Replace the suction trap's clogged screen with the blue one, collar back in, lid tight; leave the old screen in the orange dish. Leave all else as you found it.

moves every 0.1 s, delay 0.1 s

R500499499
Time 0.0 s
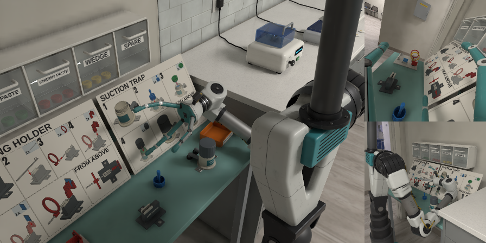C537 R475654437431507428429513569175t500404700i583548700m417548700e593691449

B495499500
B483497500
B467494500
B454492501
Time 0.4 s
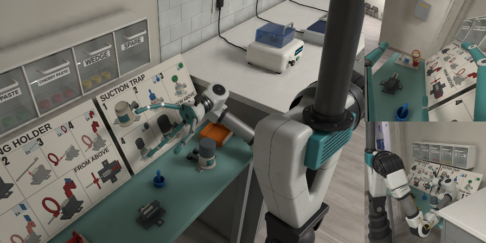C537 R480654433431507428429513569175t500404700i583548700m417548700e599691444

B448491501
B449492501
B457493500
B471496500
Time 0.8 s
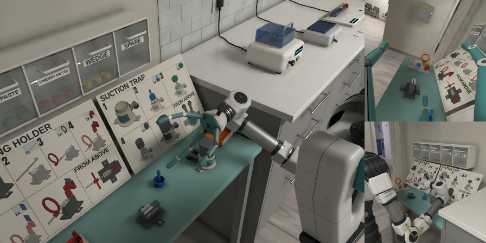C537 R497654419431506428429513569175t500404700i583548700m417548700e615691431

hold
hold
hold
hold
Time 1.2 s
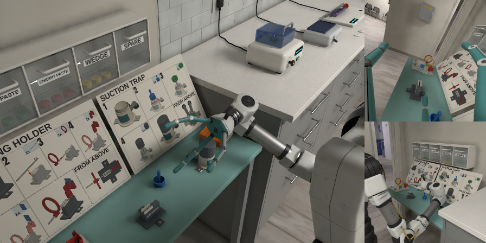C537 R498654418431507428429513569175t500404700i583548700m417548700e616691429

hold
hold
hold
hold
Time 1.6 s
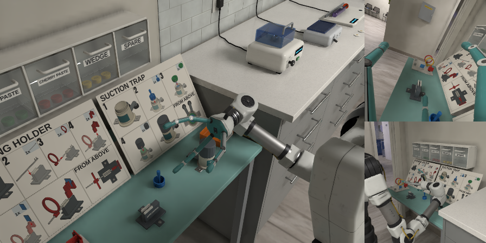C537 R499654417431507428429513569175t500404700i583548700m417548700e617691429

R496491496497498498500t500503500i497499500m503499500
R492483494494495496500t500509500i492496500m508496500
R486472493490491493500t500512500i490494500m510494500
R482465495487489490500t500511500i491494500m509494500
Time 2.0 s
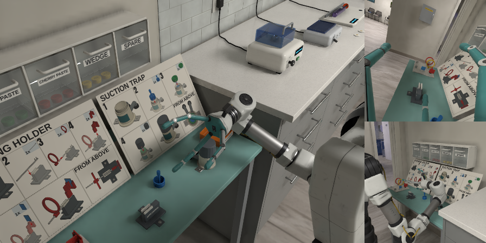C537 R497651416433505426427518566165t500411700i577545700m423545700e614690430

R479460496484487489500t500511500i491494500m509494500
R478459496483487488500t500511500i491495500m509495500
R479459496483487488500t500511500i491495500m510495500
R480460496483487488500t500511500i490495500m510495500
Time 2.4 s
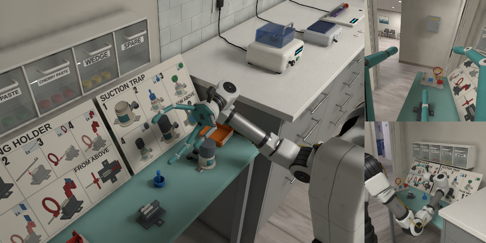C537 R491636415447498415422540548133t500428700i563537700m437537700e597683439

R481461496484487487500t500511500i490495500m510494500
R482462496485488486500t500511500i490494500m509494500
R483461496489489484500t500503500i496497500m504497500
R485461496491490481500t500517499i478487499m522487499
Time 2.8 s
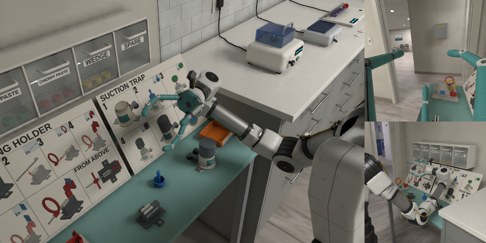C537 R486625414458490410424557530108t500440700i552530700m447530700e587678442

R486462496493490479500t500503500i497499500m503499500e468470518
R487465496494491478500t500513499i485492499m515492499e470469516
R488468497495491478500t500494500i509505500m491505500
R489470497495491478500
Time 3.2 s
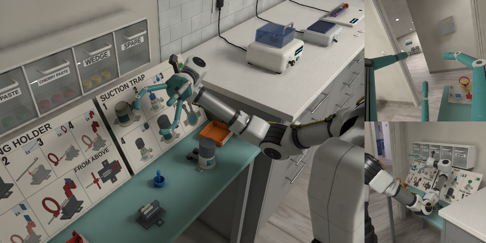C537 R482613413466492406437576516080t500452699i539523699m461523699e576668448

R491472498496493477500
R492475498498496477500m497502500
R493477499500499476500
R494480500501500476500
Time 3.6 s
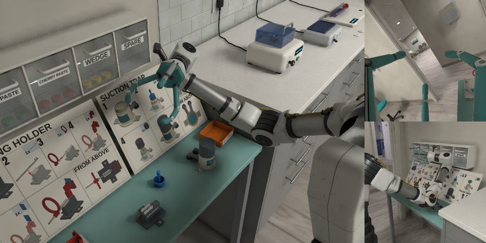C537 R479604412472497404461592509100t500444699i549528700m451528700e568656454

R494483501502500475500
R495485501502501475500
R496488502502501476500
R497490503503503476500
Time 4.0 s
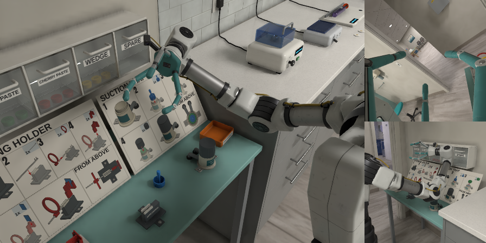C537 R477599413473507404489599511100t500444699i549528700m451528700e566647460

R498494504503505476500
R499495504504507477500
R500498504505508477500
R500500506505509478500
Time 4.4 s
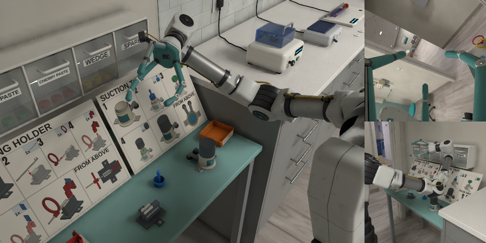C537 R477599415471517406513598514100t500444699i549528700m451528700e567641464

R500503507505510478500
R501505508506510478500
R502507509506510478500
R503509509506511478500
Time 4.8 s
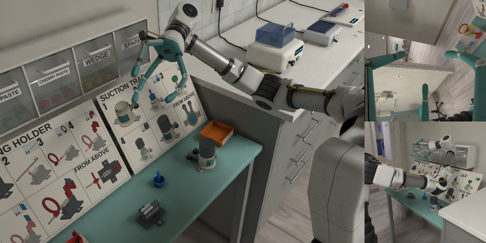C537 R476601418467533412542589517100t500444699i549528700m451528700e570633471

R504511510506512480500
R505513511507514481500
R506514512507514481500
R506517512507515481500
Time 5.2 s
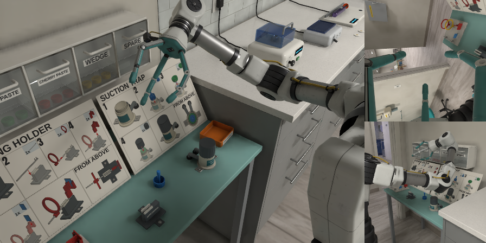C537 R478607423463547420564576515100t500444699i549528700m451528700e575627475

R507519513507515481500
R508521514508515481500
R511523515508515482500
R512524516509515482500
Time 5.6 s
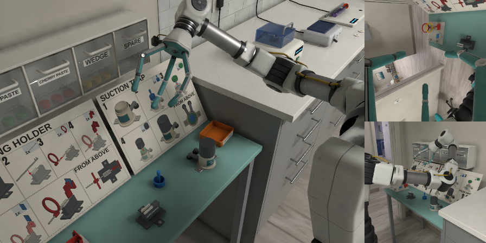C537 R480614429462561431580559508100t500444699i549528700m451528700e580622479

R514527516509515483500
R515527517510516483500
R517530517510516484500e517494508
R518531519511516484500
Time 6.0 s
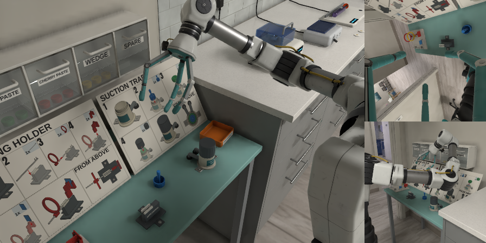C537 R485625436464575445591542498100t500444699i549528700m451528700e586619482

R520533519510516484500
R522533519511516484500
R525534519511516484500
R528535519512515484500
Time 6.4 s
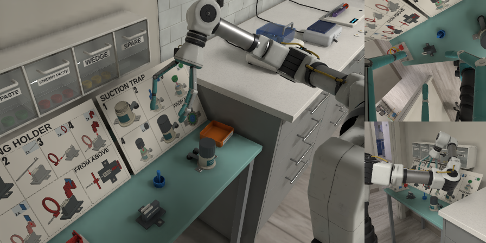C537 R493637444470587461595526484100t500444699i549528700m451528700e591617485

R530537520513515484500
R532538520514514484500
R535538520515513484500
R537538520515513485500e519492505
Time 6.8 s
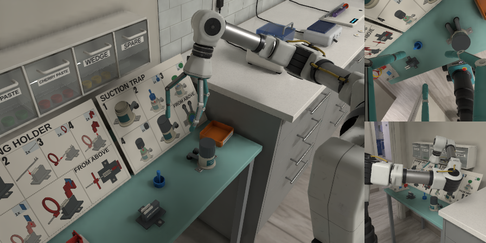C537 R502649451479595476595514473100t500444699i549528700m451528700e596616486

R537538520514513485500e518488505
R536537519513512486500e518489505
R530531515511510488500
R522522511509507491500e508494502
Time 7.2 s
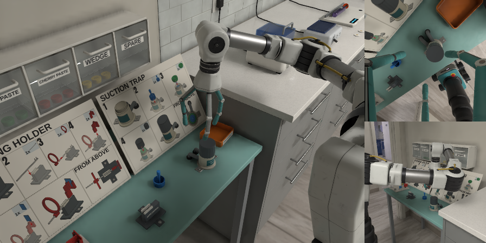C537 R515662459493600494592504460100t500444699i549528700m451528700e602613488

R513512506505504494500e504495501
hold
hold
hold
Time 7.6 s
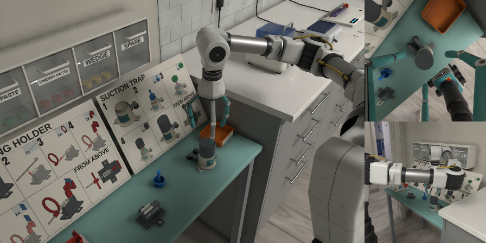C537 R520667462500600500590500456100t500444699i549528700m451528700e603611488

hold
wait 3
R499498497
hold
hold
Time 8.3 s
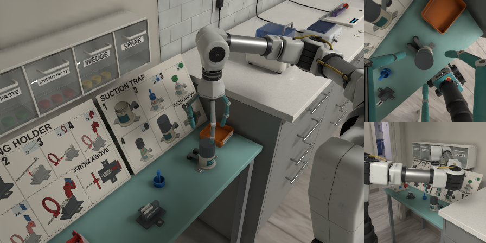C537 R520667462500600500590500456100t500444699i549528700m451528700e603611488

hold
hold
R500501498501504500500t500506500i495497500m505497500
R500503498501508500500t500511500i490494500m509495500
R499506497500513500500t500512500i490494500m510494500
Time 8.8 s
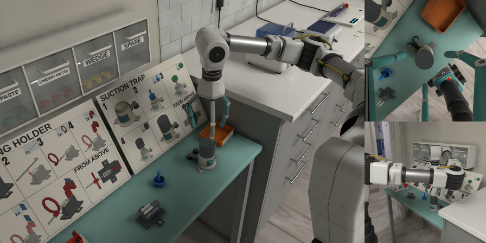C537 R520667462500600500588500453089t500450699i544526700m456526700e603611488

R499508497500516500500t500501500i498499500m502499500
R499510496500519500500t500506499i492496499m508495499
R499511496500520500500t500503500i498499500m502499500
R499511496500521500500i496498500m504498500
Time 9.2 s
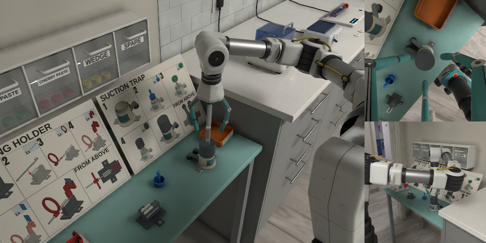C537 R520670461500600500579500439073t500457699i537521699m463521699e603613488

R499512496500520500500t500509499i489493498m512493498
R499518497500515500500t500501500i499499500m501500500
R499525497500509500500t500498500
R499527498t500495501i506504501
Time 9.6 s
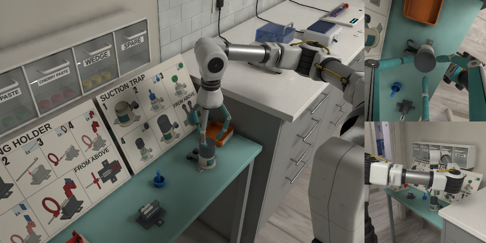C537 R519676460500600500564500423065t500460699i533519699m467520699e603616488

R500524499
R500515499501501500500m499500500
hold
hold
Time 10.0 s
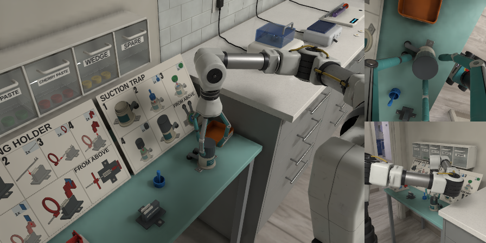C537 R519683460500600500563500422070t500459700i535521699m464521699e603620487

Rt500503500i498499500m502499500
Rt500505500i496497500m504498500
Rt500505500
Rt500505500i496497500m504497500
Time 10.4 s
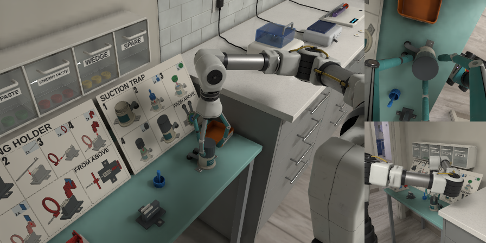C537 R519683460500600500563500422062t500463700i532519699m467519700e603620487

Rt500505500i496498500m504497500
Rt500505500i496498500m504497500
Rt500501500i500501500m505498500
Rt500501500i499500500m501500500
Rt500507498i491495498m508495498
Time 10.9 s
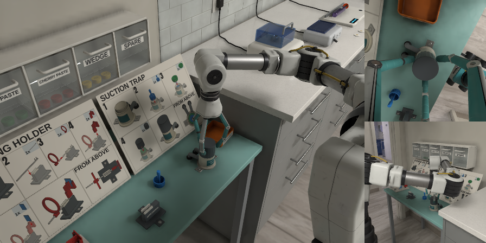C537 R519683460500600500563500422052t500468699i529517699m472516699e603620487

Rt500514497i483490496m516491496
Rt500519495i478487493m522488493
Ri479487494
Rt500517496
Rm521488494
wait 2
R500498498500498500500
R500497498500492500500
R500497498500474500500
R500497498500454500500
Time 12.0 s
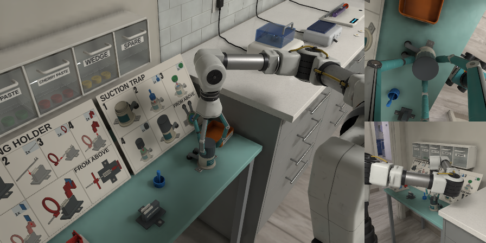C537 R519683460500600500569500428052t500468699i527518699m471514699e603619487

R500497498500438500500i481485494m523491494
R500498498500431500500
R500498498500429500500
R500498499500429500500
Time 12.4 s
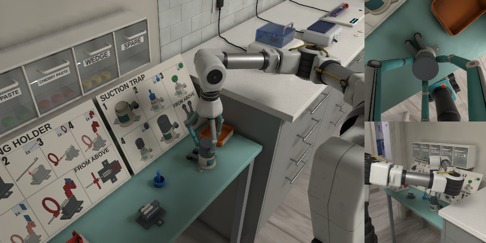C537 R519683460500600500600500492052t500468699i529516699m472516699e603618487

R500498499500429500500
R500498499500429500500
R500498499500429500500
R500498499500430500500
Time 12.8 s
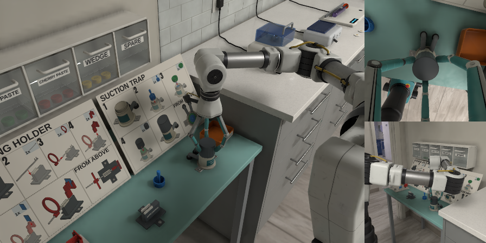C537 R519683460500600500581500559052t500468699i529516699m472516699e603616488

R499498499500430500500
R499498499500430500500
R499498499500429500500e501492501
R499498498500429500500
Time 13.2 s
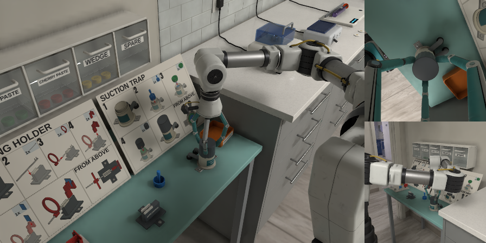C537 R519683460500600500513500599052t500468699i528516699m472516699e604615488

R499498498500429500500
R499499498500429500500
R499499498500429500500
R499499498500429500500
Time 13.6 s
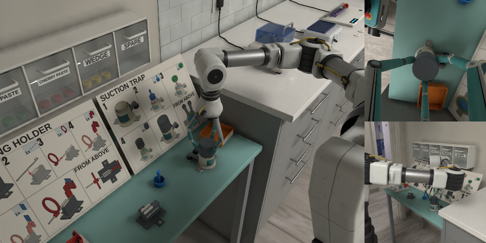C537 R520683460500600500437500578052t500468699i528516699m472516699e604612488

R499499498500430500500
R499499498500433500500t500512497i485490496m517492495
R499499498500452500500t500504499i495497499m506497499
Rt500499500i501500500m500501500
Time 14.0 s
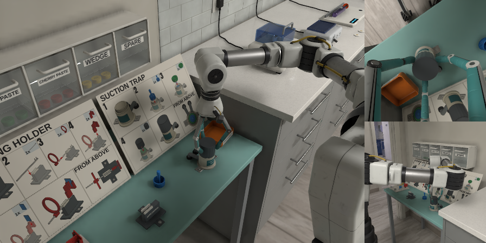C537 R519683460499600500400499505053t500467699i528516699m471515699e604611488

R500499498500492500500i501501500m499501500
R500499498500504500500t500499500i502501500m499502500
R500499498500526500500t500499500i502501500m499502500
R500499498500547500500t500497500i503502500m497502500
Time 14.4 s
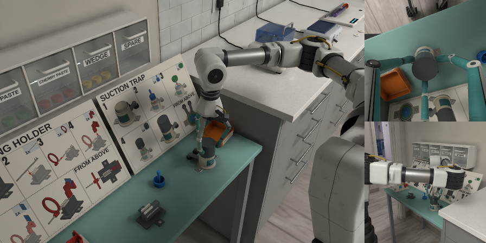C537 R519683460499600500400499501057t500465699i530518699m469517700e604611488

R500499498500564500500t500497500i502501500
R500499499500570500500m498501500
R500499499500572500500i501500500e501502500
R500499499500573500500
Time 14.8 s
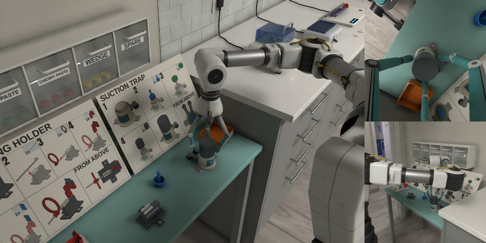C537 R519683460500600500431500572062t500462699i532519699m467519699e604613488

R500499499500573500500
R500499498500573500500
R500499498500573500500
R500499498500573500500
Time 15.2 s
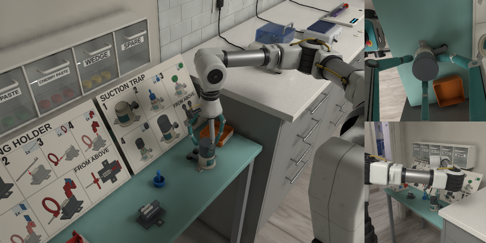C537 R519683460500600500507500600063t500462699i533519699m467519699e604614488

R500499499500572500500
R500499499500572500500
R500499499500573500500
R499498499500573500500
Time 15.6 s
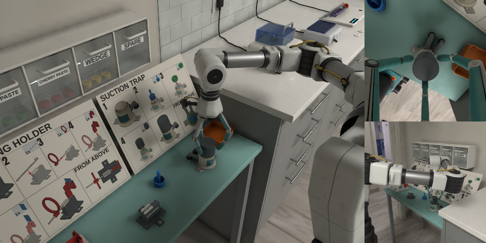C537 R519683460500600500578500562063t500462699i533519699m467519699e604616488

R500499499501573500500
R500499499501573500500e501503500
R500499498500573500500
R500498499500573500500
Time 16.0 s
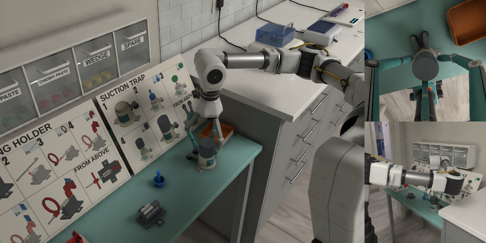C537 R519683460500600500599500484063t500462699i533519699m467519699e604617488

R500499499500572500500
R500499499500572500500t500502500i498499500m503499500
R500499498500573500500t500504500i496498500m505498500
R500499498500569500500
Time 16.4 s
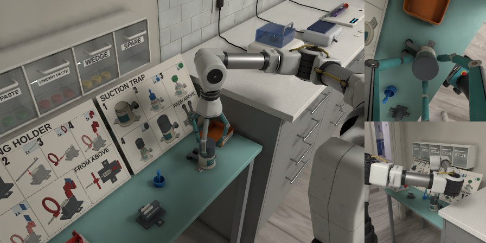C537 R519683460500600500563500422061t500463699i532518699m468518700e604619487

R500499499500550500500t500504500i496498500m504497500
Rt500499500i500500501m504497500
R500499499500508500500m500499500
R500498499501495500500t500506499i492495498m507495498
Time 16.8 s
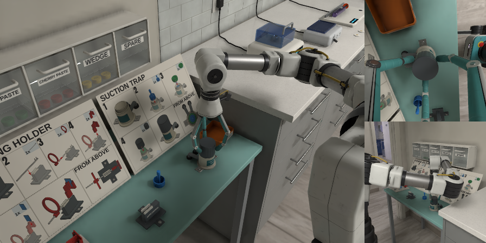C537 R519683460499600500515500401056t500464699i531517700m472517700e604621487

R500498499501474500500t500513497i483491495m516491495
R500498499501453500500t500518496i478487493m522487493
R500498499500437499500m522488493
R500498499500430499500
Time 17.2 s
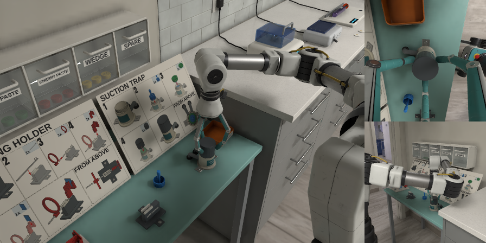C537 R519683460500600500554500416052t500467699i528517699m473515699e604620487

R500498499500428500500t500515497
R500498499500427500500i480486494
R500498499500427500500
R499498499500427500500
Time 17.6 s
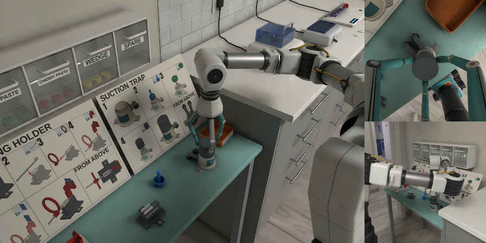C537 R519683460500600500596500472052t500468699i528517699m473516699e604618487

R499498499500427500500
R499498499500427500500e502491502
R499499498500427500500
R499499498500427500500
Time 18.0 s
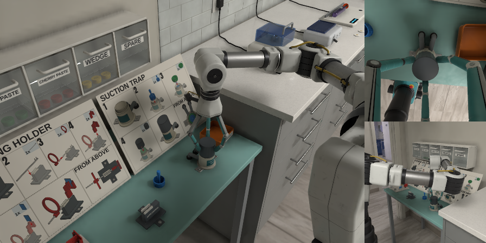C537 R520683460500600500579500561052t500468699i528517699m473516699e603615488

R499499498500427500500m523489494
R499499498500427501500
R499499498500427501500
R499499498500427500500
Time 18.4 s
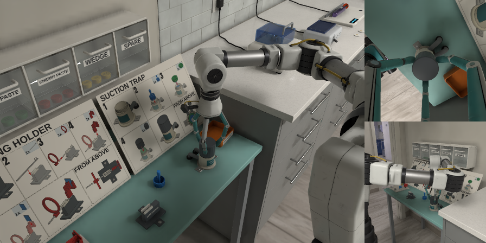C537 R520682460500600500508500600052t500468699i528517699m473516699e604614488

R499499498500427500500
R499499498500427500500
R499499498500427500500
R499499497500431500500
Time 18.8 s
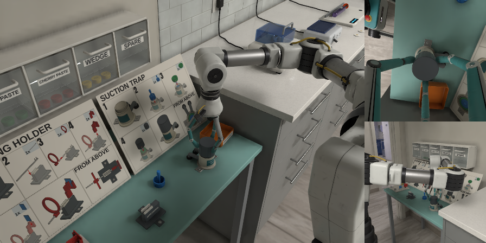C537 R520682461500600500432500573052t500468699i528517699m473516699e604612488

R499499497500450500500
hold
R499500497500490500500
hold
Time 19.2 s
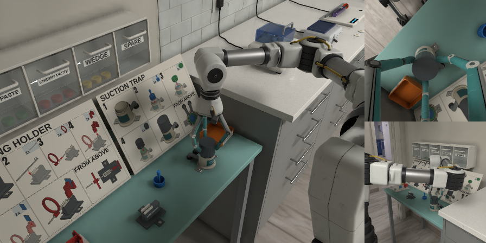C537 R519682461500600500407500538052t500468699i528517699m473516699e604612488

hold
hold
R499499497500477500500
R499499497500458500500t500511497i485489496m517492495
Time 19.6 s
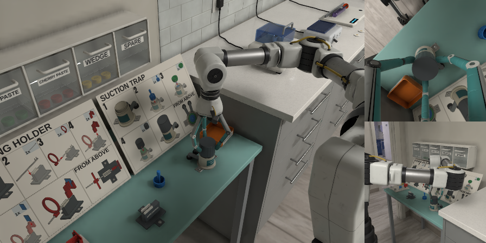C537 R519682461500600500405500533052t500468699i528517699m473516699e603611488

R499499497500459500500t500504499i495496499m506497499
Rt500499500i501500500m499500500
R500500497500492500500t500499500i501501500m499501500
R500500498500504500500t500499500i502501500m499502500
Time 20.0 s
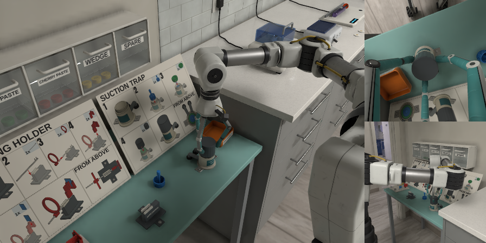C537 R519682460500600500400500498056t500465699i529518699m471516699e603611488

R500500498500523500500t500498500i502501500m499502500e502499500
R500499499500544500500t500497500i503502500m499502500
R500499499500559500500
R500499499500565500500t500501500
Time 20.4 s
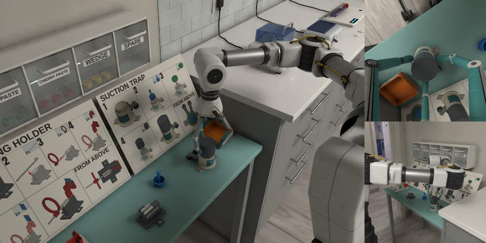C537 R519682460500600500407500536061t500462699i532519699m469519699e603611488

R500499499500566500500t500501500m498501500
R500499499500567500500t500500501i501500500
R500499498500567500500
R500499498500567500500m499500500
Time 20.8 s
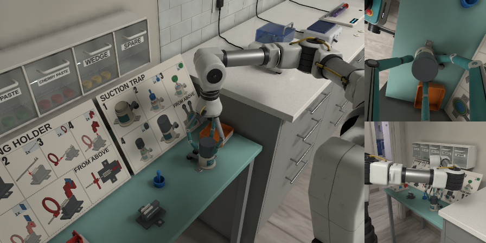C537 R519682460500600500457500590063t500463699i532519699m468519699e603613488

R500499498500567500500t500499500m499500500
R500498499500567500500
R500499499501567500500
R500499499501567500500e502502500
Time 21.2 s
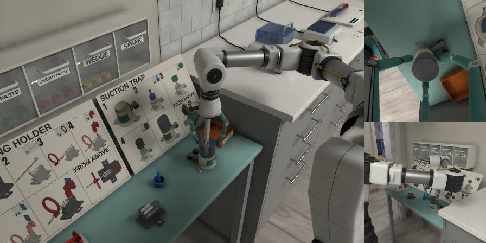C537 R519682460500600500532500595064t500462699i533519699m467519699e603615488

R500499499501567500500
R500498499500567501500
R500499499500568501500
R500499499500568500500
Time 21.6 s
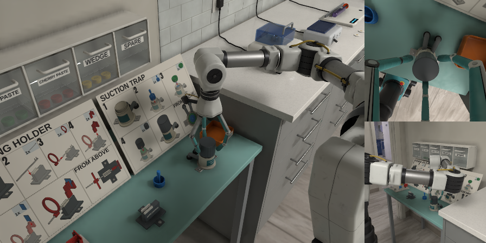C537 R519682460500600500584500554064t500462699i533519699m467519699e603615488

R500499498500567500500
R500499498500567500500
R500499498500567500500
R500499499500567500500
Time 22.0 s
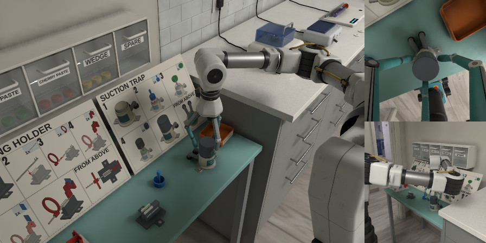C537 R519682460500600500598500480064t500462699i533519699m467519699e604617487

R500499499500567500500
R500499499500567500500t500503500i498498500m502499500
R500499499500567500500t500505500i496497500m504497500e501503500
R500499498500564500500t500505500
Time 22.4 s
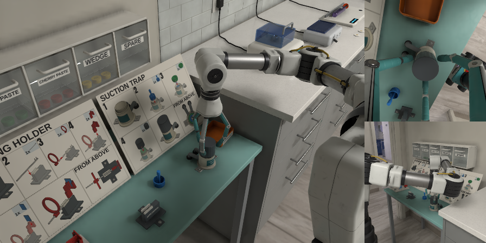C537 R519682460499600500549500413059t500464699i531518699m469518699e604620487

R500499499500546500500t500505500i496498500m504497500
R500498498t500500501i500501500m504498500
R500497498500507499500t500501500i499500500m501499500
R500495498500495499500t500508498i491495498m509495498
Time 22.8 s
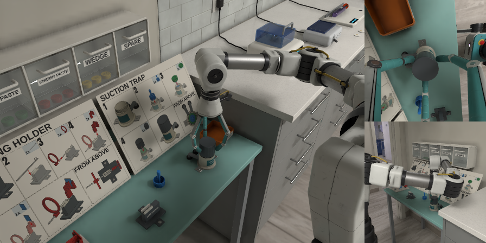C537 R519682460499600500511500401056t500465700i530517699m471517700e604620487

R500495499500476500500t500516496i482490496m516490496
R500496499500456500500t500519495i479488494m521488494
R500496498500442500500i480487494
R500496498501435500500i481487494
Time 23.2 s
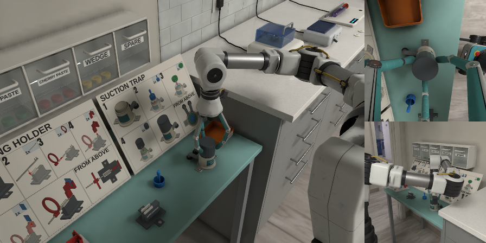C537 R519682460500600500548500412052t500467699i527517699m472516699e603619487

R500496498501433500500t500517496
R500496498500433501500
R500497498500433500500
R500497499500433500500
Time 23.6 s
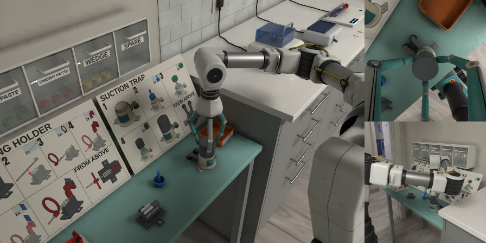C537 R519682460500600500595500470052t500468699i528517699m473516699e603617488

R499497498500433500500
R499497498500433500500
R499497498500433500500t500516496i481486494m520487493
R500497498500432501500
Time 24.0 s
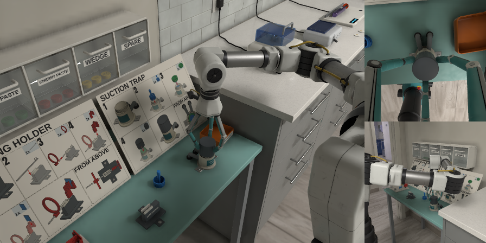C537 R519682460501600500590500545052t500468699i528517699m472517699e603616488

R500497498500432501500
R500497499500433500500
R499497498500433500500
R499497498500433500500
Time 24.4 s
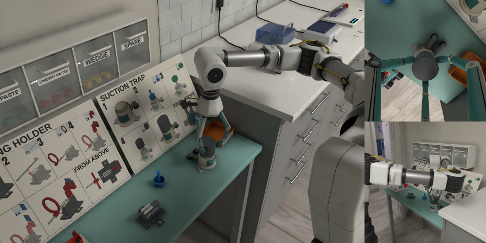C537 R519682460500600500542500591052t500468699i528517699m472516699e604614488

R499497498500433500500
R500497498500433500500
R499497498500433500500
R500497498500432500500e502493501
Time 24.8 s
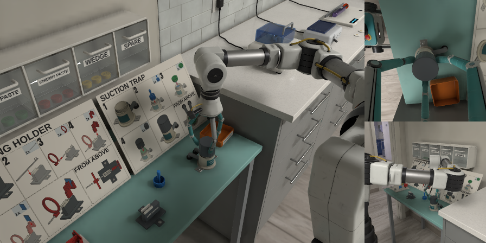C537 R519682460500600500458500591052t500468699i527517699m472516699e603613488

R500497498500432500500
R500498498500432499500
R499498498500433499500
R499498498500437499500i483485494m522487493
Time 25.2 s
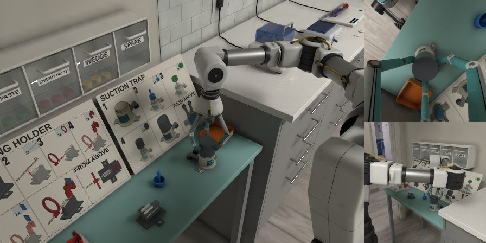C537 R519682460500600500407500536052t500468699i527517699m472516699e603611488

R500498498500454500500
hold
Ri481487494m520487494
hold
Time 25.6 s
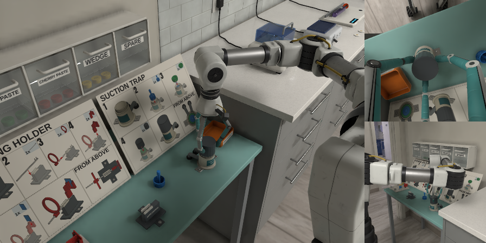C537 R519681460499600500400499497052t500467699i528515699m473516699e604610488

hold
hold
R500487498
R500475498
R497465498
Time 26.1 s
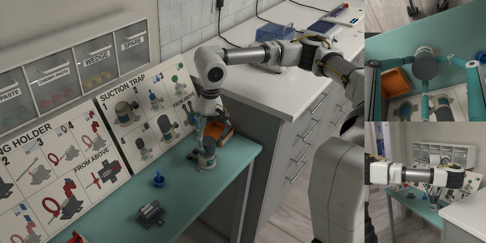C537 R519679460500600500400500497052t500467699i528516699m473516699e604609489

R494465498500501500500
R489472498500506500500m519486494
R486481496500512499500
R482490495500518499500
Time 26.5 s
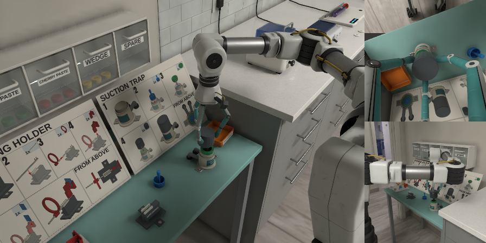C537 R517670460499600500400499500052t500467699i528516699m473516699e602605488

R477494494500521500500
R473497494500523500500
R471498494501524500500
R471500494501524500500
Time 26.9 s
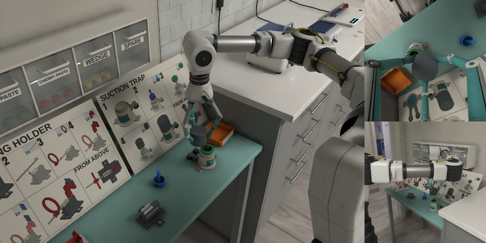C537 R508668458500600500404500527052t500467699i528516699m473515699e592604486

R473502494501524501500
R475504494500524501500
R477507494500523501500
R477514494500518501500
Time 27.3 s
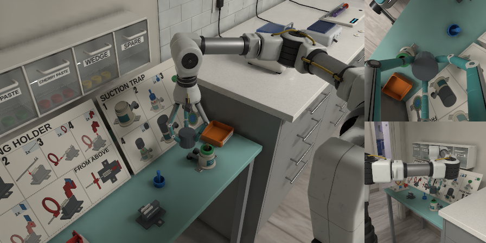C537 R500669457500600500415500552052t500467699i528516699m473515699e584605483

R477523494500512501500
R479538495
R482549496
R485552496501501500500
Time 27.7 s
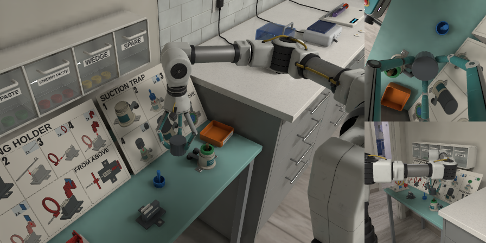C537 R493680455500600500421500561052t500467699i528516699m473515699e578610481

R489546497
R493535497
R497525498t500513497i486490496m514489496
R499513499t500504499i495497499m505496499
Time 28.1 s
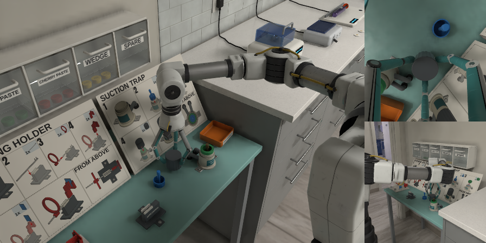C537 R490694455500600500421500562052t500467699i528516699m472515699e575617478

Rt500499500i501500500m500501500
Rt500499500i501501500m499501500
Rt500499500i501501500m499501500
Rt500498500i502501500m498501500
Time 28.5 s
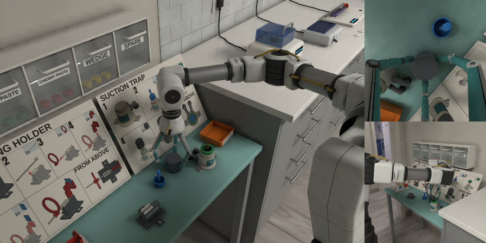C537 R490696455500600500421500561056t500464699i530517699m471517699e575618478

Rt500494500i505503500m494503500
Ri506503500m494503500
hold
Rm498501500
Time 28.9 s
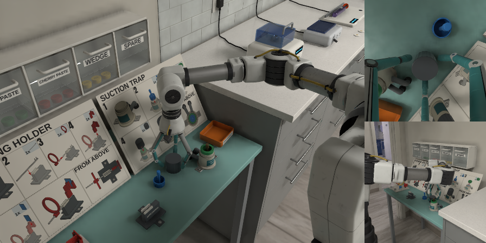C537 R490696455500600500421500561069t500459699i536520699m465520699e575618478

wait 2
R500488498
R500476498
R500461499
R501454499t500502500i498499500m502499500
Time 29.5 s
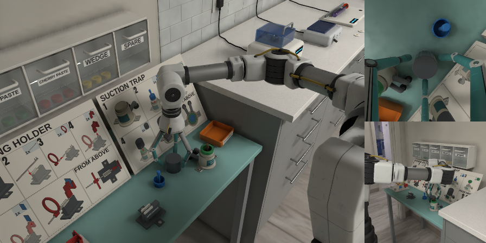C537 R490693455500600501421499561069t500459699i536520699m464520699e575616478

R504456500500501500500t500504500i496498500m504498500
R509465500500503500500t500504500
R517477502500508499500t500500501i499500500m501500500
R524485503500514500500t500505499i493496499m507496499
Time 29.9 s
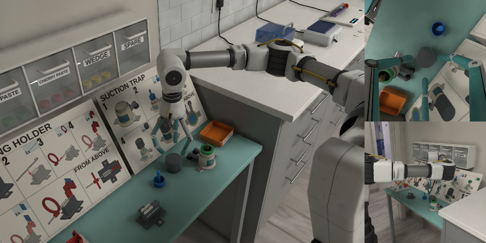C537 R491679455499600501422499562063t500462699i533519699m468518699e576609480

R531492504500519500500t500502500i498499500m502499500
R537496505499521500500t500505499i494497499m506497499
R541498506499522500500t500499501i502501501m498501501
R542499506499522499500
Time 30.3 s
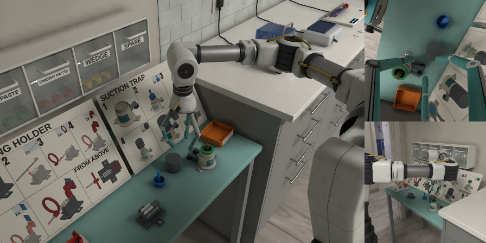C537 R500676457499600501434499576054t500465699i529516699m472516699e585608484

R541499506500522499500
R537499505500520499500e536498509
R530499504500517500500
R522499503500512500500
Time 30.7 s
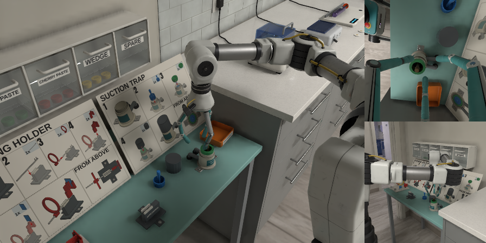C537 R515676459499600500457500591057t500464700i530517700m470517700e600608488

R513499501500507499500
hold
hold
hold
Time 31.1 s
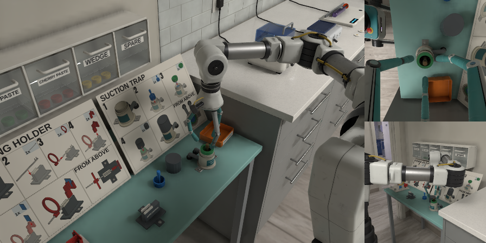C537 R519676460500600500465500594057t500464700i530517700m470517700e603608489

R500510499
R500521499t500503500i497499500m503499500
R500528499t500505500i495498500m505497500
R500527499t500505500i495497500
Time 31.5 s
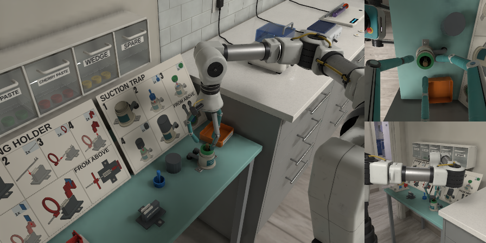C537 R519680460500600500465500594054t500466700i529517700m471517700e603611488

R500517498t500505500i495497500m504497500
R500509498t500505500i496497500m504497500
Rt500501500i499500500m501500500
Rt500504498i494497498m506497498
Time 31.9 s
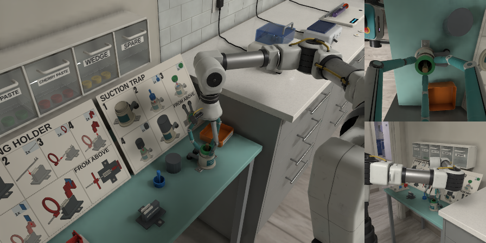C537 R519686460500600500465500594045t500471700i525514700m475514700e603613488

Rt500507498i490494497m510494497
hold
hold
R501488499
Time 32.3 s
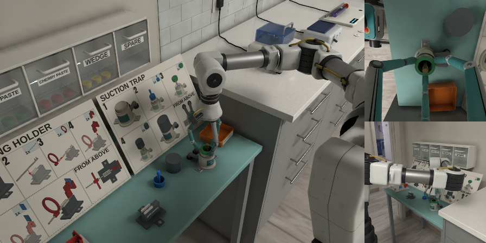C537 R519686460500600500465500594043t500472699i524514699m476514699e603613488

R500476498
R499465497
R498463494500501500500
R496470492500505500500
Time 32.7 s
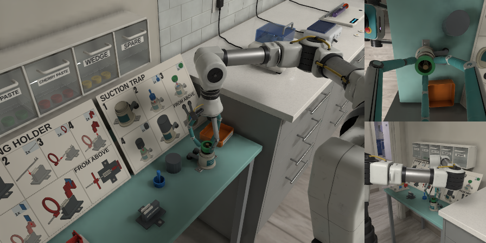C537 R519680460500600500465500594043t500472699i524514699m476514699e603611488

R495480489500510500500
R493489485500515500500
R492493481500519500500
R490496478500522500500
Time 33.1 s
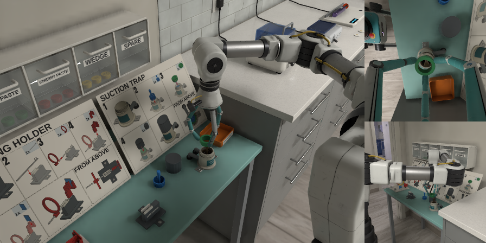C537 R518673457500600500474500597043t500472699i524514699m476514699e601607488

R489498476500523500500
R489500476500523500500
R489502476500523500500
R490505478500523500500
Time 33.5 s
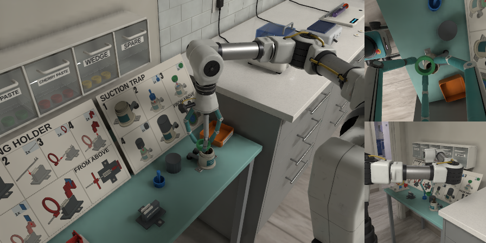C537 R514672449500600500502500600043t500472699i524514699m476514699e593608486

R491508480500521500500
R491517480500516500500
R491526480500510500500
R491540480
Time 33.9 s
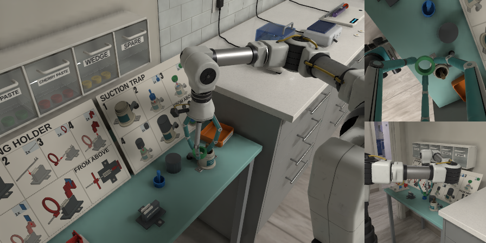C537 R511676443500600500525500597043t500472699i524514699m476514699e588611485

R492550483
R494550486
R496544490
R498533493
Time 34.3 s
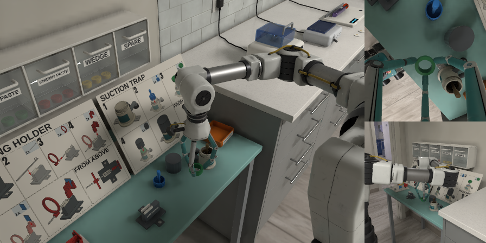C537 R509690438501600500527500596043t500472699i524514699m476514699e585617483

R499523496t500505499i494496498m507496498
R500513498t500502500i498499500m502499500
R500505498t500499500i501500500m499500500
Rt500499500i501501500m499501500
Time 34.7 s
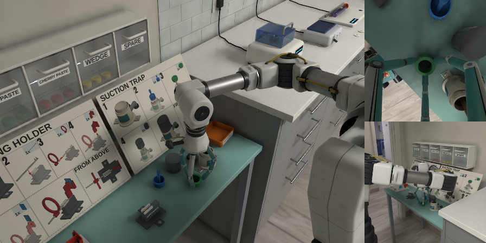C537 R508699436500600500527500596045t500471699i524515700m475514700e585622481

Rt500498500i502501500m498501500
Rt500497500i502501500m498501500
Rt500495500i505502500m496502500
Ri504502500m496502500
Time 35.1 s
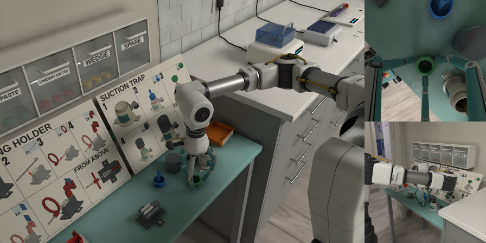C537 R508699436500600500527500596050t500468699i527516700m473516699e585623481

hold
hold
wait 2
R500487499
R500474499501501501500t500502500i498499500m502499500
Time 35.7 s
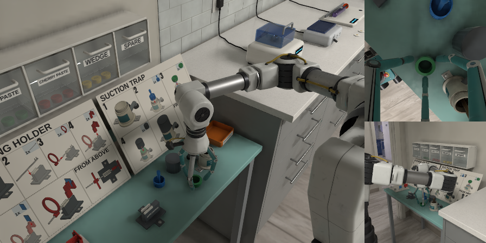C537 R508699436500600500527500596057t500465699i530517700m470517699e585622481

R502463501505502503500t500508500i493496500m507496500
R506460502509504506500t500512500i490494500m510494500
R509461504513506509500t500512500i490494500m510494500
R511463505516507511500t500502499i496498499m504498499
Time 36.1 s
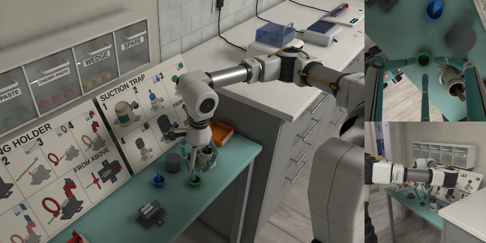C537 R509688437496600506530496595038t500475699i522513700m478513699e585617483

R513467507518508512500t500506498i491495497m509495497
R514472509519508513500t500499500i499500500m500501500
R516480511519509513500t500504500i496498500m504498500
R517486512519509513500t500504499i495497499m505497499
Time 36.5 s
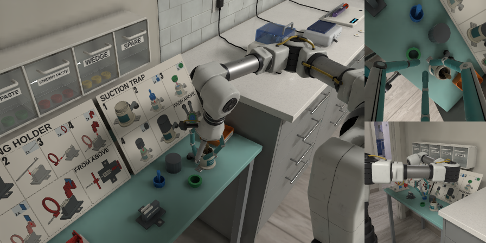C537 R512678442483595526540482590026t500479698i516509698m484510698e588609485

R518493513519509513500t500500501i501500501m500500501
R518497514519508513500t500499501i500500501m500500501e502491501
R519501515518508512500i504502502m496502502e499488499
R518502515517508511500e494484498
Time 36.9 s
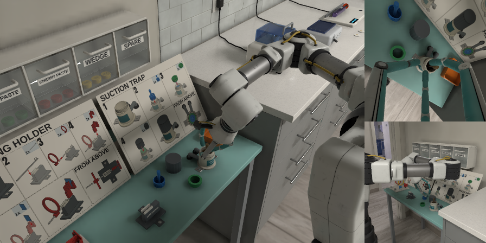C537 R518675448473584548552471580023t500480699i515509699m485509699e589605485

R515502512514507509500e491485496
R511502508511505507500e491488497
R506500505507503504500e495492498
hold
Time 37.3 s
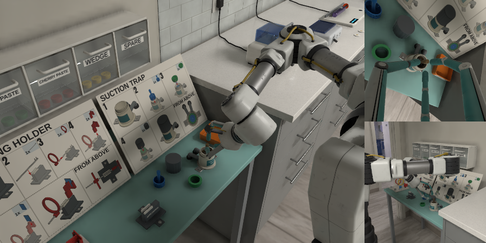C537 R522675454468571562561465571026t500481699i516509700m484510700e585600484

hold
hold
R497507505e503495501
R494515511e503491501
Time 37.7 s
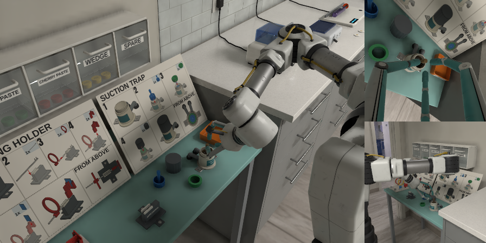C537 R523675454468571563562465570026t500481699i516509700m484510700e585599484

R492519515e505493502
R492518514
R495512509
hold
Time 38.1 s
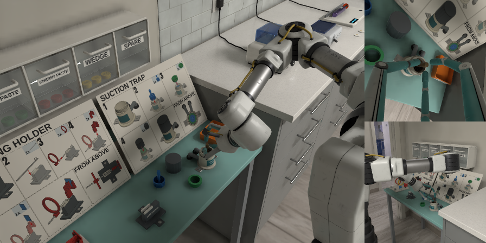C537 R520681459469571563562464570026t500481699i516509700m484510700e585598484

hold
Rt500502501i497498500m503498500
Rt500504501i495497500m505497500
Rt500504500i495497500
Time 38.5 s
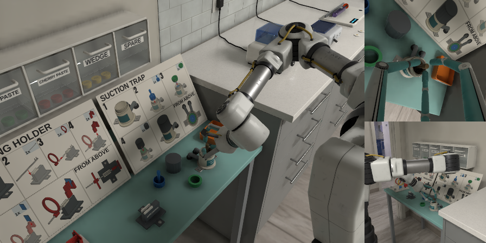C537 R520682460469571563562465570020t500483700i514508700m486508700e586598484

Rt500506500i495497500m505497500
Rt500506500i495497500m505497500
Rt500505500i499500500m505497500
Rt500502499i496498498m503498498
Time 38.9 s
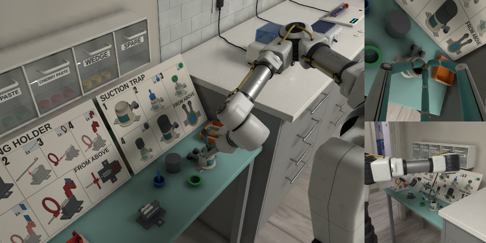C537 R520682460469571563562465570012t500488700i511506701m489506700e586598484

Rt500506497i490494496m508495496
Rt500504498i491495497m506496497
hold
Ri493497498
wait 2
R500488498
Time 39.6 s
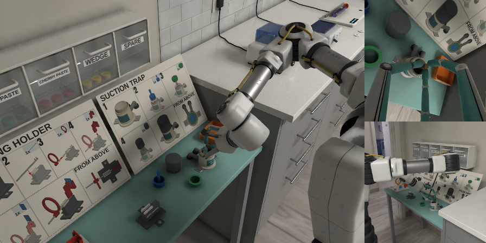C537 R520682460469571563562465570011t500488699i511506700m490506700e586598484

R500478499
R500467500
R502465502
R504470508
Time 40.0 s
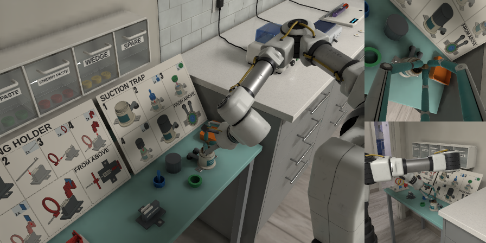C537 R520675460468571563562465570011t500488699i510506700m490506700e588593485

R506479517
R510488529
R514494540
R518497550
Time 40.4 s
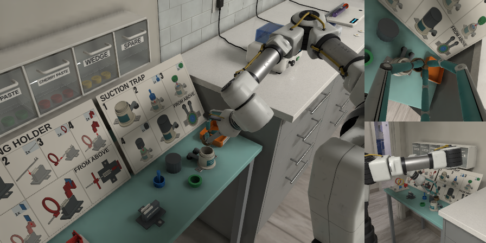C537 R521669465469571563562465570010t500488699i509506700m490506700e595589486

R519499555
R520500556e568498504
R519503554i496497498e563500501
R516509546e549504499
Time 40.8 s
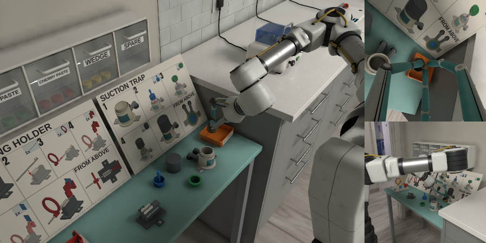C537 R528669485469571563562465570010t500488699i509506700m490506700e620588489

R513516536
R509519526
R506518518
R503512510
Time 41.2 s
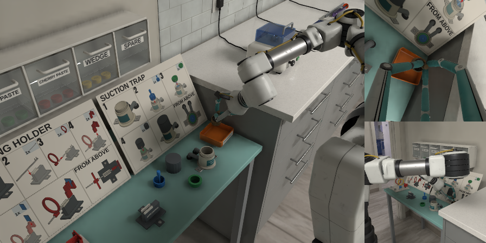C537 R532674496469571563562465570010t500488699i509505700m490506700e629590489

hold
hold
Rt500504499m506495498
hold
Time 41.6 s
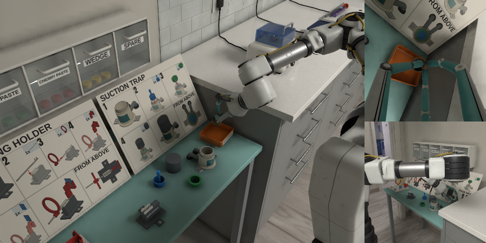C537 R533677499468571563562465570010t500488699i509505700m490506700e630592489

hold
R500505499497500498500
R500512499493500496500
R499519500490500494500
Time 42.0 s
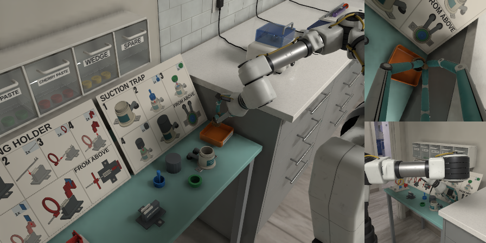C537 R533678499469572562561465571010t500488699i509505700m490506700e630592489

R499523500489500493500
R499522499491500495500
R499518499t500504499i497498499m504496498
R500511499t500501500i499499500m501499500
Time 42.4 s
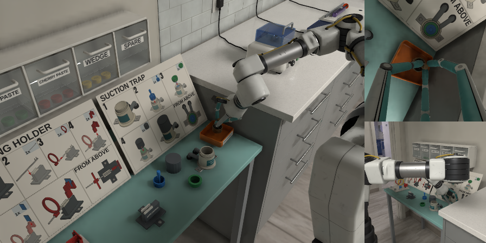C537 R533686499475580554559469574010t500488699i509505700m490506700e629595489

Rt500499500i501500500m499500500
R500500499t500499500i501501500m499501500
R500498499500500499500t500498500i502501500m498501500
Rt500498500i502502500m498501500
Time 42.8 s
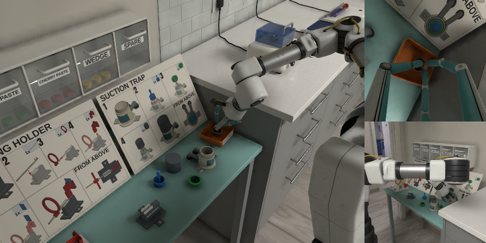C537 R533688499475581553559470575013t500487700i511506700m489507700e629595490

Rt500494500i505503500m495503500
Ri505503500
hold
hold
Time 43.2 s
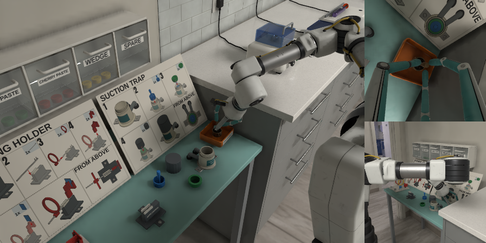C537 R533688499475581553559469575024t500481700i515509700m484509700e628595490

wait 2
R500487499500499500500
R499475498499499499500e509487499
R497467495498498499500e508483498
R493468490497497497500e499483498
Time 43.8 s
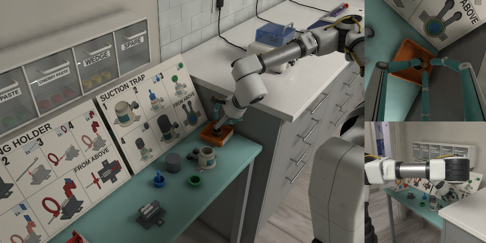C537 R533684499475582552558470576026t500480700i517509700m483510700e630592489

R484477482494495496500e488487499
R475485473492494494500
R465492463490491492500
R458494455488490491500
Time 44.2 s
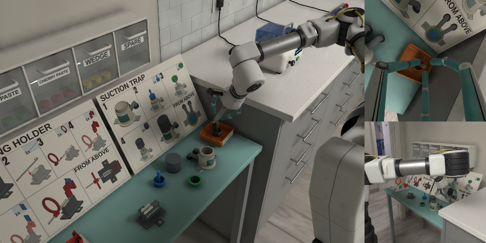C537 R528677492477586545552472581026t500480700i517509700m483510700e622588489

R454496450487489490500
R452496448486488490500
R451497447486488490500e441501492
R451497447486488490500
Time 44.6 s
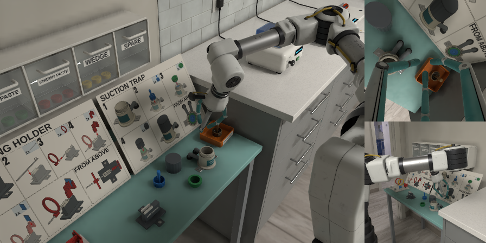C537 R513676475483594529539479590026t500480700i517509700m483510700e603588488

R451496447487488490500
R451497447486488490500
R451498448486488490500
R452500448487489490500
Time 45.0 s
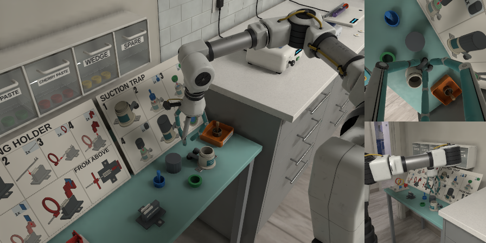C537 R500676459491599514526488596026t500480700i517509700m483510700e587589484

R454504449490492493500
R457509451494495496500
R465511459497497499500
R474510469
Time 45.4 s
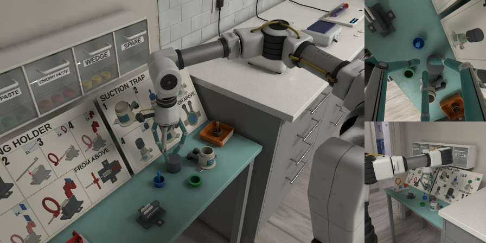C537 R483678440500600501515499599026t500480700i517509700m483510700e563595472

R485506482
hold
hold
R500499498500500500500
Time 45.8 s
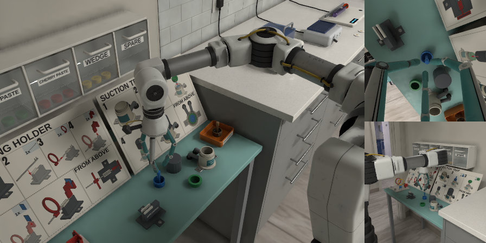C537 R478680434500600500514500599026t500480700i517509700m483510700e559596469

hold
hold
R501509501
R501519504t500503500i496498500m504498500
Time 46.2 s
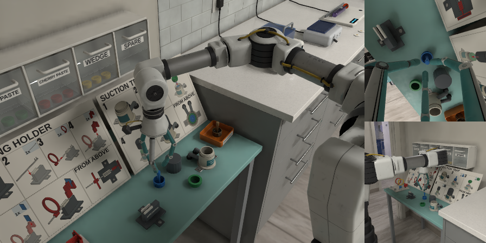C537 R478681434500600500514500599026t500480700i517509700m483510700e559596469

R501526504t500506500i495497500m506497500
R500525502i495497500
R500516500t500506500i494497500m506497500
Rt500506500i495497500m506497500
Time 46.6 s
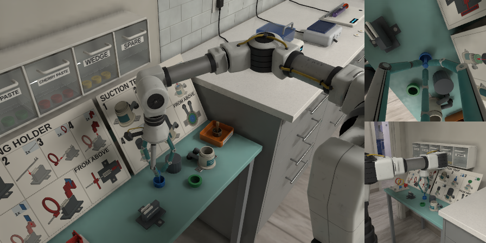C537 R478689435500600500514500599012t500487700i511506700m490506700e559601469

R500502499t500506500i494497500m506496500
Rt500503499i495497498m505497498
Rt500506497i491495495m508495495
Ri492495496
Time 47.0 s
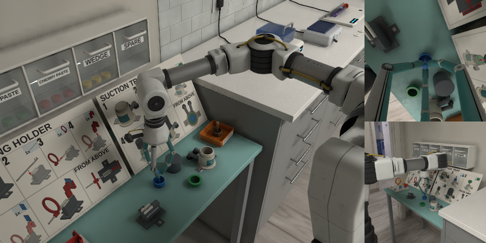C537 R478689435500600500514500599008t500489700i509505700m491505700e559601469

hold
Rt500505498m508495497
R500493498
R500481498
R501465499e502480501
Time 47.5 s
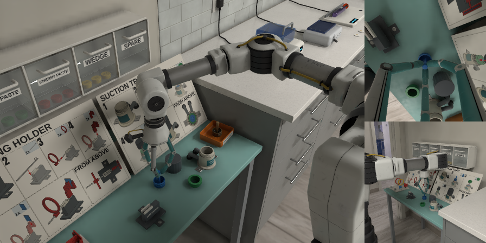C537 R478689435500600500514500599008t500489699i509505700m491505699e559601469

R502452500
R506450503500498500500
R512458506500495500500
R522471512500490499500
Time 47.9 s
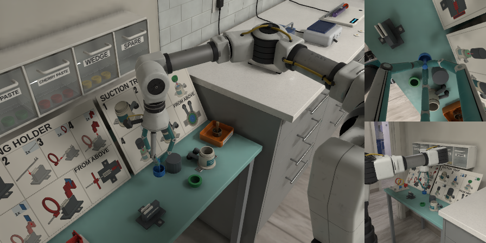C537 R479674436500600500513500599008t500489699i509505700m491505699e561593470

R533481518500484499500
R542490523500479499500
R548495527500476500500
R550498528500475500500
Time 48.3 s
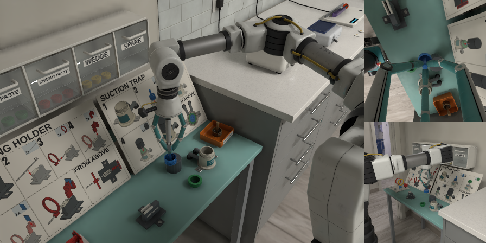C537 R492668444500600500491500600008t500489699i509505700m491505699e574590478

R551498529500475499500
R551499528500475499500e553501520
R549499528500476499500e553501517
R544500524500478499500e547502513
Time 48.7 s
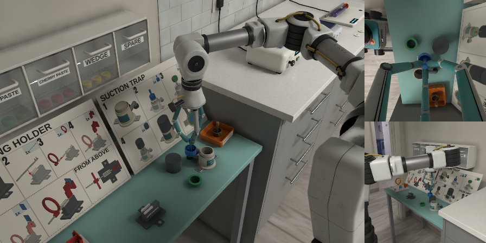C537 R509668454499600500463500593008t500489699i509505700m491505699e592590486

R536502520500482499500e538503509
R525505513500487499500
R515510508
R507510503
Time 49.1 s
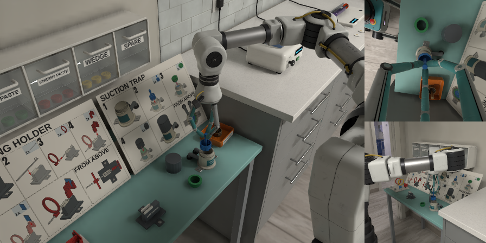C537 R518669459500600500448500585008t500489699i509505700m491505699e602590488

hold
Rm507496498
hold
hold
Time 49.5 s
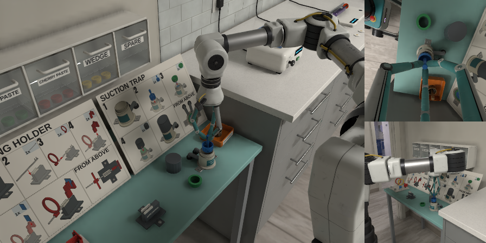C537 R519672460500600500447500585008t500489699i509505700m491505700e603592488

R500501499500500501500
R500504500500500502500
R500506500
R500506500
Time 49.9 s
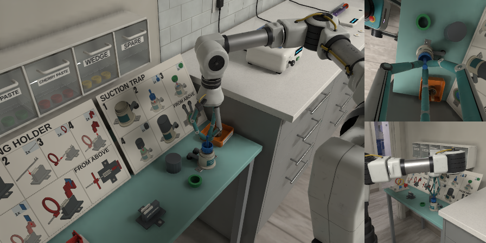C537 R519673460499600500447500585008t500489699i509505700m491505700e604592489

R500505499
R500505499
R500505499
R500505499
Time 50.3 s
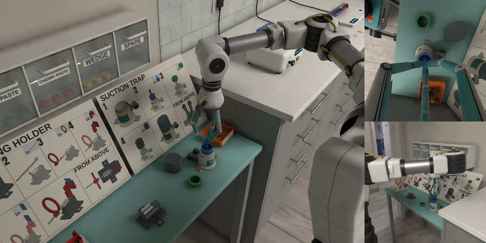C537 R519675461498600500447499585008t500489699i509505700m491505700e604594489

hold
hold
hold
hold
R500505498
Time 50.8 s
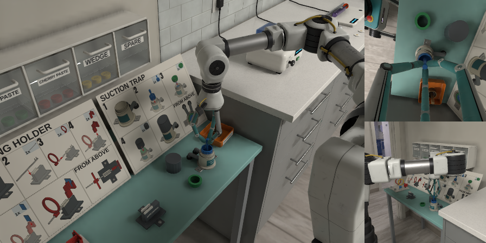C537 R519676461498600500447500585008t500489699i509505700m491505700e604594489

R500511498
R500515499
R500515499t500504499i494497498m506497498
R500510499t500501499i498499499m502499499
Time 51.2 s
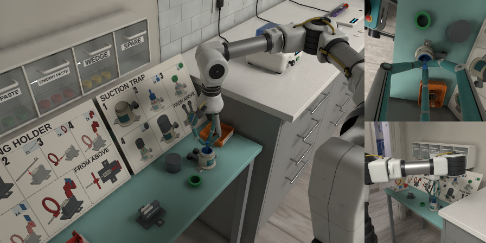C537 R519680461498600500447500585008t500489699i509505700m491505700e604596489

Rt500499500i501500500m499500500
Rt500499500i501501500m499501500
Rt500498500i502501500m498501500
Rt500498500i502501500m498501500
Rt500494500i505503500m494503500
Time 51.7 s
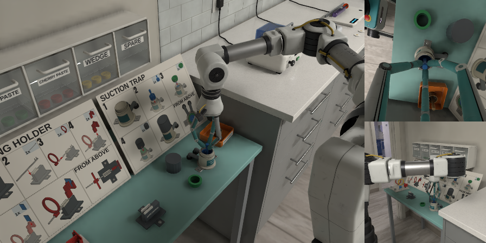C537 R519682461498600500447500585014t500486699i511506700m489506700e604597489

Rt500494500i506504500m494504500
hold
hold
hold
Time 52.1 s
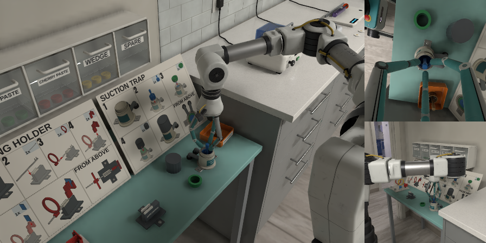C537 R519682461498600500447500585027t500480699i517510700m483510700e604597489

hold
R500490498
R499482498t500497501i502501500m497501500
R498479495500498500500t500492501i507504500m493504500
R497483491500496500500t500487500i512507500m488506500
R495488487500491500500t500488500i511506500m489506500
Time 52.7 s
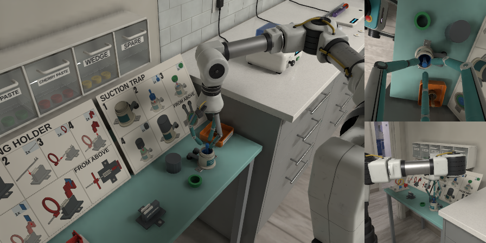C537 R519677460498600499446500584038t500474700i522513700m478513700e604595489

R493492485500486499500
R491495481501481499500
R490497479501478499500
R490498477501477500500
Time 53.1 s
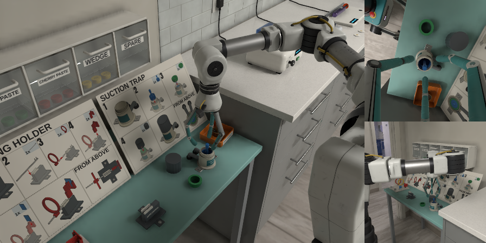C537 R517675456499600499436500577058t500465700i530518700m469518700e600594488

R490499476500477500500e483499496
R490501477500477499500
R490503478500478499500
R490505478500480499500
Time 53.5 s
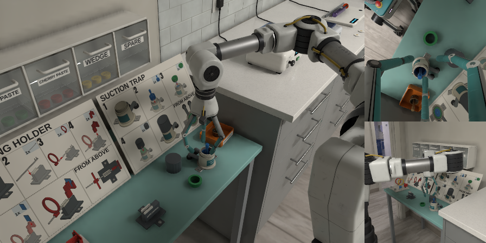C537 R513675448500600500416500554058t500465700i531518700m469518700e592594486

R491509478500483500500
R490517477501489500500
R490526477
R491528480500498500500
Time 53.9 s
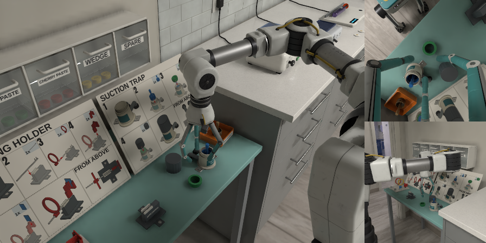C537 R511678442500600500408500539058t500465700i531518700m469518700e588595485

R493525485
R496515491
R499508495
hold
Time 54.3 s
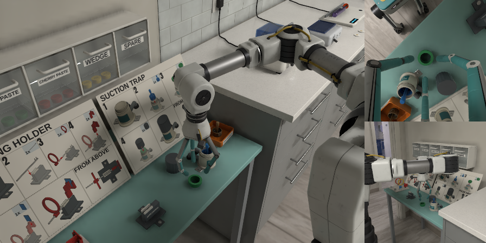C537 R508687436500600500407500538058t500465700i531518700m469518700e582600483

hold
hold
R500506499
R500514498
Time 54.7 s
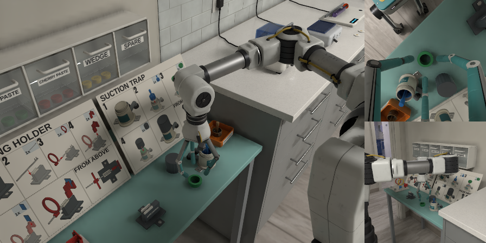C537 R508688436500600500407500538058t500465700i531518700m469518700e582600483

R500524498
R500528498t500504500i497498500m503498500
R500526498t500506500i495497500m505497500
R500520499t500506500m505497500
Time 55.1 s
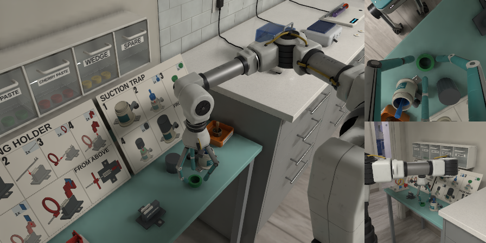C537 R508695436500600500407500538054t500467700i529517700m471517700e582604483

R501512499t500506499i495497499m506497499
Rt500506500i495497500m506497500
Rt500501500i499500500m501500500
Rt500504499i494497499m506497499
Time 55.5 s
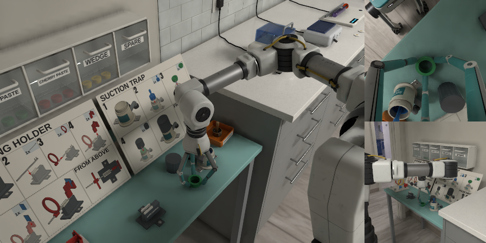C537 R508699436500600500407500538044t500473700i525515700m475514700e582607482

Rt500507498i490494497m510494497
Rt500507498
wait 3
R500488499
R500476499e502485501
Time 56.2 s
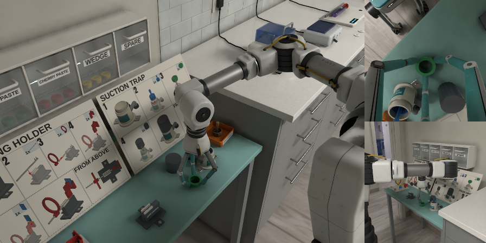C537 R508699436500600500407500538043t500473699i524514700m476514700e582607483

R499458499
R500447499
R502445502
R504449507
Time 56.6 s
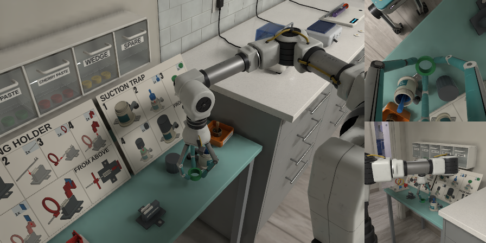C537 R508689436500600500407500538043t500473699i524514700m476514700e582600483

R509459515502499501500
R513470524503497503500
R519482536504496505500
R523491545504495506500
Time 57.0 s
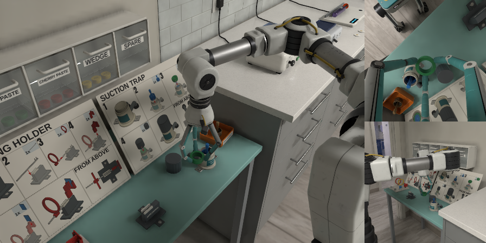C537 R511674441498600501407498537043t500473699i524514700m476514700e588593485

R524497544504495505500
R521503538504496504500
R514511526503497503500e530504505
R508519516
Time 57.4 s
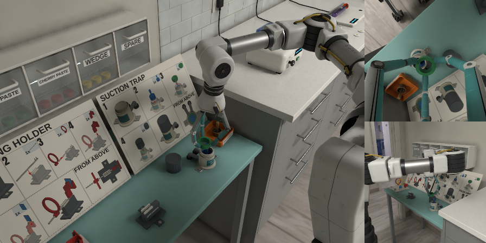C537 R517672455492600505405491531043t500473699i524514700m476514700e604593489

R504524507
R502524502501500500500
R500516500
hold
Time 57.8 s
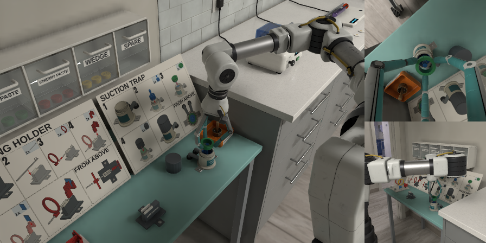C537 R520680460490599507405489530043t500473699i524514700m476514700e608596489

hold
R500500499
hold
hold
hold
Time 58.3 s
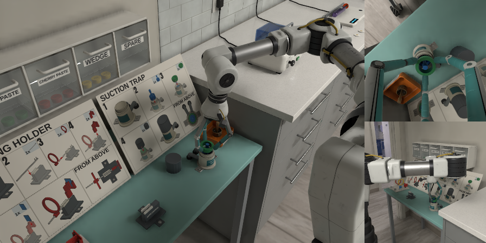C537 R519682460490599507405488530043t500473699i524514700m476514700e607596489

R501501498501500501500
R501504498502500501500
R502505498
R501504498
R501502498
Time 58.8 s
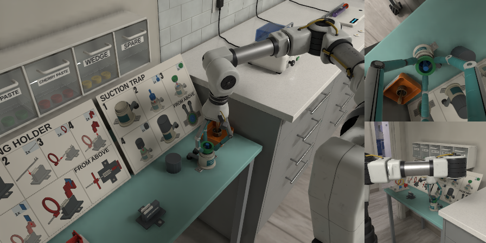C537 R520683460489599508405487530043t500473699i524514700m476514700e608597489

R501501498
R501501498500500499500
R500501499499500498500
R499502500498500496500
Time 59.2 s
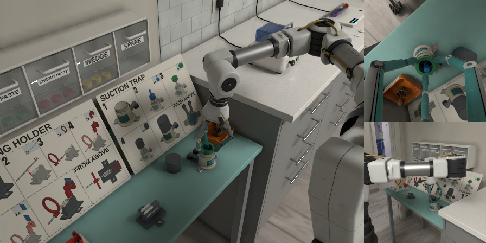C537 R520684460489599509405487530043t500473699i524514700m476514700e608597489

R497502501496500494500
R497503501495500493500
R496503501495500493500
hold
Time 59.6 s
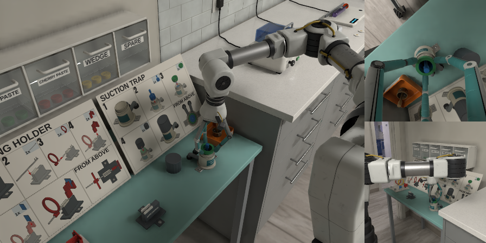C537 R520685460496600504405495530043t500474699i524514700m476514700e604599489

R499501499
R500500499500500499500
R500500499
hold
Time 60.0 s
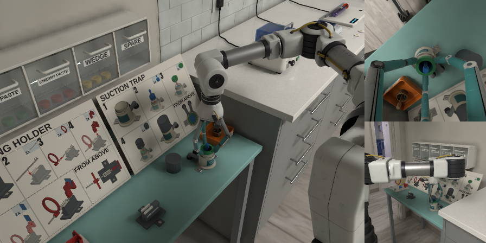C537 R520686460499600502405499530042t500474699i524514699m476514700e603599489

hold
Rt500503500i495498499m505497499
Rt500501500i500500501m501500500
Rt500499500i501500500m499501500
Rt500498500i501501500m499501500
Rt500498500i502501500m498501500
Rt500497500i502501500m497501500
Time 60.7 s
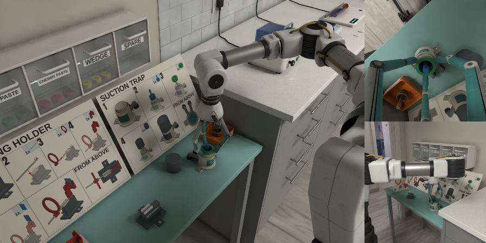C537 R520686460500600502405499530047t500471699i526515700m474515700e602599489

Rt500494500i505503500m495503500
Ri504502500m496502500
hold
Rt500499500
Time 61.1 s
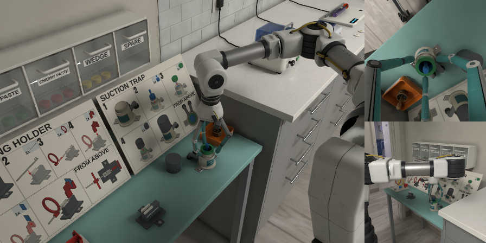C537 R520686460500600502405499530058t500465699i531518700m469518700e602599489

hold
R500498499
R500492498
R500481498
R497473498t500495500i504502500m496502500
R493470497500499500500t500493500i505503500m495503500
R483475495500497500500t500495500
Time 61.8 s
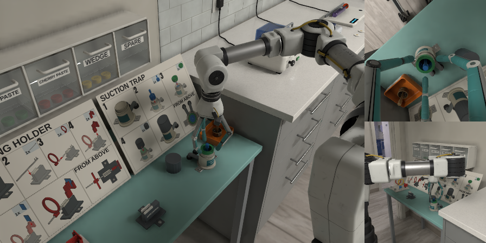C537 R519680460499600502405499530063t500462699i533519700m467519700e602596489

R470482493499494500500t500498500
R456491491499491499500
R445498489499489499500e447501485
R443505488499489500500e447504483
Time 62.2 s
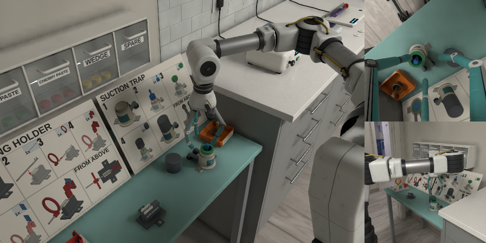C537 R511675459499600501403499525069t500459699i535520700m465520700e595595487

R449512489
R461517491
R472519494
R483516496
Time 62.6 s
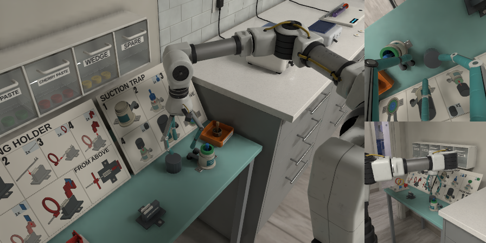C537 R493679455500600500401500515069t500459699i535520700m465521700e577597480

R491509497
hold
hold
hold
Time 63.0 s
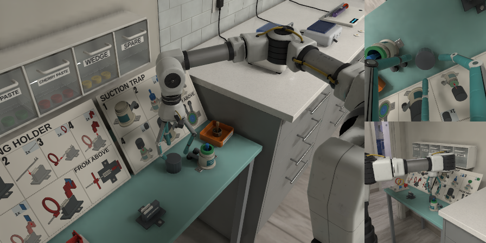C537 R490683455500600500401500515069t500459699i535520700m465521700e575599479

R500507498
R500516498
R500526498
R500530499t500503500i497498500m503498500
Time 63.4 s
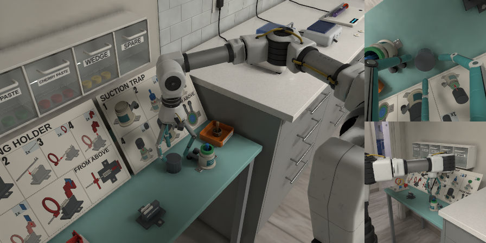C537 R490686454500600500401499515069t500459699i535520700m465521700e575600479

R500528498t500505500i495497500m505497500
R501522499t500505500
R500513499t500505500i495497500m505497500
Rt500505500i495497500m505497500
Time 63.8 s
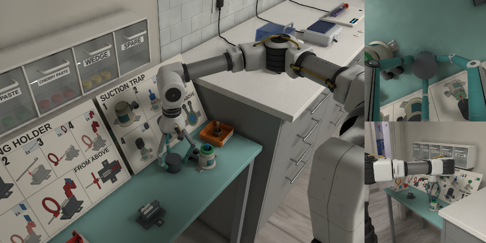C537 R490695454500600500401500515057t500465700i530517700m470518700e574606479

Rt500505500i495497500m505497500
Rt500503500i496498499m504498499
Rt500509497i488493496m512493496
Rt500516496i480489494m520488494
Rt500518495i478487493m522487493
Rt500517496
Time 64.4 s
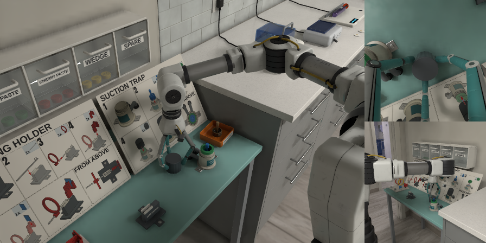C537 R490696454499600500401499515052t500467699i528516699m472516699e574606479

R500493498
R500482498
R500466499
R500451499
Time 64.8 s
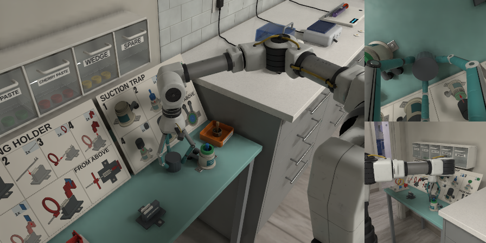C537 R490693454499600500401499515052t500468699i528516699m472516699e574605479

R503444499500500499500
R507445499
R516454501501499500500
R526465503501497501500
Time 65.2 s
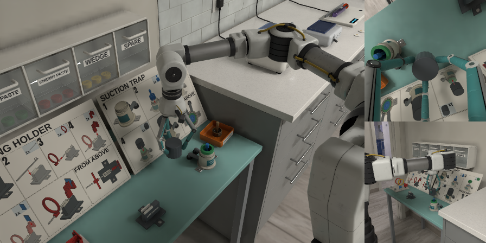C537 R492674455500600500401500515052t500468699i528516699m472516699e577595480

R538476505502495503500
R551487506503493503500e552490518
R557494507503493504500e561493518
R558498507503493503500
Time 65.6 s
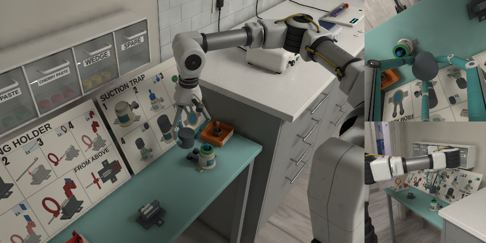C537 R503668457496600503401496510052t500468699i528516699m472516699e587592484

R549503506502494502500
R536508504502495501500
R522515501
R510519500
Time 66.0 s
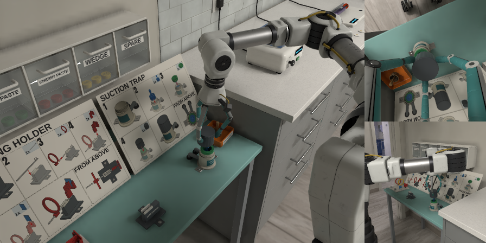C537 R520671460492600505400492502052t500468699i528516699m472516699e607592489

R503517499
R500511499t500516497i479486494m522488494
hold
hold
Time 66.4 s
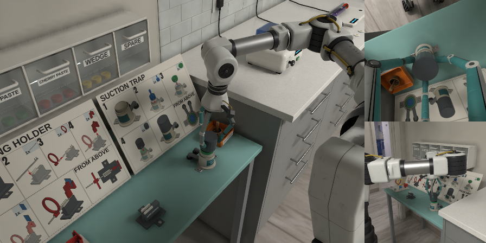C537 R520675460493600505400493502052t500467699i528516699m473516699e607594489

hold
R500501499
R500504499
R500505499
R499504499
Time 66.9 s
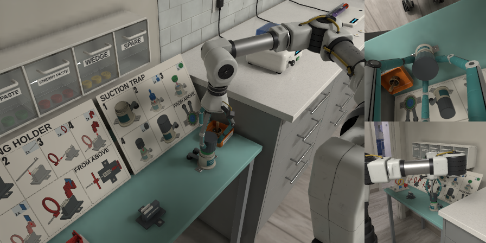C537 R520677460493600505400493502052t500467699i528516699m473516699e607595489

R498502500
R497501500499500500500
R498502500
R498503500498500499500
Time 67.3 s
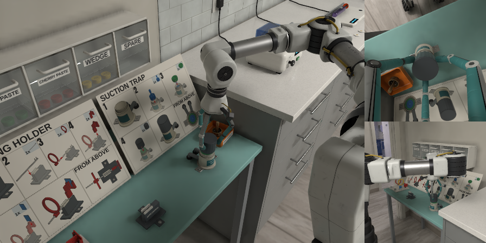C537 R520678460493600505400493502052t500467699i528516699m473516699e607595489

R499504499498500497500
R498505499497500495500
R498505500497500495500
R498505500497500496500
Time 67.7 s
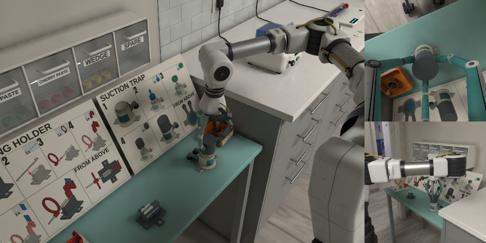C537 R520679460496600502400495502052t500467699i528516699m473516699e606596489

R499505500
R499505499
R499504499500500499500i478487493m520487493
hold
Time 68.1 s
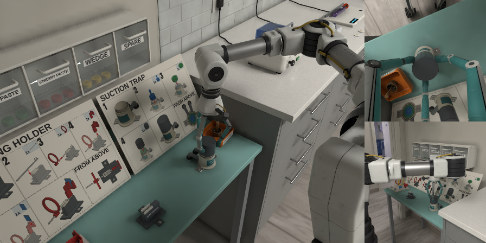C537 R519682460499600500400499503052t500467699i528516699m473516699e603598489

hold
hold
R500500498501502500500
R501501498501508500500
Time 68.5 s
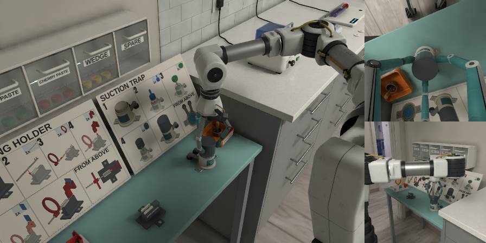C537 R519682460500600500400500502052t500467699i528516699m473516699e603598489

R501501498501527500500
R501501498500547500500e501499500
R500501498500563500500
R500501498500570500500
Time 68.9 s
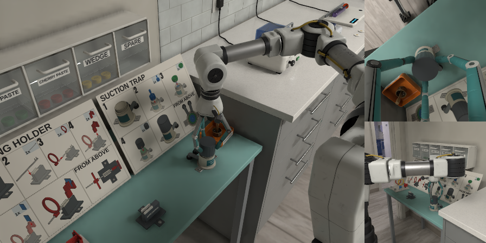C537 R519682460500600500410500543052t500467699i527516699m472516699e603597489

R500501498500572500500
R501501498500573500500i480486494m522488494e501500500
R501500498500573500500
R500500498500573500500
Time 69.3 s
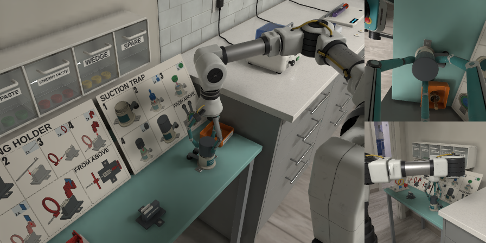C537 R519682460500600500470500596052t500468699i528516699m473516699e603597489

R500500498500573500500
R500500498500573500500e503500501
R500500498500573500500
R500500498500573500500m520486494
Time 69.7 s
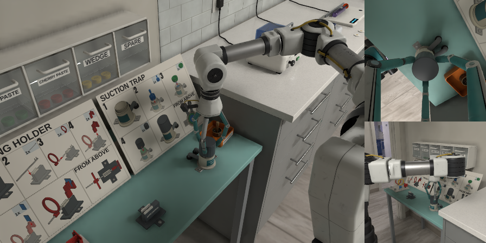C537 R519682460500600500541500591052t500468699i528516699m473517699e603597489

R500500498500573500500
R500500498500573500500e501499500
R500500498500573500500
R500500498500573500500
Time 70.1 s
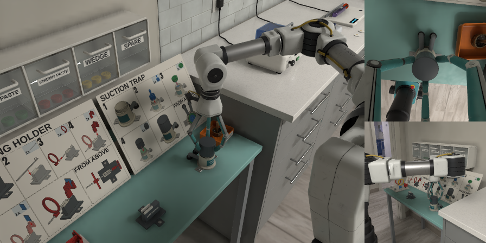C537 R519682460500600500598500521052t500467699i528516699m473516699e603597489

R500500498500573500500
R500500498500573500500e501499500
R500500498500573500500
R500499498500572500500
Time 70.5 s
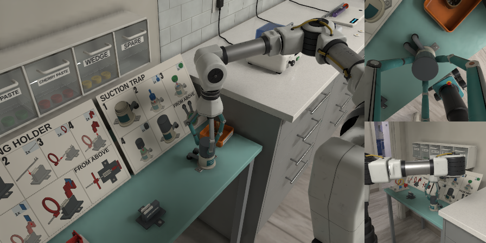C537 R519682460500600500587500451052t500467699i528516699m473516699e603597489

R500499499500572500500
R500499499500572500500e501499500
R500499499500573500500
R500499499500573500500
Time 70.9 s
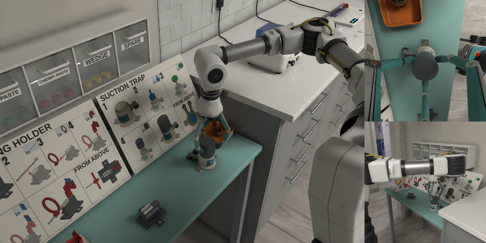C537 R519682460500600500513500401052t500467699i528515699m473516699e603596489

R500499499500572500500
R500499499500572500500e501498500
R500499498500572500500
R501499498500569500500t500512497i484490495m515490496
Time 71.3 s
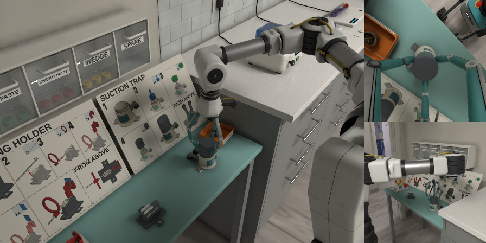C537 R519682460500600500436500423052t500467699i528516699m473516699e602595488

R501499498500549500500t500504499i494497499m505497499
R501499499500527500500t500499500i501500500m500501500
R500499499500508500500t500499500i502500500m500501500
R500499499500496500500t500498500i502500500m499500500
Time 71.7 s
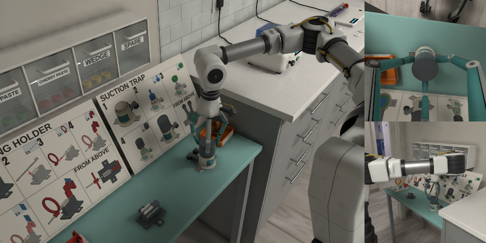C537 R519682460500600500410500457056t500466699i529517699m471518699e603595489

R500499499500474500500t500498500i502501500m499500500
R500499498500453500500t500497500i503501500m498501500e500500500
R500499498500437500500t500498500
R500499498500430500500t500499500
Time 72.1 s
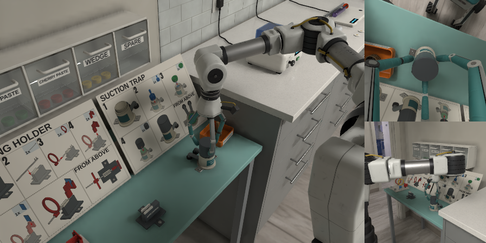C537 R520683460500600500428500431060t500463699i532518699m469518699e603595489

R500498499500428500500i501501500m498501500
R500499499501427500500
R500499499501427500500t500499500e501501500
R500499498500427500500
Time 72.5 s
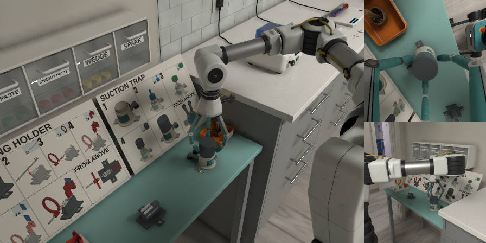C537 R520682460500600500501500400063t500462699i533518699m467519699e603596489

R499499499500427500500
R500499499500427500500
R500499499500427500500
R500499498500427500500e500501500
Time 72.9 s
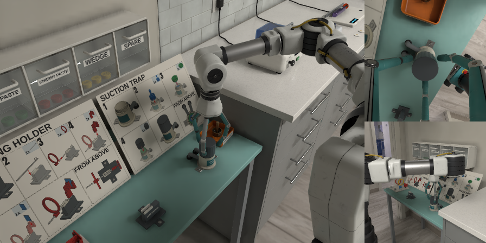C537 R520682460500600500582500442063t500462699i533518699m467519699e603597489

R500499498500428500500
R499499499500428500500
R500498499500427500500
R500498499500427500500t500502500i498499500m502499500
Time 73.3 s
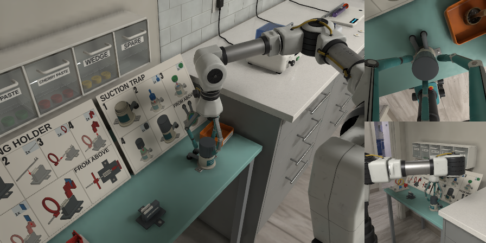C537 R519682460500600500598500521063t500462699i533518699m467519699e603597489

R500499499500427500500t500504500i496498500m504498500e503500501
R500499499500431500500
R500499499500450500500t500504500i496498500m504498500
Rt500504500i496498500m504498500
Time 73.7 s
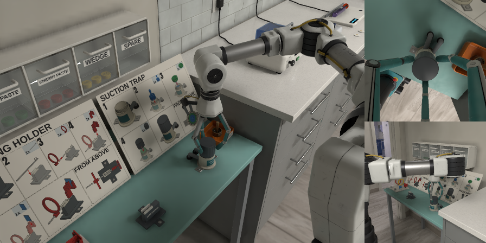C537 R519682460500600500561500580056t500465699i529517699m470517699e603597489

Ri500500501m500500501
Rt500504499i493495498m508496498
Rt500510498i484490496m516491496
Rt500516496i477486493m523488493
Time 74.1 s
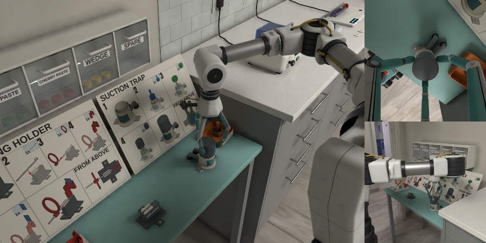C537 R519682460500600500548500588052t500468699i529516699m472516699e603597489

R500499498
R500500498500503500500
R500500498500516500500
R500500499500537500500
R500500499500556500500t500514497i478489494
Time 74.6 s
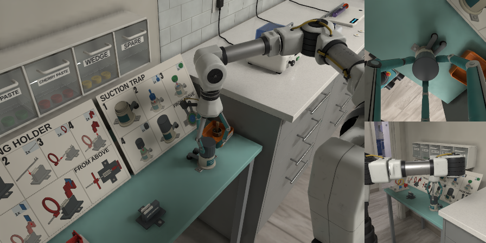C537 R519683460500600500561500579052t500468698i529516699m473516699e603597489

R500500499500568500500e502499500
R500500499501572500500i477489493
R500500499501573500500
R500500499500573500500
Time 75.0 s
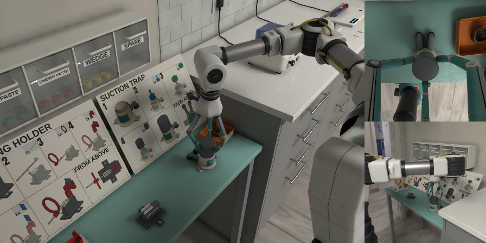C537 R519683460500600500599500512052t500468698i529516699m472516699e602597489

R500500499500573500500
R500499499500573500500e503499501
R500499498500572500500
R500499498500572500500
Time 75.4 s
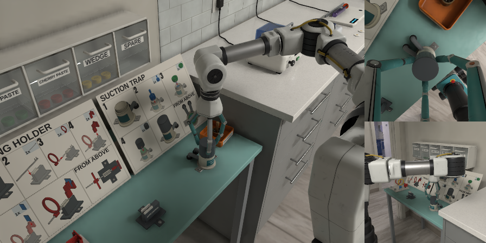C537 R519683460500600500576500435052t500468699i528516699m472516699e603597489

R501499498500573500500
R500499498500573500500e501498500
R500499498500573500500
R500499498500573500500
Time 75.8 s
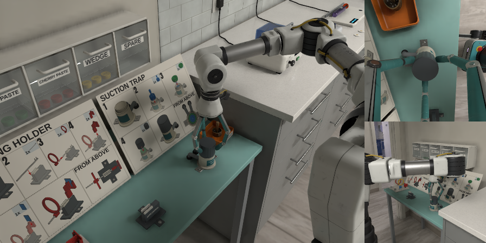C537 R519683460500600500503500400052t500468699i528516699m472516699e603596489

R500499498500573500500
R500499498500573500500m522490494e500498500
R500499498500573500500
R500499498500560500500t500507499i489495498m511495498
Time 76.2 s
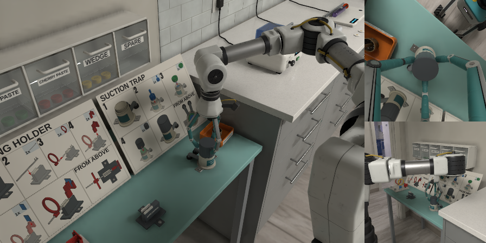C537 R519683460500600500428500431052t500468699i528516699m472516699e603595489

R500498498500538500500t500499500i500500501m501500500
R500498498500516500500i501500500m499500500
R500499498500503500500t500499500i501501500m499501500
R500499499500487500500t500498500i502501500m499501500
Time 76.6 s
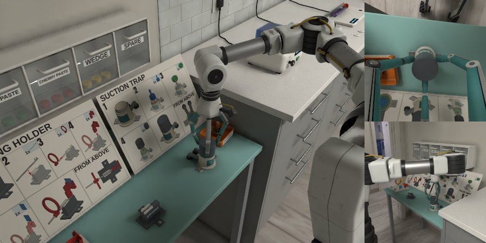C537 R519683460500600500410500457056t500466699i530517700m469517700e602595489

R500499499500466500500t500498500i502502500m499501500
R500499499500448500500t500497500i503501500m498501500
R500499499500439500500t500499500e501501500
R500499499501436500500t500499501i502501500m498501500
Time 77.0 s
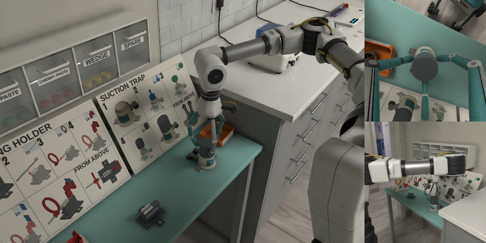C537 R519683460500600500439500420061t500463699i532518700m468518700e603596489

R500499499501435500500i501501500m499501500
R500499499501434500500t500499500
R500499499500434500500t500499500m500501500
R500499499500434499500
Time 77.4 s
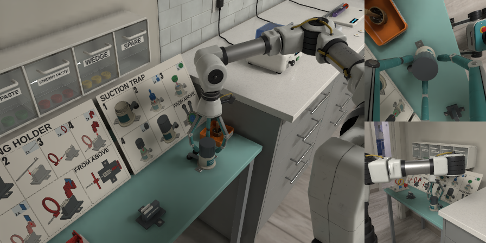C537 R519683460500600500510500400063t500462699i533519700m467519700e603596489

R500499498500434499500e500501500
R499499498500434500500
R500498498500434500500
R500499499500435500500
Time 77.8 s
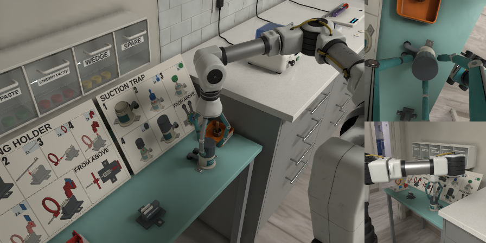C537 R519683460500600500575500434064t500462700i533519700m467519700e602597489

R500499499500435500500e501501500
R500499499500435500500
R500498499500434500500
R500499499500434500500
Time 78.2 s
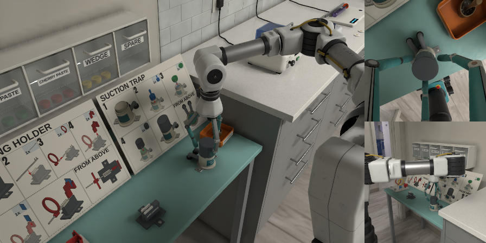C537 R519683460500600500600500493064t500462700i533519700m467519700e602597489

R500499499500434500500
R500499499500434500500t500505500i496498500m504497500e503501501
R500499498500434500500
R500499498500446500500t500505500i496498500m504497500
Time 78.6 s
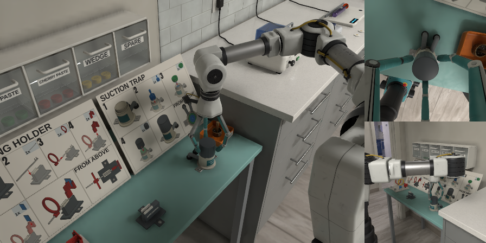C537 R520683460500600500577500564059t500464700i531518700m469518700e603597489

R500499498500466500500t500505500i500499500m505498500
R500499499500486500500t500501500i498499500m503500500
R500500499500498500500t500507498i490494497m511495497
R500500499500513500500t500513497i481489495m518490495
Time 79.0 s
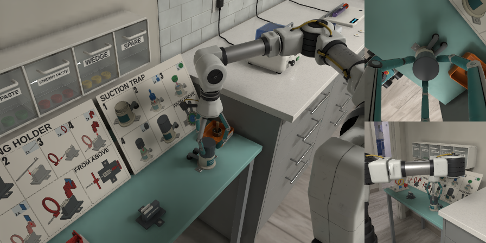C537 R520683460500600500548500588054t500467700i530518700m471516700e603598489

R500500499500533500500t500517495i478487493m522488493
R500499499500551500500t500516496i478488494e502499500
R500499499500562500500m521488494
R500499499501565500500
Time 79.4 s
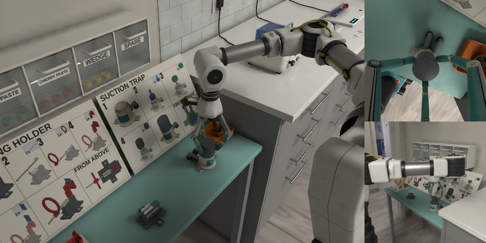C537 R519683460500600500582500557052t500468699i529516699m472516699e603597489

R500499499501566500500
R500499499501566500500e500499500
R500499499500566500500
R501499499500566500500
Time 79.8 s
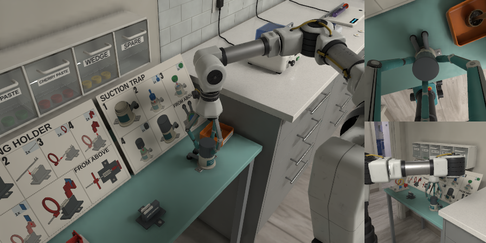C537 R519683460500600500599500485052t500468699i529516699m472516699e602597489

R501499499500566500500i477490494
R501499499500565500500e501498500
R501499498500565500500
R501498498500566500500
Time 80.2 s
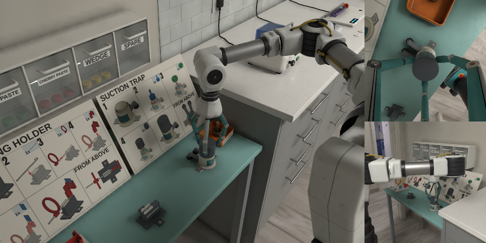C537 R519683460500600500562500422052t500468699i528517699m472515699e603597489

R501498498500566500500
R501498498500566500500
R501498498500566500500e500498500
R500498498500566500500
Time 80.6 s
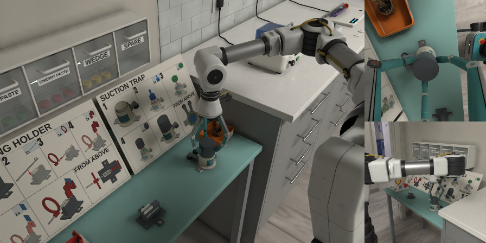C537 R519683461500600500492500400052t500468699i528517699m471515699e603597489

R500498497500566500500
R500498497500565500500
R501498497500566500500
R500498497500555500500
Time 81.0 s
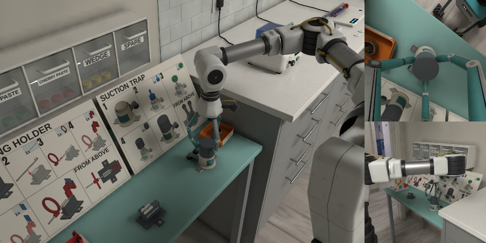C537 R519683461500600500433500426052t500468699i530514699m474518699e603596489

R500498497500536500500i474498494m517481493
Ri473505495m513474494
Ri473511495m511469494
Rm510468494
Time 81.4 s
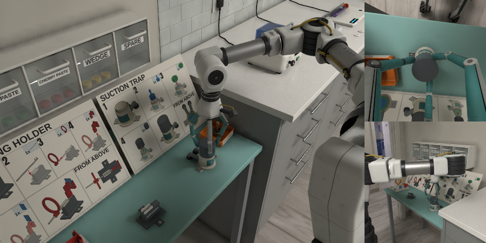C537 R520683460500600500410500457051t500468699i529511699m478525699e603596489

hold
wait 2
Rt500508498i489500498m508489497
Rt500501500i500499500m500501500
Rt500499500i501500500m499500500
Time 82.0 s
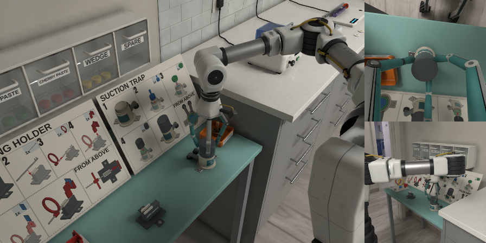C537 R519683460500600500410500457052t500467699i529513699m478525699e603596489

Rt500498500i500501500m498500500
Rt500498500i500502500m497500500
Rt500498500i501502500m497501500
Rt500492500i507507500m490501500
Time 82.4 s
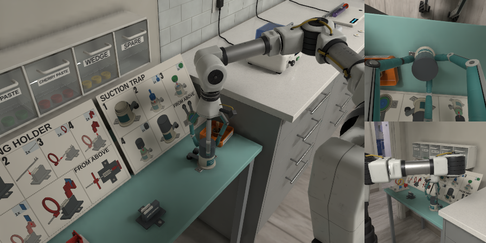C537 R519683460500600500409500458057t500465699i531514699m475526699e603596489

R500499499t500489500i510509500m487500500
Ri508507500m488499500
Rm493498500
hold
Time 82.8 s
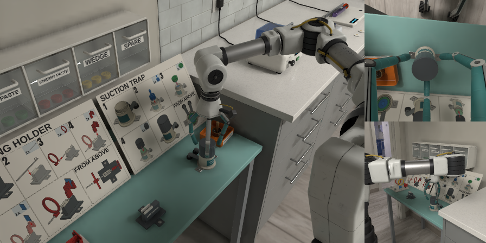C537 R519683460500600500409500458078t500454699i539522699m463525699e603596489

hold
Rm499499500
Re501497500
R500491499
R500479498
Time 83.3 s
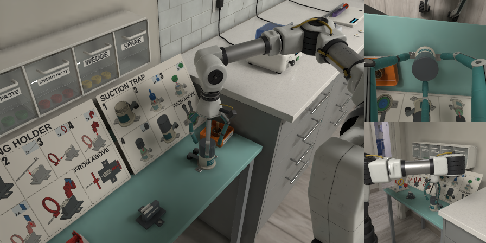C537 R520683460500600500409500458080t500454699i540523699m460523699e603596489

R499469498502498499500t500494500i505503500m495503500
R499467497505494498500t500489500i510506500m490506500
R499472496509490497500t500485500i513508500m486508500
R499479496513486496500t500486500i512508500m487507500
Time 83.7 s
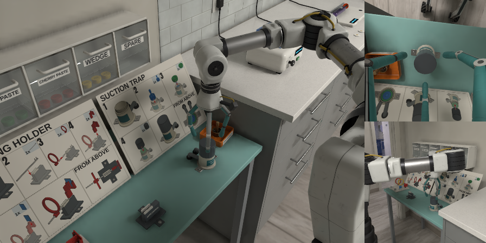C537 R519674460501600503411502455097t500445699i547527699m453527699e602591488

R500485495516484496500i508505500m492505500
R499489495517483495500
R499490495517483495500
R500490495517483495500
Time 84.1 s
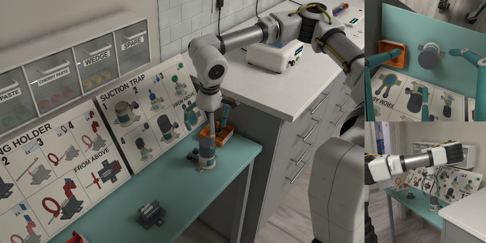C537 R519669460503597523422517440120t500434699i557533699m442533699e594583485

R500490495517482495500
R501491495518482495500
R500491495518482495500
R501491496517483495500e481480487
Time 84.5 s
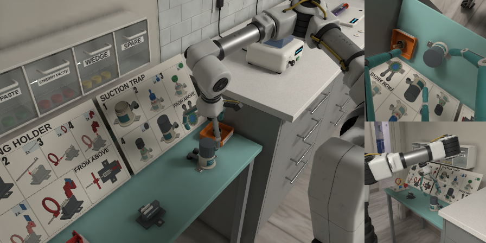C537 R519666460502592540435531431120t500434699i557533699m442533699e588578482

R501491496517483495500
R501491496517483496500
R501492495517482495500
R501492496517482495500
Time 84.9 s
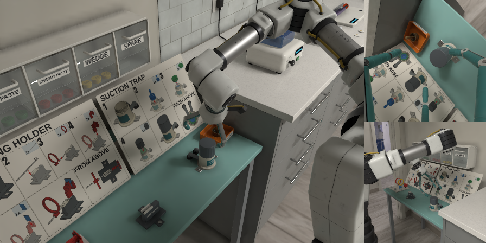C537 R519663461497582557451548427120t500434699i557533699m442533699e582572478

R502491496517483495500
R502492496517483496500
R502492496517483496500
R502492496516483495500
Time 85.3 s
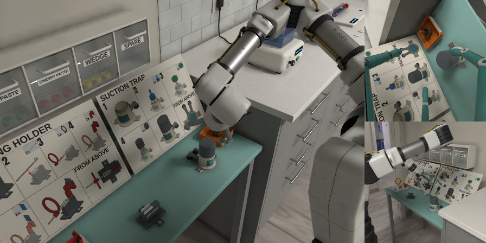C537 R519660461488570570469564430120t500434699i557533699m442533699e576567473

R502493497515485496500
R501494498512489497500
R501496498508493498500
hold
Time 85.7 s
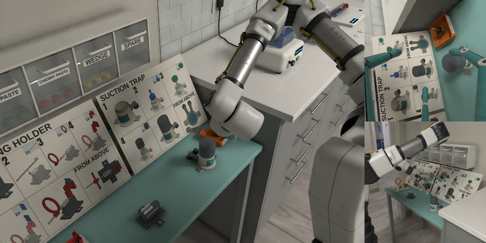C537 R519657461478558578483577438120t500434699i557533699m442533699e570563468

hold
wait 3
R500499498500499500500
hold
hold
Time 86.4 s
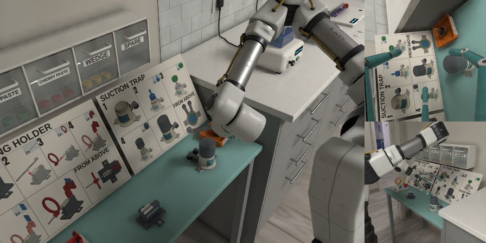C537 R519657461477557579484578439120t500434699i557533699m442533699e570563467

hold
hold
hold
hold
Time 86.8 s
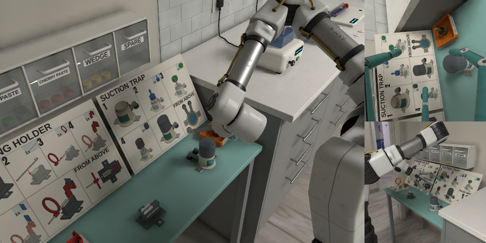C537 R519657461476557578485578439120t500434699i557533699m442533699e570563468

hold
hold
hold
hold
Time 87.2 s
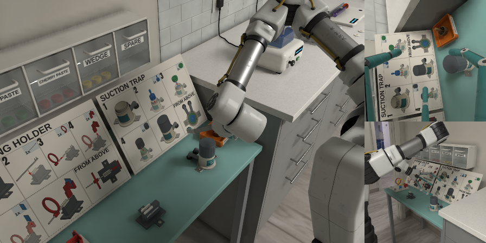C537 R519657461476557578485578439120t500434699i557533699m442533699e570563468

done
